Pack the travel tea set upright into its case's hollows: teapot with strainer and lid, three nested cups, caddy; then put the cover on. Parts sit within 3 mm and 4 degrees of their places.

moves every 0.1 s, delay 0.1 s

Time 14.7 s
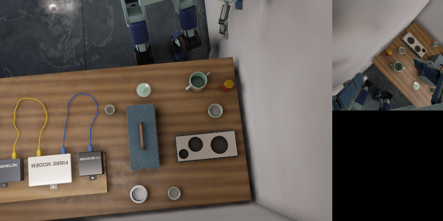C581 R556760367518589458458468415138e458677390

hold
B500499500
B499495500
B498490500
B496485500
B495481500
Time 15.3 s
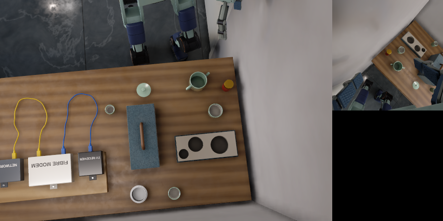C581 R553760367518589458458468415138e455677390

B494477500
B494473501
B493470501
B492467500
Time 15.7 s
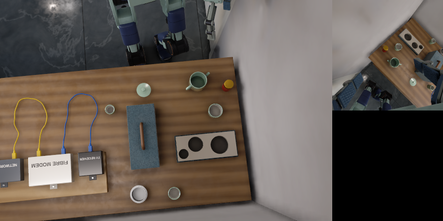C581 R543760366518589458458468415138e443677390

B491465500
B491463500
B491462501
B491462501
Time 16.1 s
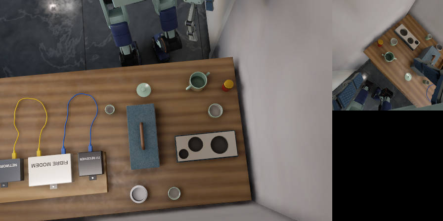C581 R527760365518589458458468415138e427677389

B491464500
B492465500
B492466500
B493468501
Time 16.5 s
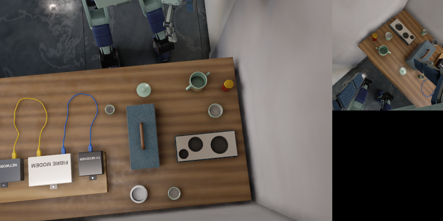C581 R511760365518589458458468415138e411677388

B493472500
B494475500
B495480500
B496484501
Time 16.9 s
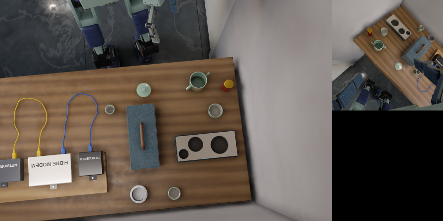C581 R498760364518589458458468415138e400677387

B497489500
B498493500
hold
hold
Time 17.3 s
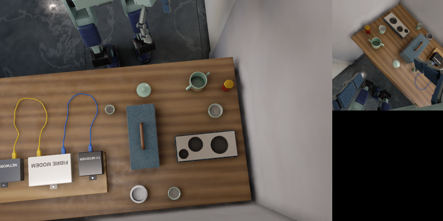C581 R494760364518589458458468415138e396677387

hold
Re501495510
Re502488522
Re503485529
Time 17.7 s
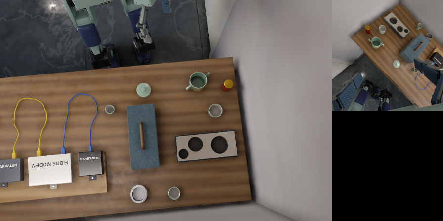C581 R494760364518589458458468415138e397675391

Re504486530
Re505488530
Re505490527
Re506491526
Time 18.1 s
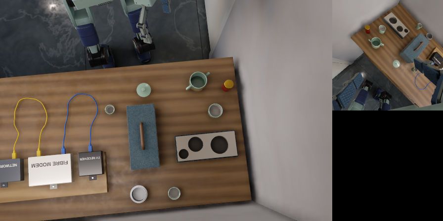C581 R494760364518589458458468415138e399670404

Re506491525
R501501499500500499460e508492523
R506508496500503498460e518491516
R512515493500507497460
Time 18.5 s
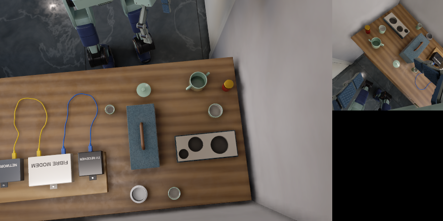C581 R494760363518589458458468415133e404666413

R515518492500512496464
R514517492500515494500
R514517492500517492500
R514516492499517492500
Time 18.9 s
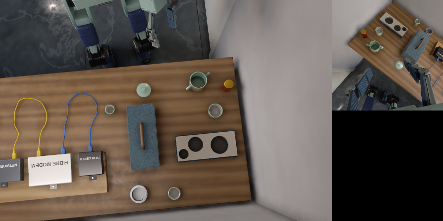C581 R501768360516588455440472425092e421661418

R514517492499517492500
R514517492498517492500
R513517492498517492500
R514517492497517493500
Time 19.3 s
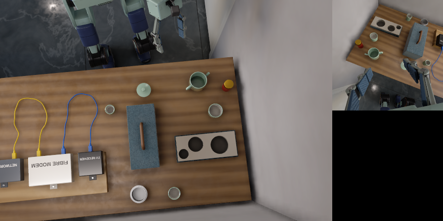C581 R507776356513585449420479444092e438660421

R515518491496517493500
R516518491496517493500e544508504
R516519491496517493500e544511501
R516520490496518494500
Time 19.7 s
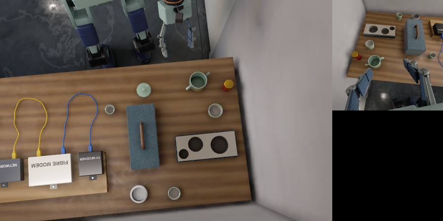C581 R513784353508581442406486468092e459664423

R517521490495517494500
R518522490494517494500
R518523490494517495500
R520525489494517495500
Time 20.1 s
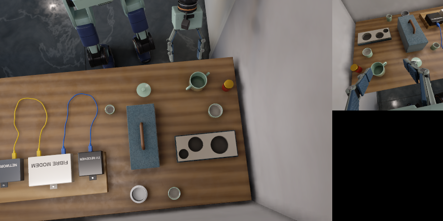C581 R521794348498576435400492495092e480674426

R522529488494516496500
R523534487494515496500
R523539487495511497500
R521541488497507498500
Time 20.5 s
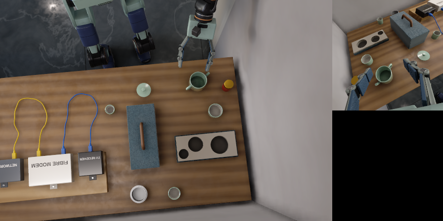C581 R530807343485571431402499519092e501691426

R514534492
R507523496
R503513499
R501507500
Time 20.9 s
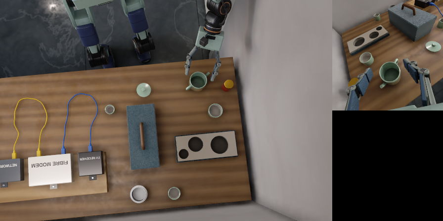C581 R536821340483569430403500524092e509702424

hold
hold
hold
hold
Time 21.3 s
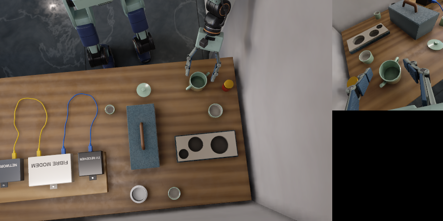C581 R536822340484570430403500523092e509702425

R499508498499500500494
R498516496e509515503
R499521496e510518502
R500521497e510518501
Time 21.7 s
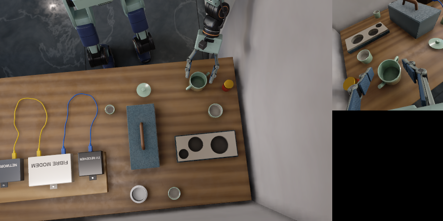C581 R535827338483569430403500523086e512707425

R500517498e507514500
R500512499e505510500
R499507499e503506500
R500504499e502503500
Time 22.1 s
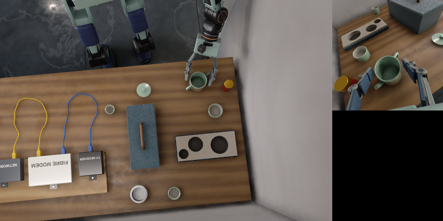C581 R535833338483569430403500523086e515712425

Re501502500
hold
hold
R500500500500500500477
R500500500
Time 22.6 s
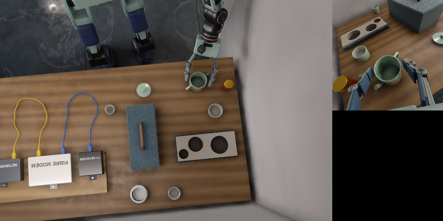C581 R535834337484569430403500523086e515712425

hold
hold
hold
hold
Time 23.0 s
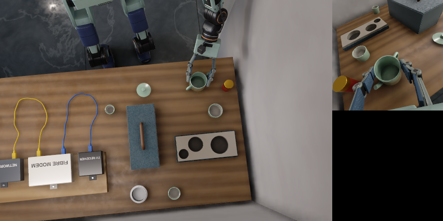C581 R535834337483569430403500523071e515713425

hold
hold
R501494499500497500500
R502490498500494500500
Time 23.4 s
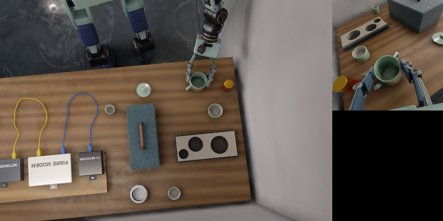C581 R535833337485569429402500521071e515712426

R504490496500489500500
R506493495500484500500
R506496494500482500500
R505498494500482500500
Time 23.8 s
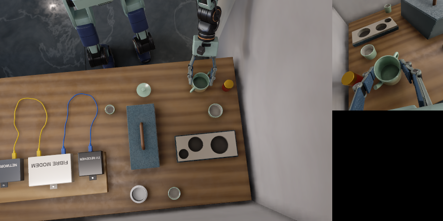C581 R537830335500570428400500500071e514711434

R504499494500483500500e509559568
R504497494499483500500e506584573
R508494494498482500500e500586554
R508495494498481499500
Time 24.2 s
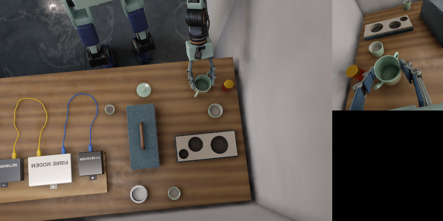C581 R539829333518570431403500474071e516740459

R506498495499481499500
R504499495499482499500
R501500496499482500500
R499501497500482500500
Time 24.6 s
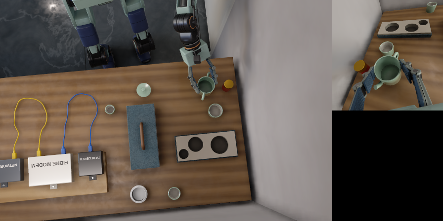C581 R541829331537569438414500448071e516760460

R497501499500482500500e502528482
R496501500500482500500
R495502502500481500500
R494503503500482500500e505511473
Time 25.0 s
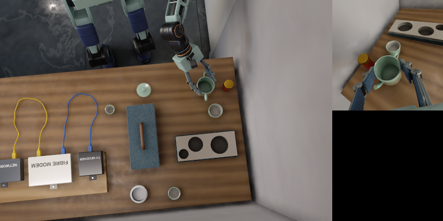C581 R540829331552570451432499427071e517771452

R493503504500482499500e507502470
R493503505500482499500e507500469
R492503505501482500500e506501466
R492503505501482501500e506496464
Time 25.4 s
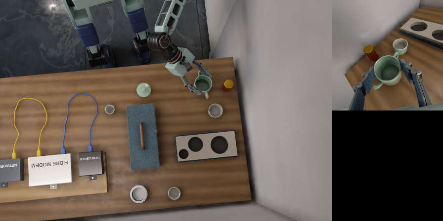C581 R537830333564569467454500411071e520772440

R493503505500482500500e506491464
R494503505500482500500e505489465
R494503505500485500500e503489469
R496502503501489500500e502489475
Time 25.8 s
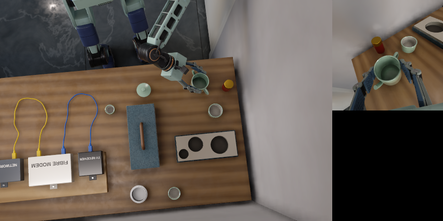C581 R534832335571569484478499402071e522768425

R498504502501493500500e501495485
R499505501500496500500
R499504501
R499503500
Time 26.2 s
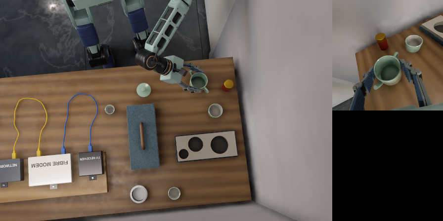C581 R533834336572569490486500401071e522767421

hold
hold
R500501500500500501515
hold
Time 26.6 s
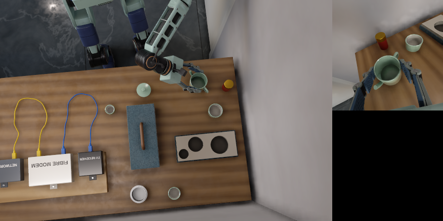C581 R533834336571569490485500401073e522767421

hold
hold
hold
hold
R500488500
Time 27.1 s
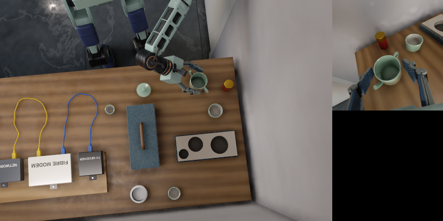C581 R533834336571570490485500401086e522767421

R500476500500501499500
R500477500500507499500
R501484500500513499500
R501491501500517499500
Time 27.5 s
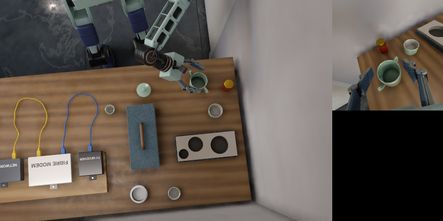C581 R533825336570569482476500403086e523761426

R500493501499518499506
R500495501499518499500
R500496501500519499500e496488539
R500496502500519499500e494486539
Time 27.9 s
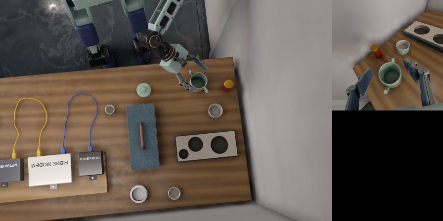C581 R533823336564567463450500413092e522754441

R500495502499519499500e492485538
R500495503499518500500e490483537
R500496503499518500500e489483536
R500497503499519499500e488481532
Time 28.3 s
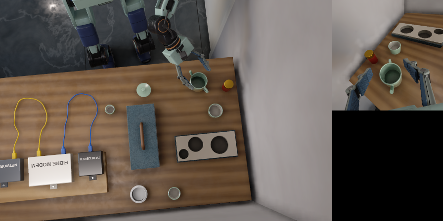C581 R533821337552566446428500430092e518747456

R500498503499519499500
R500498504499519500500
R500497504499518500500
R500499504499518500500
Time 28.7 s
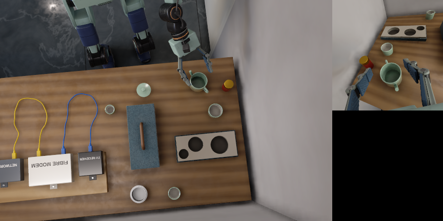C581 R533820339536565433412501453092e513738466

R500501503499517500500
R501503502499513500500
R500505501499508501500
R499505500
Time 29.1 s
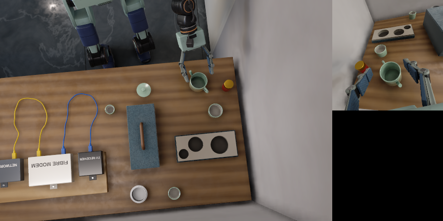C581 R533821340522564426404500471092e511731467

R500504501500501500500
R500502500
R500501500
hold
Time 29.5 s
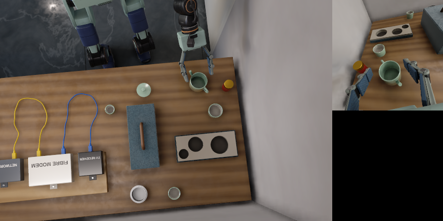C581 R533822340522564426404500472092e511731467

hold
R501507497501500500494
R502515494
R502520494
R502521497
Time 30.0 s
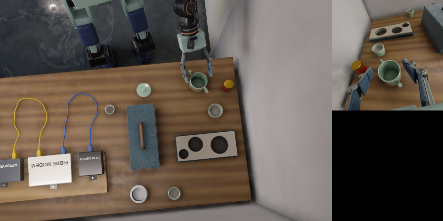C581 R534827338522564427404500472086e513736465

R501517498
R500513498
R500507499
R500504500
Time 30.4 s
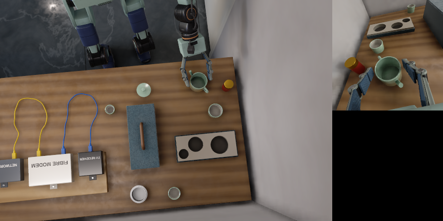C581 R534833337522564427404500472086e514743464

hold
hold
R500500500500500500477
hold
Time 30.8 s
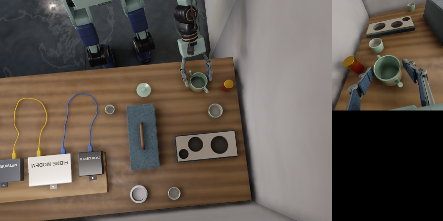C581 R534834337522564427404500472086e514743464

hold
hold
hold
hold
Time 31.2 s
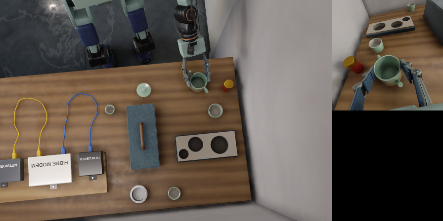C581 R534834337522564427404500472071e514743464

hold
hold
R501487499500499500500
R502474495500498500500
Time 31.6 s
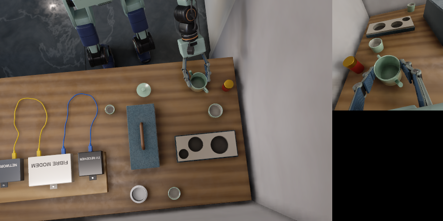C581 R534832337522564427404500471071e514742464

R505467484500493500500
R508467471500487500500e508494478
R511474463500483500500
R512482458500482500500
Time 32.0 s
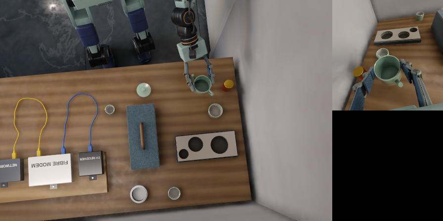C581 R538819327534565432410500455071e517736454

R514490455499481499500
R515495455499481499500
R514497455499481499500
R514499455500481500500
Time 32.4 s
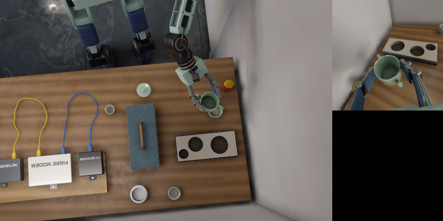C581 R544816307552565444426500432071e523743429

R514499455500481500500e497517432
R514500455499481499500e491517432
R514501456499481499500e485514433
R513503456500482499500
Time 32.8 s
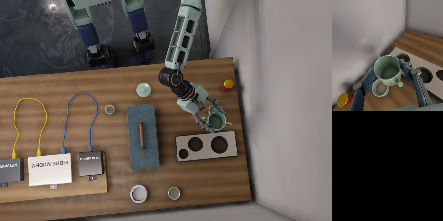C581 R550816287565565461449500414071e519749399

R513509456500484499500
R512513459499486499500
R508517472499491499500
R505516487499496499500
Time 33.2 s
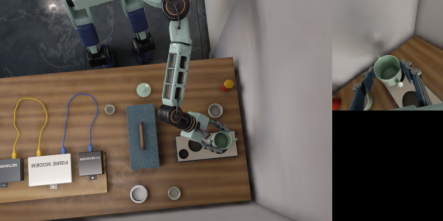C581 R554822271572565476468501405071e507755374

R504512496
R502507499
hold
hold
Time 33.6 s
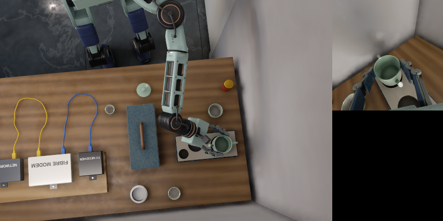C581 R554825270572565476469500405071e505758372

hold
R500502500
R499505501
R499508501
R499509500
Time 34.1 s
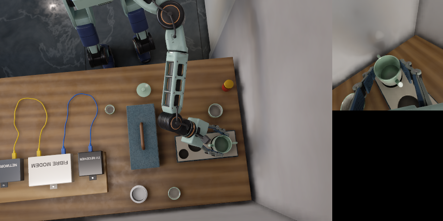C581 R554827270572565476469500405071e505759372

R500511500500501500500
R500511500
R500508500
R499504500
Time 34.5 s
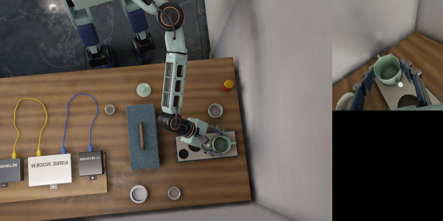C581 R554831270572565476468500405071e505761372

R500502500
hold
hold
R501501501500500500511
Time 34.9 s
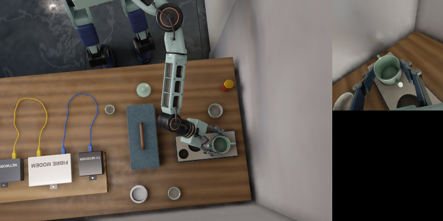C581 R554832270573564475468500405071e504761371

hold
hold
hold
hold
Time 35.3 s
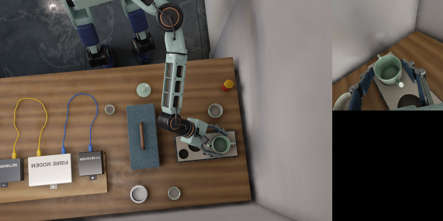C581 R554832270572564475468500405082e505761372

hold
R496488501
R491476501500500500497e504489503
R480470496500502500500e503486502
R468472488500506500500e501485499
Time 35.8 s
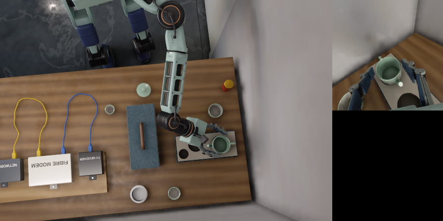C581 R552825270572564475468500405079e506757373

R459480481500511500500e499487496
R455490476500515500500e498494496
R453498472500517500500
R454501471500518501500
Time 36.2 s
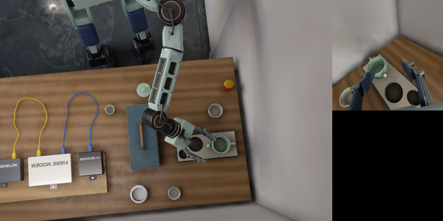C581 R534818262567564462451500413079e505754371

R454502471500518500500
R454503472500518500500
R453504472500519501500e494502493
R453503472500519501500e493503492
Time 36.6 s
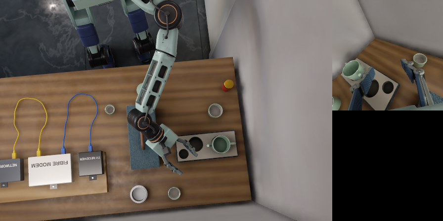C581 R514819249555564446430501429079e502753368

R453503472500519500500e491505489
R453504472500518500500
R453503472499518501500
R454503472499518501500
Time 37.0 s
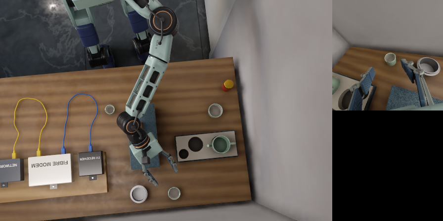C581 R493821237538565434413501450079e498755363

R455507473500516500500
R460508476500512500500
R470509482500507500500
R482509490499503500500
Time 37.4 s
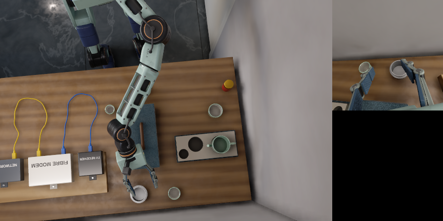C581 R475824226524565428405500469079e490756355

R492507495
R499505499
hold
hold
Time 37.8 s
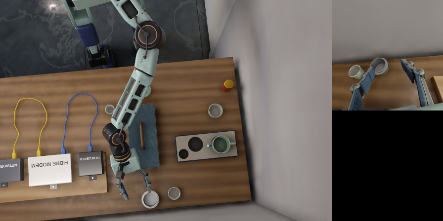C581 R472826224523564427404500471079e488758354

hold
R508497498e502502502
R517495495
R524495492500501501500
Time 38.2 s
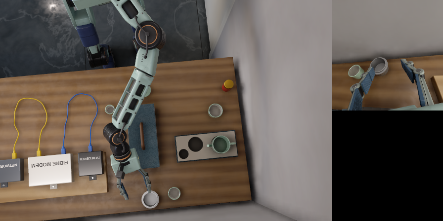C581 R474826224523564427404500471079e489758355

R525496490
R518500492
R508505494
R502506497
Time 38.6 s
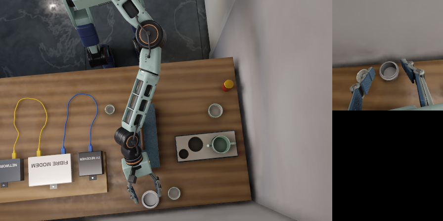C581 R482825220521565427404499472079e488759354

R501503498
R500501499
hold
hold
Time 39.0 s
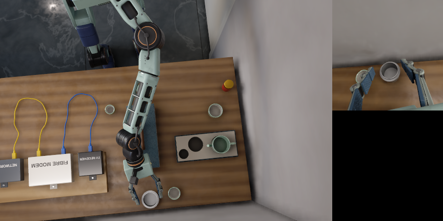C581 R483826219521564426404499472079e487759354

hold
R501507498501500499494
R502514495501499499500
R501515495
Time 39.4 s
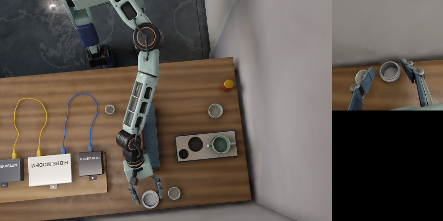C581 R483829218522565427404500471073e485761352

R501511496
R501506497
hold
R500502500
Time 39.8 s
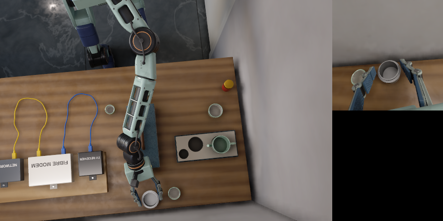C581 R484833217522565427404501471073e483763351

R500501500500500500477
hold
hold
hold
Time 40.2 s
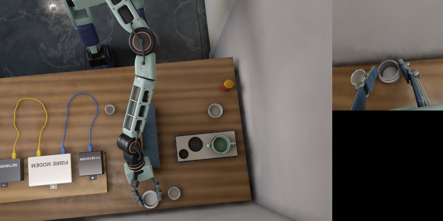C581 R484833217522565427404501471058e483763351

hold
hold
hold
R500500500500500500490
hold
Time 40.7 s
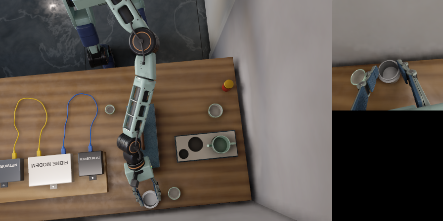C581 R484833217522565427404501471057e483763351

hold
hold
hold
R501487501
R504475503
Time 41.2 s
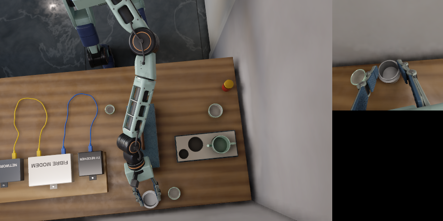C581 R483832217522565427404501471057e484762352

R513465510500498500500
R523463518500496500500e525480517
R533468525500495500500
R539477529500495500500
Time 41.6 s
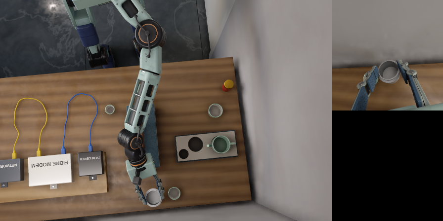C581 R490818222525564428406501467057e493753358

R542485531500494500500
R542490532501494500500
R542493532501494501500e523492528
R544493533500493501500e522494529
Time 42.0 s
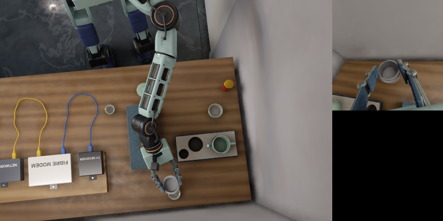C581 R508811236532564430409501459057e505748371

R544493533500493500500e520495529
R543493533500494500500e518494528
R543493532500494500500e516493529
R543493532500494500500e514493528
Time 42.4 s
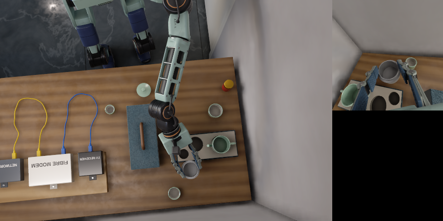C581 R527808250538564433413500451057e513746384

R542495532501494500500e512495526
R542497533501494500500e511496526
R540503531500494500500e510501526
R536508528500496500500
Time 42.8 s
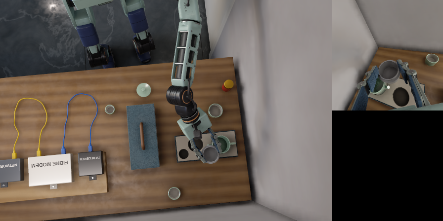C581 R545807264543565437418500443057e518744396

R525514519500497500500
R512515509
R504512503
R501505501
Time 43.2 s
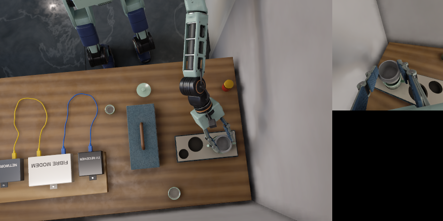C581 R555812271545565439420500440057e520747400

R500502500
hold
hold
hold
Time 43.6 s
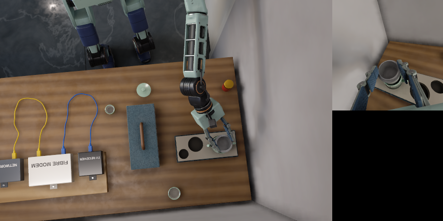C581 R555813271546565439420500440057e519747400

R499506500
R499512500
R500517500
R500518500
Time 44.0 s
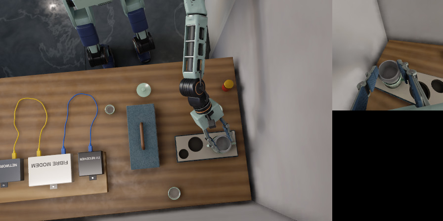C581 R554818271545565439420500440057e519750399

R500517500
R500515500
R500510500
R500506500
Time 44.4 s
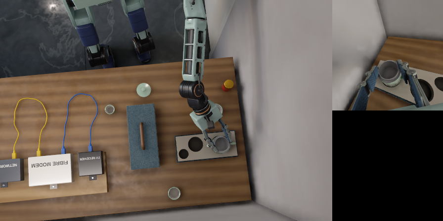C581 R554824271546565439420500440057e519754398

hold
hold
R500500500500500500510
R500499500500500500512
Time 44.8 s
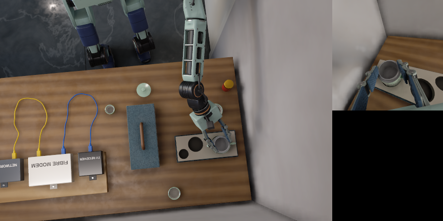C581 R554824271546565439420500440058e519754398

hold
hold
hold
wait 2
R494492506500500500481
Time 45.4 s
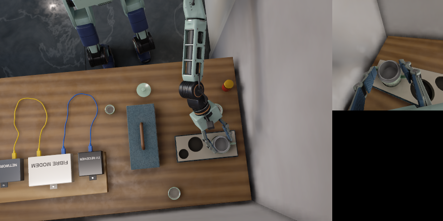C581 R554824271546565439420500440069e519754398

R485484511500499500500e504491512
R471481516500495500500e504491512
R459484518501492500500e502494505
R452486517501488501500e498494493
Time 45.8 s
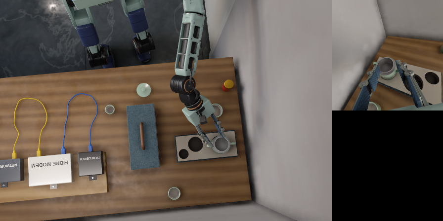C581 R543817277549565442424500436050e520750403

R449488516501486501500
R449491519502486501500
R453493525502488501500
R456494530501490501500
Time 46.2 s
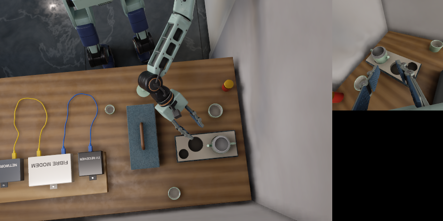C581 R522813286558566453437500422050e519747397

R456495534501491501500e497500492
R458495535501492500500e498502493
R460496536501493500500
R460497536501493501500
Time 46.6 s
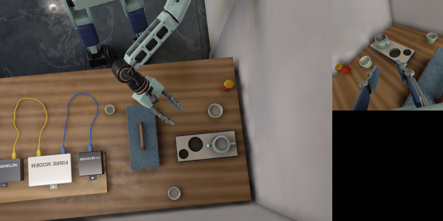C581 R504811301563567459446500416050e518747395

R459500537501494501500e491485481
R459503537501494500500e487470474
R460506537502493500500e482465468
R461514536502493501500e477470464
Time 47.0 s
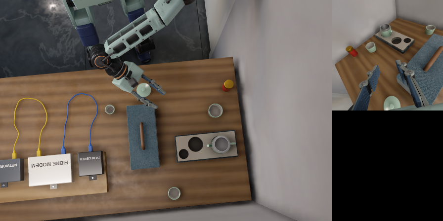C581 R486812317565567465453500412050e513738385

R464521534501494501500e472477461
R471530527501495501500e469488460
R479537519502496501500e477508467
R488534511
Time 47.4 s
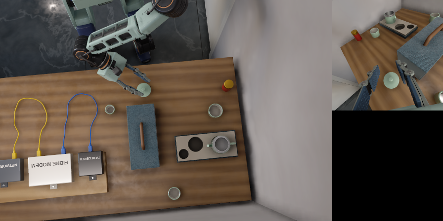C581 R474824329567568470459500409050e502734370

R495524505
R499513501
R499507500
R500503500
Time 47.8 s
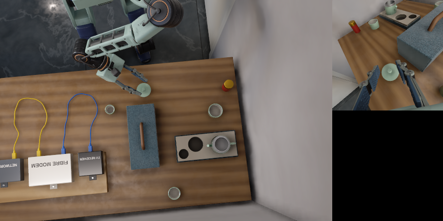C581 R473831330567568471460500408050e500739367

hold
R500500500
hold
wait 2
R503508499499499500480
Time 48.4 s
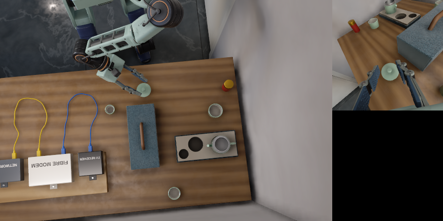C581 R473831330567569471460501408050e500739367

R505515498
R504516498
R503512499
R502508500
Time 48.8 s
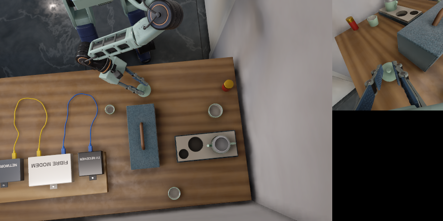C581 R474837330567568471461500408030e500742366

R501505500
hold
hold
R500500500500500500478
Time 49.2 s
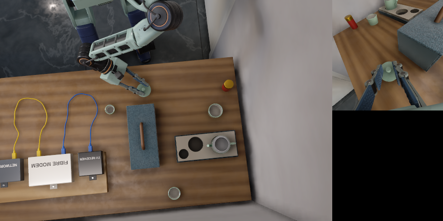C581 R475839330567568471461500408030e500743366

hold
hold
hold
hold
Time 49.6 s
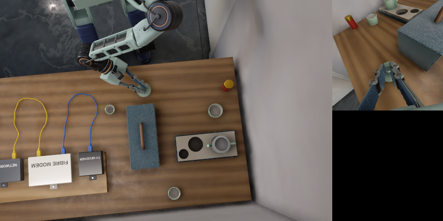C581 R475839330567568471461500408014e500743366

hold
hold
hold
R501488500
R501475499
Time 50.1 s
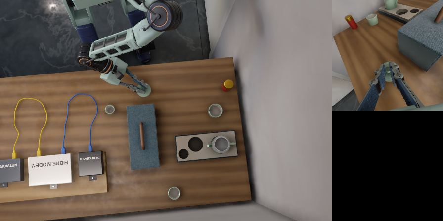C581 R475837330567568471461500408014e501742366

R504462497
R508455495e507467518
R514453490500502499500e509464525
R521457485500504499500e510463531
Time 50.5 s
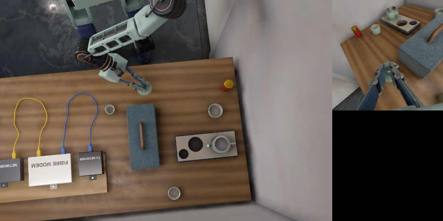C581 R478819327567568470459500409014e504728375

R529467479500506499500e511468535
R536476474500508500500e512477538
R539488471499509500500
R541496469499509500500
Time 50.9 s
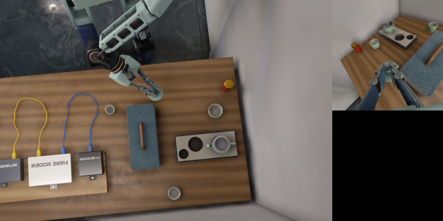C581 R493808317563569464450500413014e509717390

R542501469499509500500
R542503469499509500500
R543504470499509500500e509507517
R542505469499509500500e509510514
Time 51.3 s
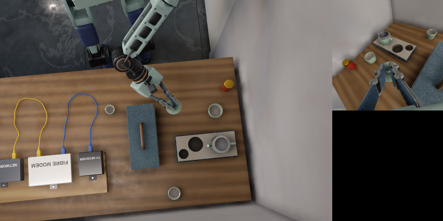C581 R511809303558568456440500420014e512717398

R541506470499510500500e507510510
R542505470500510500500e506510507
R542505470500509500500
R542506470499509500500
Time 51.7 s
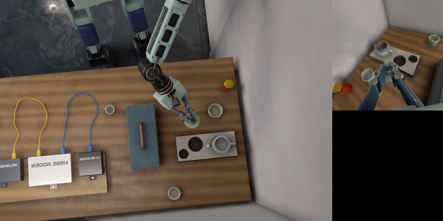C581 R529810290552569449430500429014e515721400

R541506469499509500500
R541507470499509500500
R539508471499507500500
R535509474499505499500
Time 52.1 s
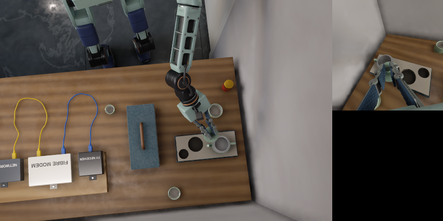C581 R547813277545568443421499438014e515726396

R526510481500503499500e499517486
R515510489
R506508495
R501506498
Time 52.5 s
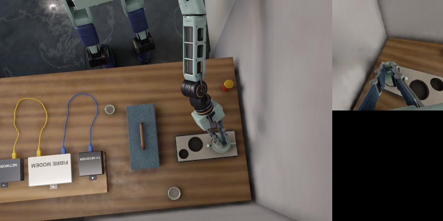C581 R555816271544568441420500440014e515732392

hold
hold
hold
hold
R500506500
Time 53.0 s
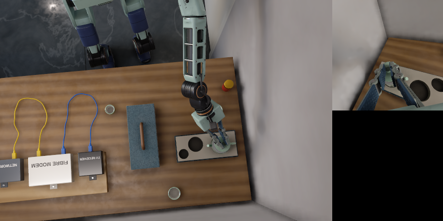C581 R555817271544568441420500440014e515732391

R499511500
R499510500
R499506500
hold
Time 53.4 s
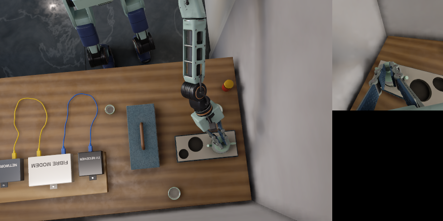C581 R555820271544568441420500440014e515735391

R500502500
hold
hold
R500501500500500500510
R500501500500500500512
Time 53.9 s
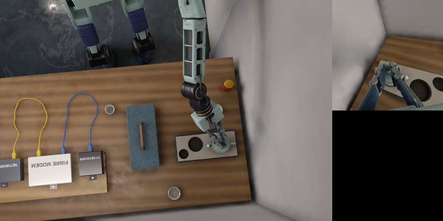C581 R555821271544568441420500440017e515735391

hold
hold
hold
R498491506
R495485515500500500540
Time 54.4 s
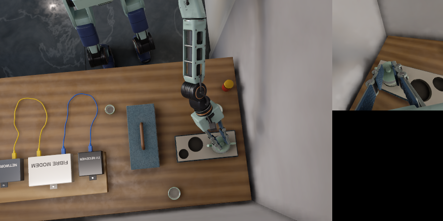C581 R554821271544568441420500440026e515733392

R494490531499498499540
R494503544499497499540e511495539
R494511551499496499536e513505544
R494514551499496499500
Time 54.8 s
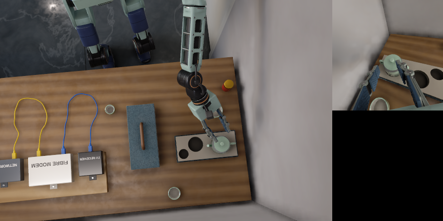C581 R552818286547567442422500438064e519731407

R494516547499497499500
R495517543499497499500
R497516531
R498515519499499500500
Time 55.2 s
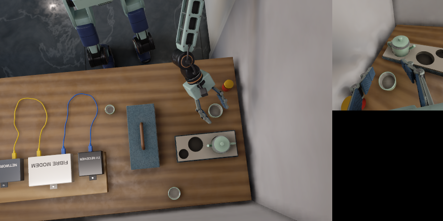C581 R550825305551565443425501434080e522735422

R499510508500499500500
R500506503
R500503500
hold
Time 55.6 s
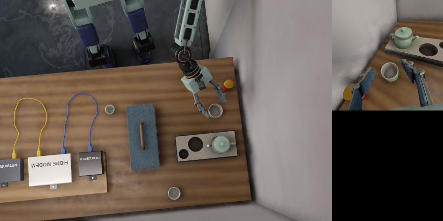C581 R549828308551564443425500433080e522738424

hold
hold
R502508498500500500494
R504517496
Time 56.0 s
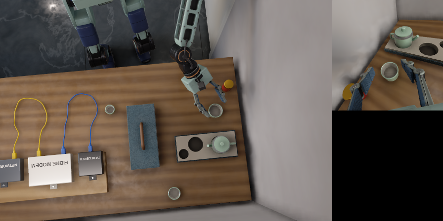C581 R550830308551564443425501433080e523739423

R504519495
R503514497499500500500
R501510499
R501505500
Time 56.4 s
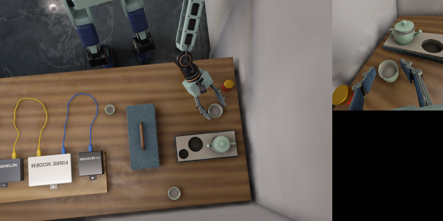C581 R551836307551564443425500433074e523745422

R500502500
R500501500
R500500500500500500477
hold
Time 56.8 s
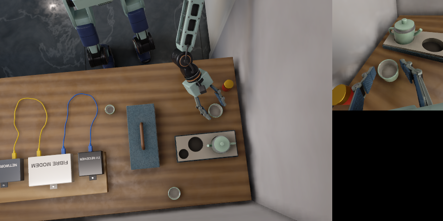C581 R551837307551564443425500433071e523745422

hold
hold
hold
hold
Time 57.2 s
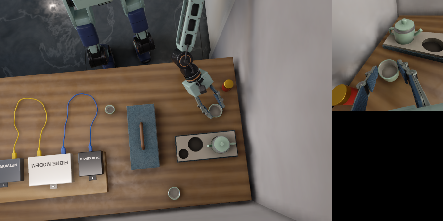C581 R551837307551564443425500433058e523745422

hold
R500500500500500500490
hold
hold
hold
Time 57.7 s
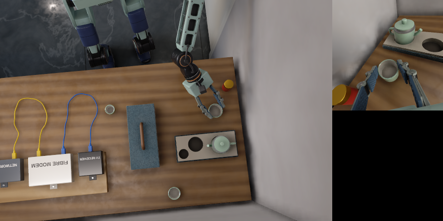C581 R551837307551564443425500433057e523745422

hold
R498491497
R496481492500501500500
R489473482501502500500
R483470472500504500500
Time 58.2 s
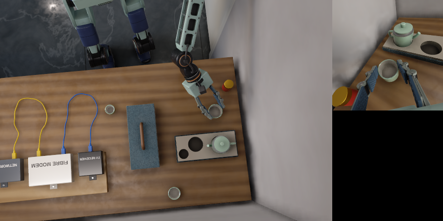C581 R550832304551564442425500434057e522740419

R479470466500505500500
R480472466500505500500
R479473464500506500500e493485477
R478477463500506500500
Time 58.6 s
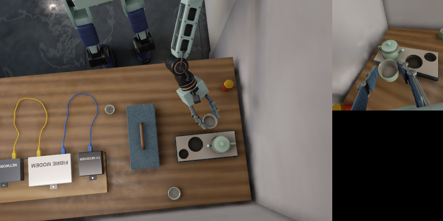C581 R541819290546564439420500440057e519731408

R477490463499505500500
R477503463499505500500
R484520473500504500500
R491531485500503500500
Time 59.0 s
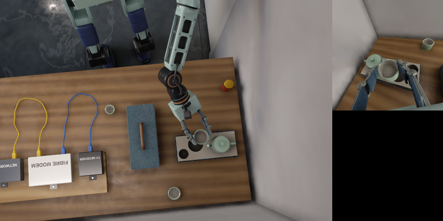C581 R531817274541564436416500446057e516733396

R497528494
R499519499
R500510501
R500505501
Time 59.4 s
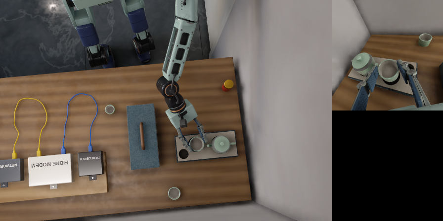C581 R530827272540565435415500448057e517741394

R500502500
hold
R500500500
hold
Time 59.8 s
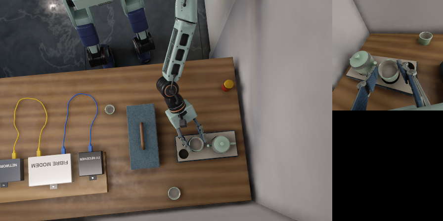C581 R530828272540565435415500448057e517741393

R500500501
R500505501
R501511501
R500514500
R500514500
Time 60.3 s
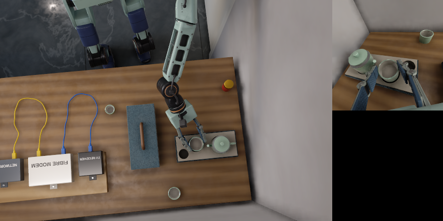C581 R530832272540565435415500448057e517744393

R500509500
R500505500
R500502500
hold
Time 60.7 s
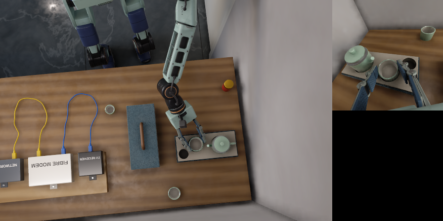C581 R530835272540564435415500448057e517746393

hold
R500501500500500500512
hold
hold
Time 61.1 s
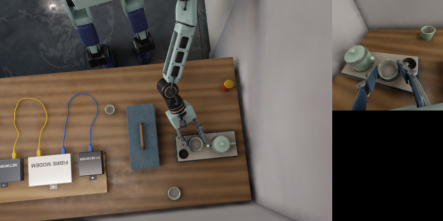C581 R530835272540564435415500448069e517747393

hold
hold
hold
R498490501
R494481499
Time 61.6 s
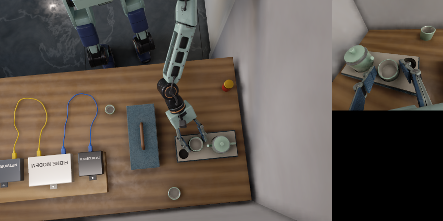C581 R530834272540564435415500448070e517745393

R487479485501502500500
R480483468502504501500
R477487459502504501500e484494468
R477489457501504500500e482499467
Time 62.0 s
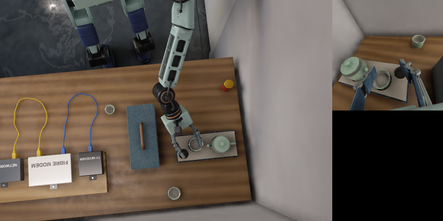C581 R522826261537566434413500451070e512740384

R477492457501505501500
R477493456501506501500
R478495456501506500500
R480499457501505500500
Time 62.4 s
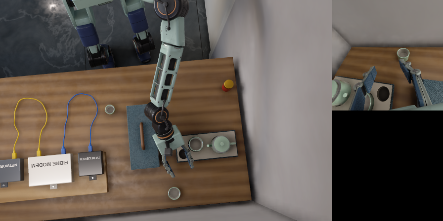C581 R512823242531567433409500458070e502740369

R483504458501504500500
R488510464501503500500
R495513476500502500500
R500512486
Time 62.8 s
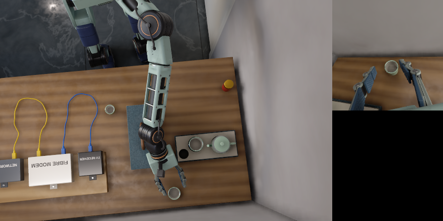C581 R506826226527569433407500463070e491747356

R502508494
R501505498500500500500
hold
hold
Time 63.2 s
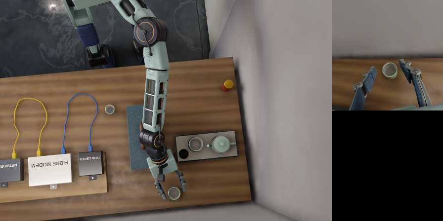C581 R507828225527569432407500463070e489750355

hold
R501508497499500500494
R501515494
R500516494
R501510496
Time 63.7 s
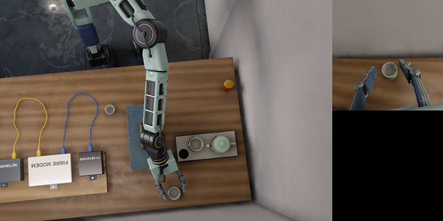C581 R507832223527568432407500463064e487754353

R501506498
R500504499
hold
hold
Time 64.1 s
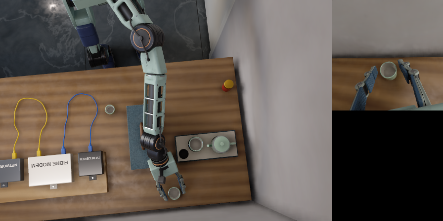C581 R507835222527568432407500463064e486756352

hold
R501500500500500500477
hold
hold
hold
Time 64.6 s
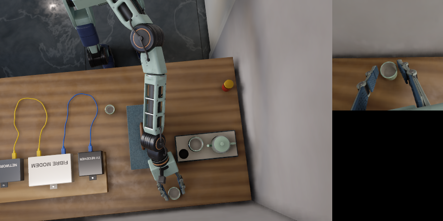C581 R508835222527568432407500463049e486756353

hold
hold
hold
R499500500500500500490
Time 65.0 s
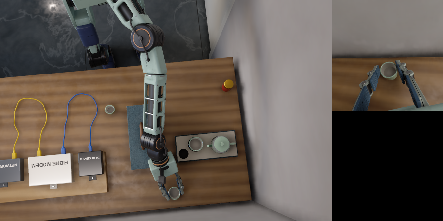C581 R508835222527568432407500463048e486756353

hold
hold
hold
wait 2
R502492504
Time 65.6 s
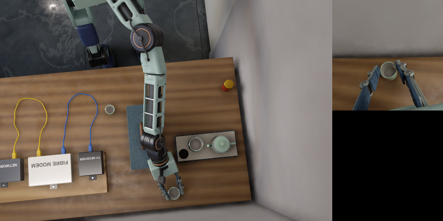C581 R507835222527568432407500463048e486756352

R505483510500499500500
R511477523500497500500e525475521
R516479536501495500500e531472528
R519481542500494501500e532472533
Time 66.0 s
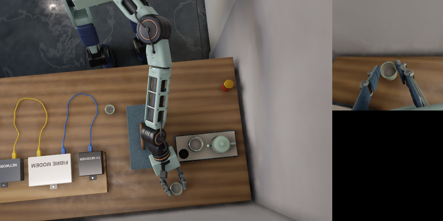C581 R512827232530568433409500459048e495746360

R520482543500493501500
R520484544501492500500
R520486544501492500500
R520487545501492500500
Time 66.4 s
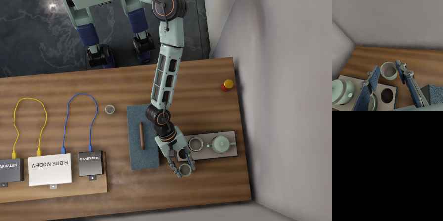C581 R520820250537568436414500450048e506736374

R520490545501493500500
R519496542501494501500e515489531
R517503537500494501500
R512509525500496500500
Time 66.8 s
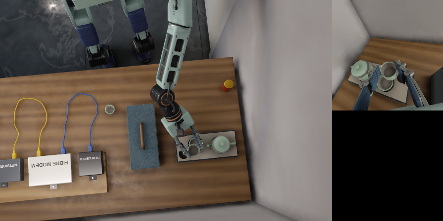C581 R528818269543568440419499441048e513730388

R505512511
R502511503
R501506501
hold
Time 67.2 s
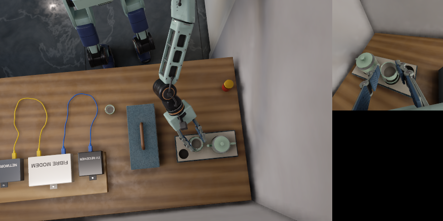C581 R530822271544568441420500440048e514732389

hold
hold
R500505500
R500510500
R500514500
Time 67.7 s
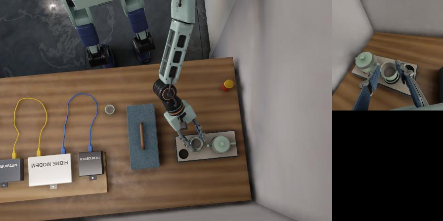C581 R530824272544568441420500440048e514734389

R500515500
R500514500
R500511500
R500507500
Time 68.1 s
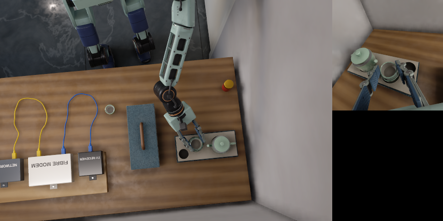C581 R530830272544568441420500440048e514738388

R500503500
hold
R500501500
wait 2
R500500500500500500510
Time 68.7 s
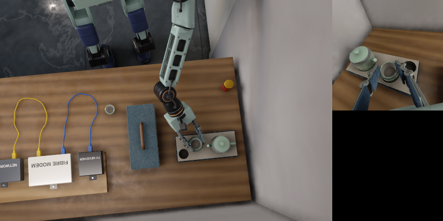C581 R530831271544568441420500440048e514739388

R500500500500500500512
hold
R500499500
hold
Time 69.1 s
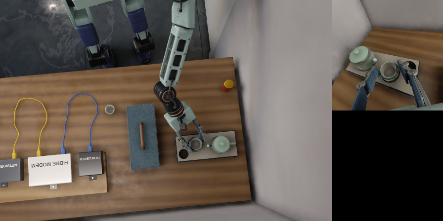C581 R530831272544568441420500441060e514739388

hold
hold
R497489502
R494476506
R487464511
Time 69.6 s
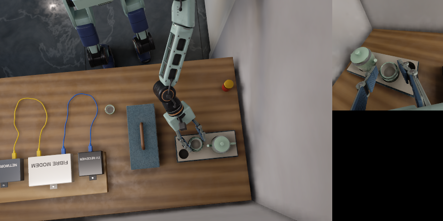C581 R529826273544568441420500441060e514735389

R480461515e498469513
R470463517e497470513
R463470519e495474509
R457479519e494479505
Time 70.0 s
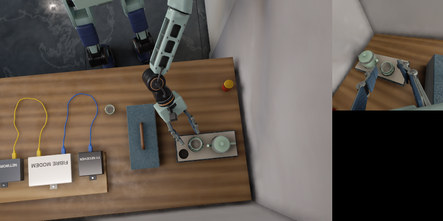C581 R516810280544568441420500441060e513722395

R454487519e494485500
R451493519e493489494
R450496519e492492489
R451498518e492495486
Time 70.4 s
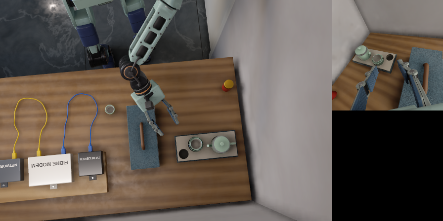C581 R496806289544568441420500440060e510716394

R449499518e490497481
R450500518e489499478
R450500518
R449500518
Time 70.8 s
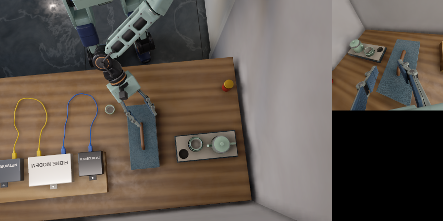C581 R474806297544568441420500441060e506716385

R450501518
R451504518
R451509518e476512462
R455517517501499500500e475520460
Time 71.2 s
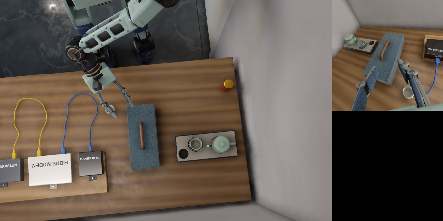C581 R453807305544568441420500441060e496718370

R460527515
R470536511
R480541507
R490534504
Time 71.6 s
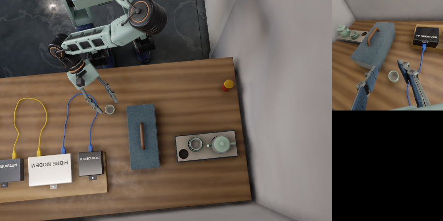C581 R440821310544568442420501440060e485730355

R496523502
R499512500
R500506500
R500502500
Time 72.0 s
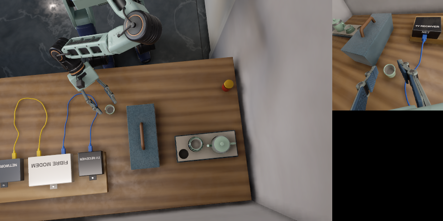C581 R439828310544568442420501440060e483735352

R500501500500500501500
hold
hold
R502507498500501500494
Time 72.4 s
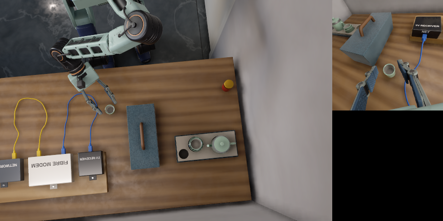C581 R439828310544568442420500440060e484735352

R504514496
R504515495e501511499
R502512497e501509499
R502507498e501506500
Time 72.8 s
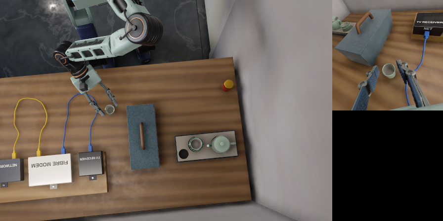C581 R440834308543568441420500440054e484739352

R501504499
hold
hold
R500500500500500500477
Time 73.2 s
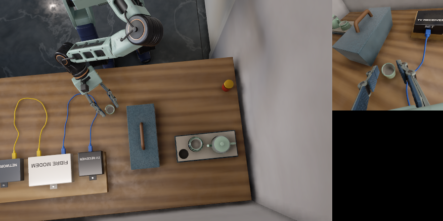C581 R440835308543568441420500441054e484740352

hold
hold
hold
hold
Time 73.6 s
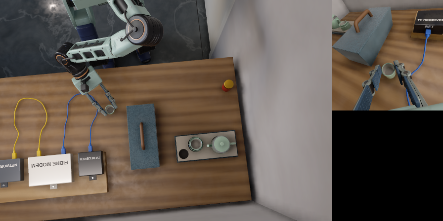C581 R440835308543568441420500440039e484740352

hold
hold
R500500500500500500490
hold
hold
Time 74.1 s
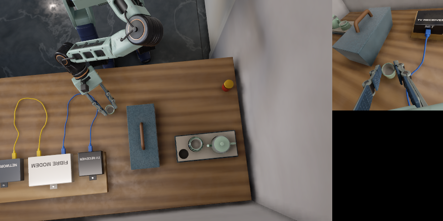C581 R440835308543568441420500440039e484740352

hold
hold
R500488500
R501474500
R503461499
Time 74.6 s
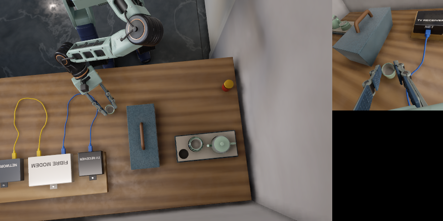C581 R440832308543568441420500441038e485736353

R505452498
R509448497e512462523
R513449495e515465528
R520453491e517467533
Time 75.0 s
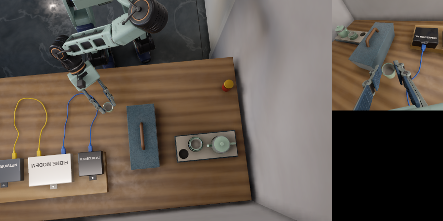C581 R443811307543569442420500441038e491720363

R528459488500501499500e519470538
R537469485e522479540
R544480482499501500500
R548493481499501500500
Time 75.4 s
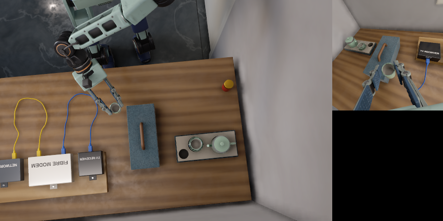C581 R456795302543569442419500441038e500710380

R549501481499502500500
R548506480e518508526
R549507480500502500500e517511523
R548507481e514511518
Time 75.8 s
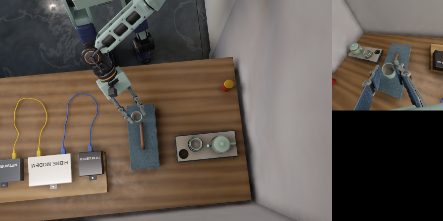C581 R477796293541569440418500443038e508713392

R549507481499501499500
R549509481499502499500
R548508480
R548509481500501500500
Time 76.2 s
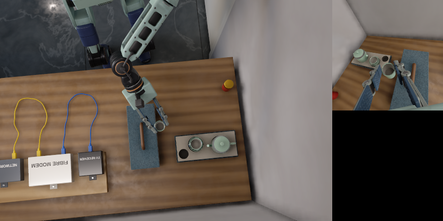C581 R499799284540568439416501445038e512716397

R548511481500501500500e507516503
R547515481499502500500e508520502
R544521482e507522498
R537529485500501500500e506526493
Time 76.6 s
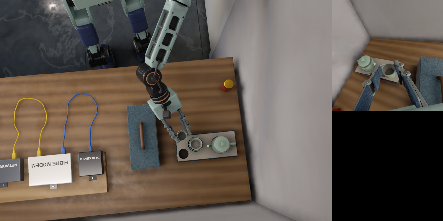C581 R519804276539568438415500447038e515724397

R528535488500501500500
R516531493
R505522497
R499513499
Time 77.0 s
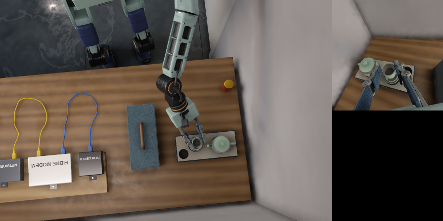C581 R530817272538568438415500448038e516733395

R499508500
R500504500
hold
hold
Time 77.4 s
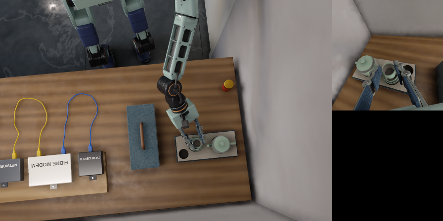C581 R530820272538568438415500448038e516735394

hold
R500505500
R499510500
R499514500
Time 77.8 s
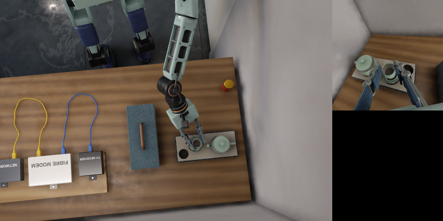C581 R530822271538569438415500448038e516736394

R500515500
R500514500
R499511500
R499507500
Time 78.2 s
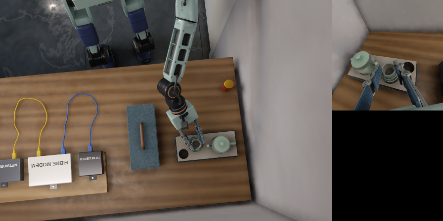C581 R530828272538568438415500448038e517740393

R500504500
hold
hold
hold
R500500500500500500510
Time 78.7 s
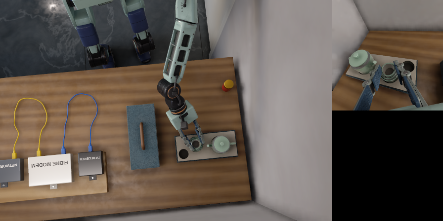C581 R530829271538568438415500448038e517741393

R500499500500500500512
hold
hold
hold
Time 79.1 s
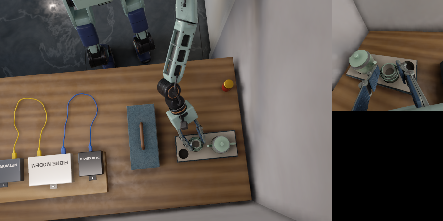C581 R530828271538568438415500448051e517741393

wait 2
R500490505
R501480512500499500508
R507476525500497500500e506484525
R515480537499495500500e508485535
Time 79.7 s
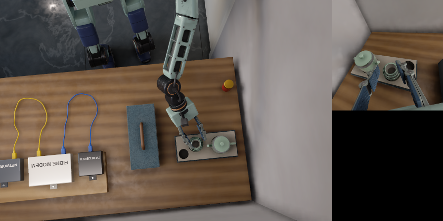C581 R531822277540568439416500446057e518736399

R522487544499493499500e507486537
R524492546499492499500e506491537
R524497545499491500500e505496536
R526498546499491499500e503496535
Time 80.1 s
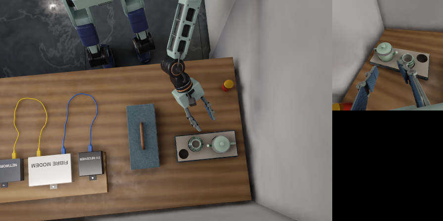C581 R541817297547567442423500437059e521732415

R526500545500492499500e502498536
R526500545500492499500e500497535
R526500546499491499500e499498535
R525501545499491499500e498499534
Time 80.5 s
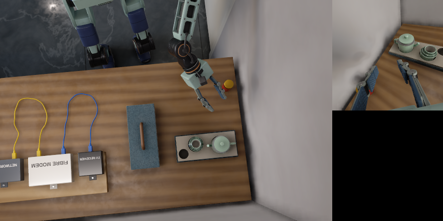C581 R552817316555565448431500427059e521731431

R525503544500493499500e497501533
R522505539500494499500e496501530
R516506528
R510507517500498500500
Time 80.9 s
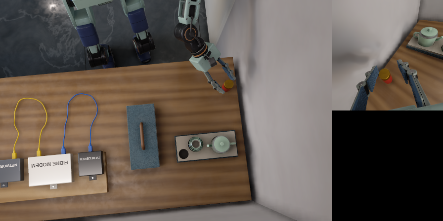C581 R561819333560564452437500422059e519731444

R504506507
R501505502
hold
hold
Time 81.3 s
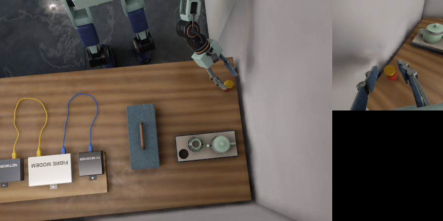C581 R562821335560564453438500421059e519733445

hold
R503509498500500500494
R505518496
R505521496
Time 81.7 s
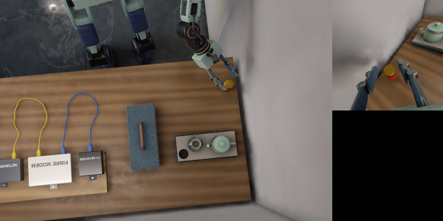C581 R563825334560564453438500421059e520736443

R503517498
R501511499
R500506499
hold
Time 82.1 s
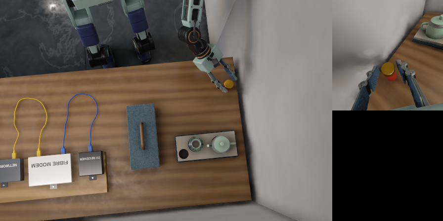C581 R564830333560564453438500421053e521740442

hold
R500500500500500500477
hold
hold
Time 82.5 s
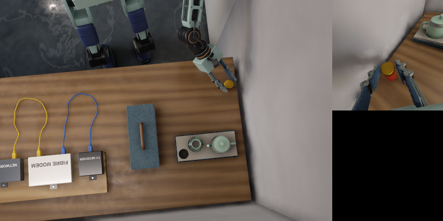C581 R564830333560564453438500421038e521740442

hold
hold
hold
R500500501500500500490
hold
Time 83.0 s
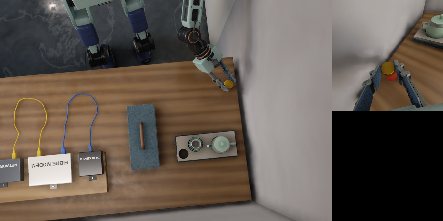C581 R564830333560564453438500421037e521740442

R500500500
hold
hold
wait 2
R497490495500501500500
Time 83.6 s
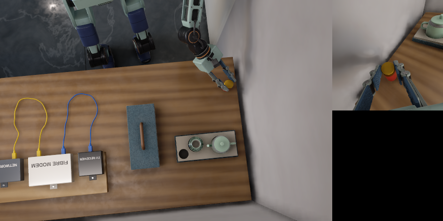C581 R564830333560564453438500421037e521740442

R492480487500502500500
R484477474500507500500
R477479463500512500500
R474481459500516500500e499483482
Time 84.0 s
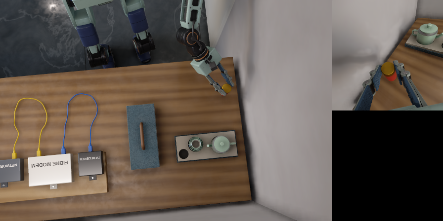C581 R558822323555564447431500428037e521733437

R474482459500518500500e498483482
R474483459500519500500e497482481
R474484459500520501500e496481477
R473484458500520501500e494479473
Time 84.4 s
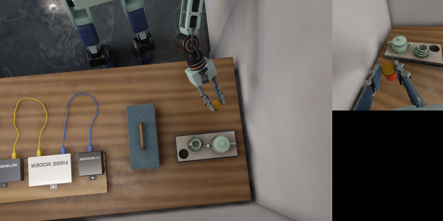C581 R546814305538565434413500450037e520725428

R474485460500519500500e491475469
R474486459500519500500
R474485459500519500500
R474487459500519500500
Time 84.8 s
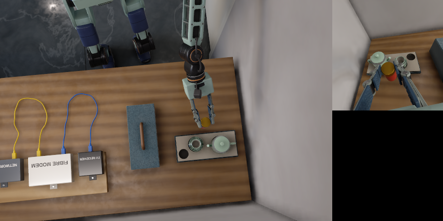C581 R535808287517565426403500477037e514713411

R473489459500518500500
R473496459500518500500
R474506460500518500500
R479523467500515500500
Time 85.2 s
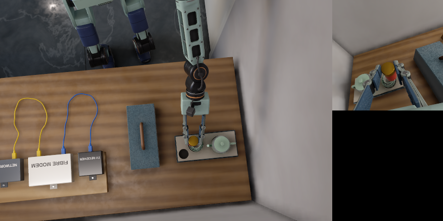C581 R523806269496565424400500505037e502707388

R485536477500510500500
R492535488499505499500
R497525496
R500513500
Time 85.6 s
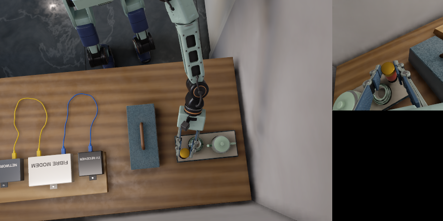C581 R519820262489564424401500515037e505719380

R500507501
hold
R500501500
hold
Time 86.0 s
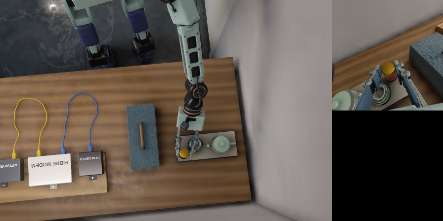C581 R519821262489564424401500515037e505721380

hold
R500505500
R500511499
R500514499
R499513500
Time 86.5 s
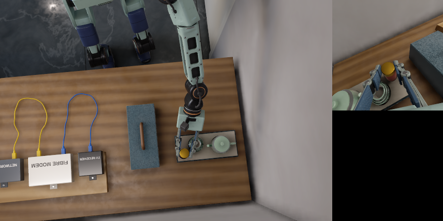C581 R519825262489565424401500515037e506724380

R500508500
R501505500
hold
hold
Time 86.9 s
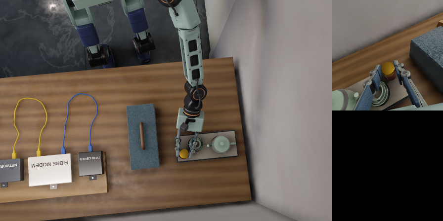C581 R519828262489564424401500515037e507726380

R500501500500500500512
hold
hold
R500499500
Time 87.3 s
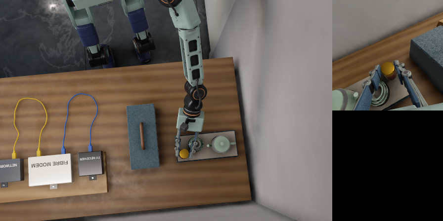C581 R519828262489564424401500515050e507727380

hold
hold
hold
R499489500
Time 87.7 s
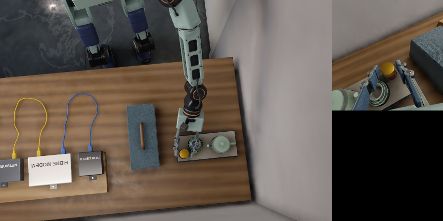C581 R519828262489564424401500515049e507726380

R496477501501499499469
R486473503504497495500
R476478505506494490500
R474483506508492487500
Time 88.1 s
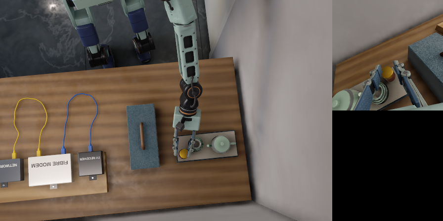C581 R513818263498568427401508510025e502714381

R479488507509492487500
R481490505509492487500
R481491505509491486500
R481490505509491486500e444472473
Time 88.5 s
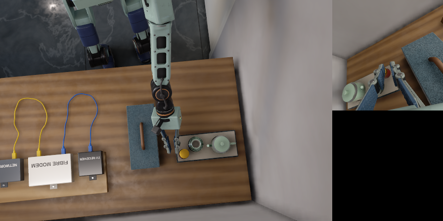C581 R505813266521575437404527500018e486700373

R481489505509491485500e444478474
R481490505508491485500e451486478
R481491505509491486500
R481490505509491486500
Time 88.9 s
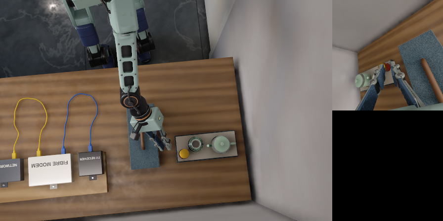C581 R497808268544575450412547492018e466693364

R481490505509491486500
R480491505509491486500
R480491505509491486500
R480492505509491485500
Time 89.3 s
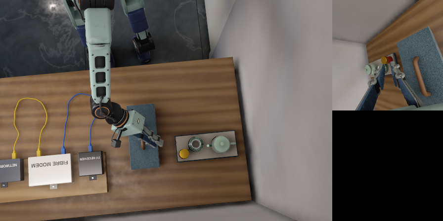C581 R488804270564569467425565489018e453695357

R480492505508491485500
R479494505508491486500
R478495505509491486500
R479497505509492486500
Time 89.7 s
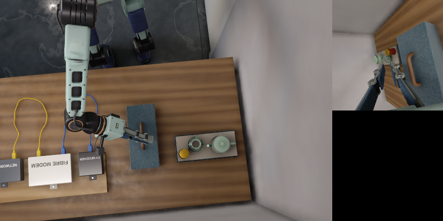C581 R479801273581557485441580489018e441704348

R479500505508492485500
R480505506508491485500
R481512505508491486500
R484522504507492487500
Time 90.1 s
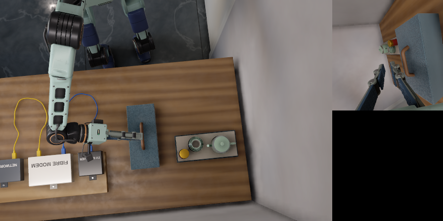C581 R470803275592540502461592494018e429721340

R486530503506494489500
R492528502503497493500
R497522501
R500512500
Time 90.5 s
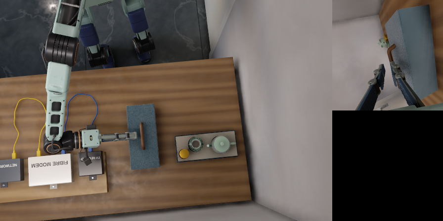C581 R466814276595529510471596497018e422741336

R500507500
hold
R500501500
hold
hold
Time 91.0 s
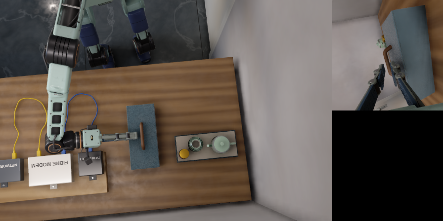C581 R466816276595529509471596497018e422742336

R505501500501500500500
R510502500
R513503501501501500500
R512504501
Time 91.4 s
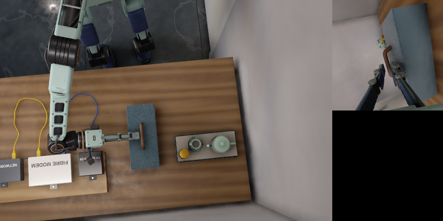C581 R470817277595529509471596498018e424742336

R510503501
R508503500
R505502500
R503501501
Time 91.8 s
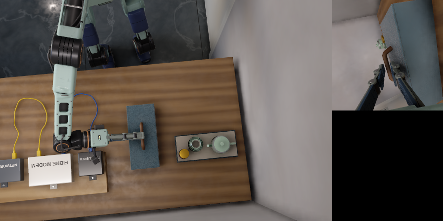C581 R473818277595529508471596498018e425742336

hold
R501500500
hold
R500500500500500500493
hold
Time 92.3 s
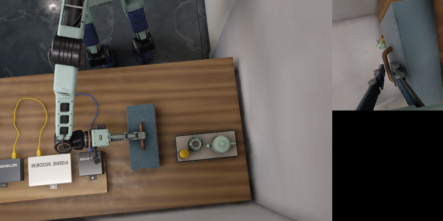C581 R474818277595529508471596498017e426741336

hold
hold
hold
hold
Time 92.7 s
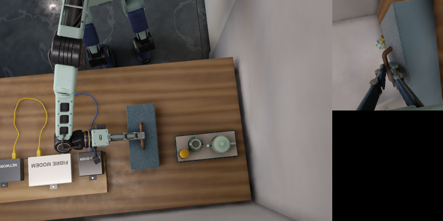C581 R474818277595529508471596498012e426741336

R501488500
R503476500500502500500
R510468499500508500500
R517467498500514500500
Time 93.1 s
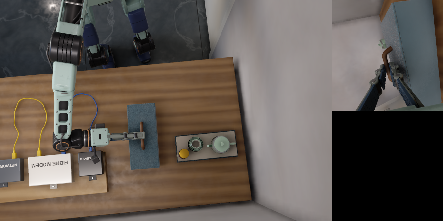C581 R476810277596529503471596500012e427731337

R521471498500517500500
R522478498500517500500
R524483498500517500500
R524486497500517500500
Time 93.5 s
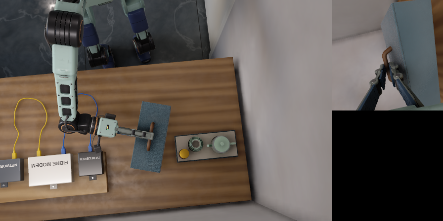C581 R485800275593529478472596507012e433711344

R525487498500517500500
R526489498501517500500
R526490498501517500500
R526491498500517500500
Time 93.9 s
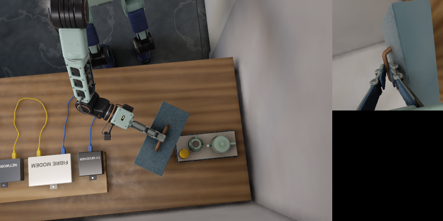C581 R496795274584529454475596515012e440699351

R527491498500518500500
R527492498500518500500
R526493498500517500500
R526492497500517500500
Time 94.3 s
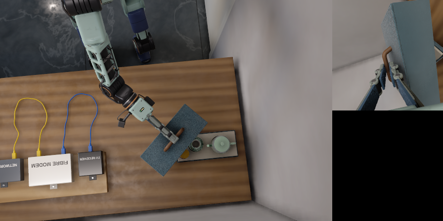C581 R508792273569529433480596521012e451693358

R526492497500518500500
R527491498500518500500
R527492498500518500500
R527491497500518500500
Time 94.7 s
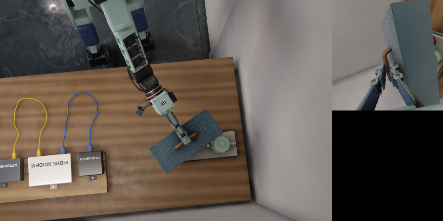C581 R520789272548530418485596526012e466690366

R527492497500518500500
R527493497499519500500
R528495497499519499500
R530498497499517499500
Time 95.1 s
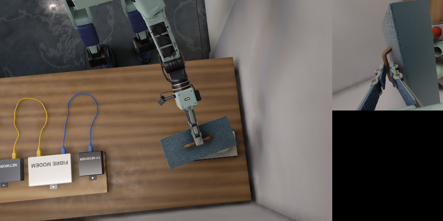C581 R531786271524530408493595529012e483694376

R529503498499514500500
R525508498499510500500
R515509498
R506508499500501499500
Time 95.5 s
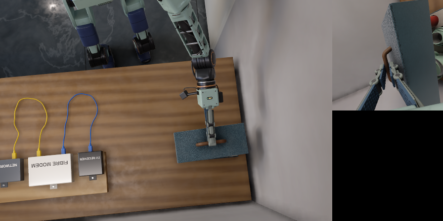C581 R542790271510530405497596529012e493703378

R501505499
R500504500500500500500
hold
R500499500499500500500
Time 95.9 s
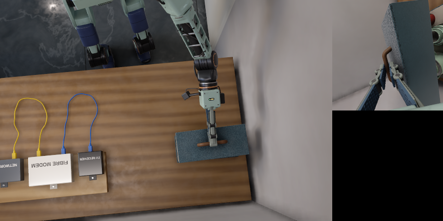C581 R542792271510530405498595530012e494704378

hold
hold
R500502501498501500500
R499506502497502501500
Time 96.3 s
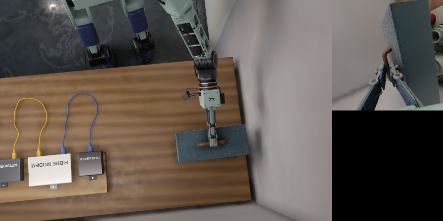C581 R542792271509528404498596528012e495705378

R500509502497501501500
R499509502497501501500
R499510501498501501500
R500513501498501501500
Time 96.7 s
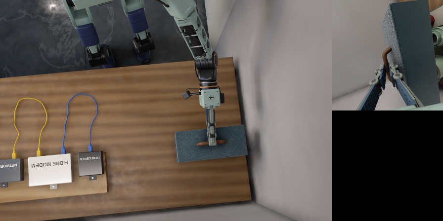C581 R542796272507525403497597525012e498710378

R500518501
R500523501
R500525500
R500525500
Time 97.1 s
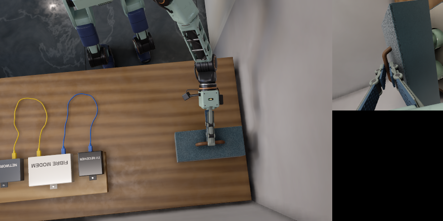C581 R542806272506523403496597523012e501718376

R500521500e502516493
R500515501
R500508500
R500505500
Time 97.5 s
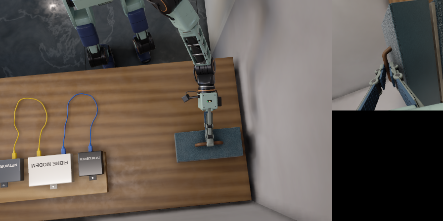C581 R542813272506523403497597523012e502723374

hold
hold
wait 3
R500500500
R500501500
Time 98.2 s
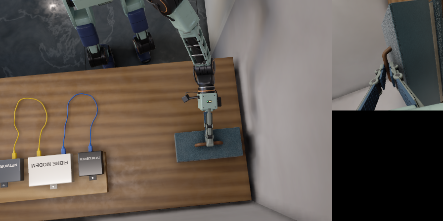C581 R542813272506524403496597523012e502724374

R500502501
hold
R500502500
R500503500
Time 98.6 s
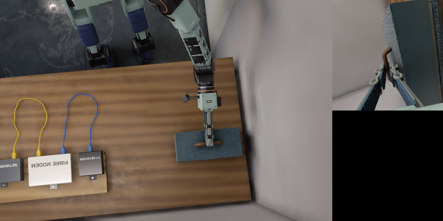C581 R542814272506524403496597523012e502724374

R500503500
R500503500
R500503500
R500503500
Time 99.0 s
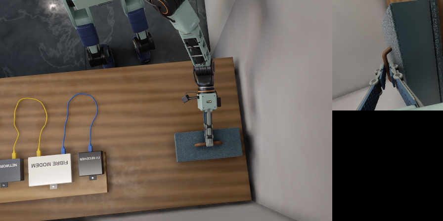C581 R542816272506523403497597523012e503726374

hold
hold
R501502500
hold
hold
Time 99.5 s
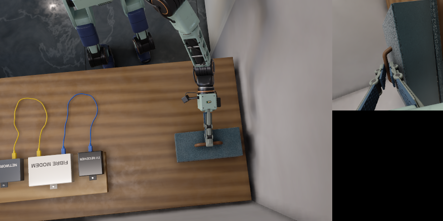C581 R542816272506523403497597523012e503726374

R500499500
R499496500
R499493500
R499491499
R500493499
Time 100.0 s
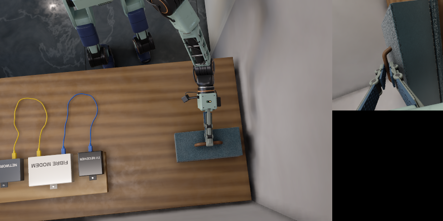C581 R542814272506524403497597523012e502724374

R500496500
hold
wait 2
R500500500
R500501500501499499500
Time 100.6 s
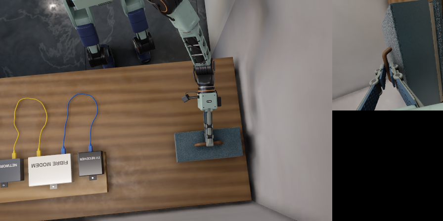C581 R542813272506524403496597523012e502724374

hold
R499501500501500500500
R500502500
R500502499
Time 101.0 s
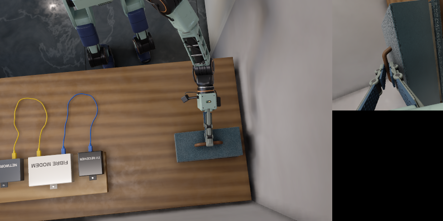C581 R542814272507525403497597525012e502723374

R500504500
R500504500
R500505500
R500506499
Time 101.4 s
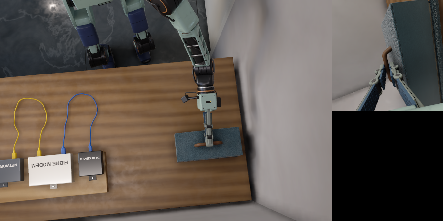C581 R542815272507524403497597524012e502724374

hold
hold
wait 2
R500501501500500500507
hold
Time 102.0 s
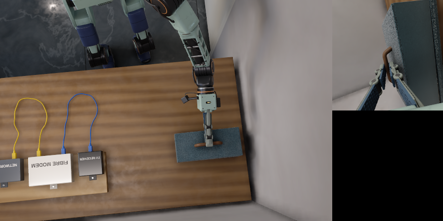C581 R542816272507525403497597525012e502725373

hold
hold
R500500500
R500498500
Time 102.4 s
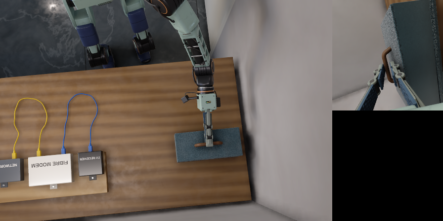C581 R542816272507525403497597525019e502725373

R500496501
R500495502
R500495503
R499495507
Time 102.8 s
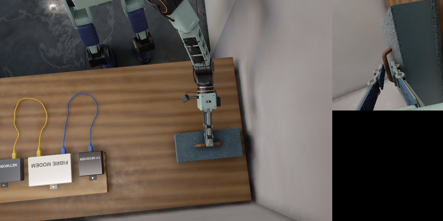C581 R542814272507525403497597525019e502723374

R499495513
R499492520
R499488524500500500540
R498480528500500500540
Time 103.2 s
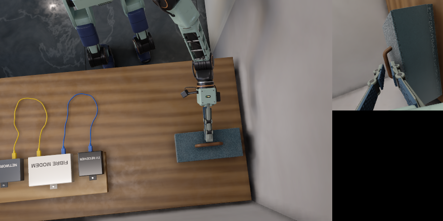C581 R541812279507525403497597525019e502717378

R498472531500501500540
R498466531500501500534
R498467526
R498474518
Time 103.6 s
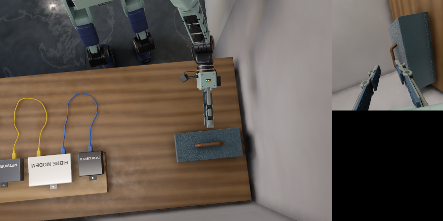C581 R540799292508525404497597525058e499703386

R499482512
R500490507
R500496503
hold
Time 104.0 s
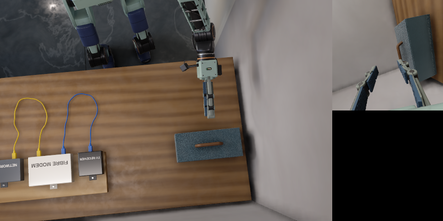C581 R540792297507525403497597525060e498699389

R500499500
hold
hold
hold
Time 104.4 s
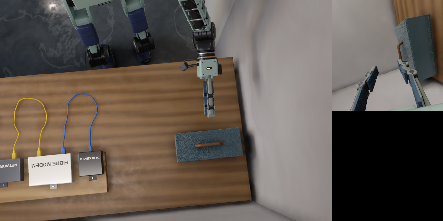C581 R540792297507525403497597525060e498699389

hold
hold
hold
hold
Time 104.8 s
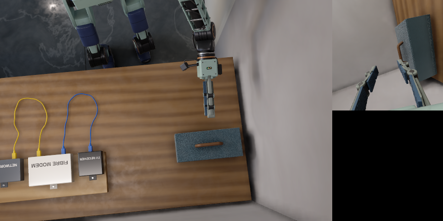C581 R540792297507525403497597525060e498699389

done
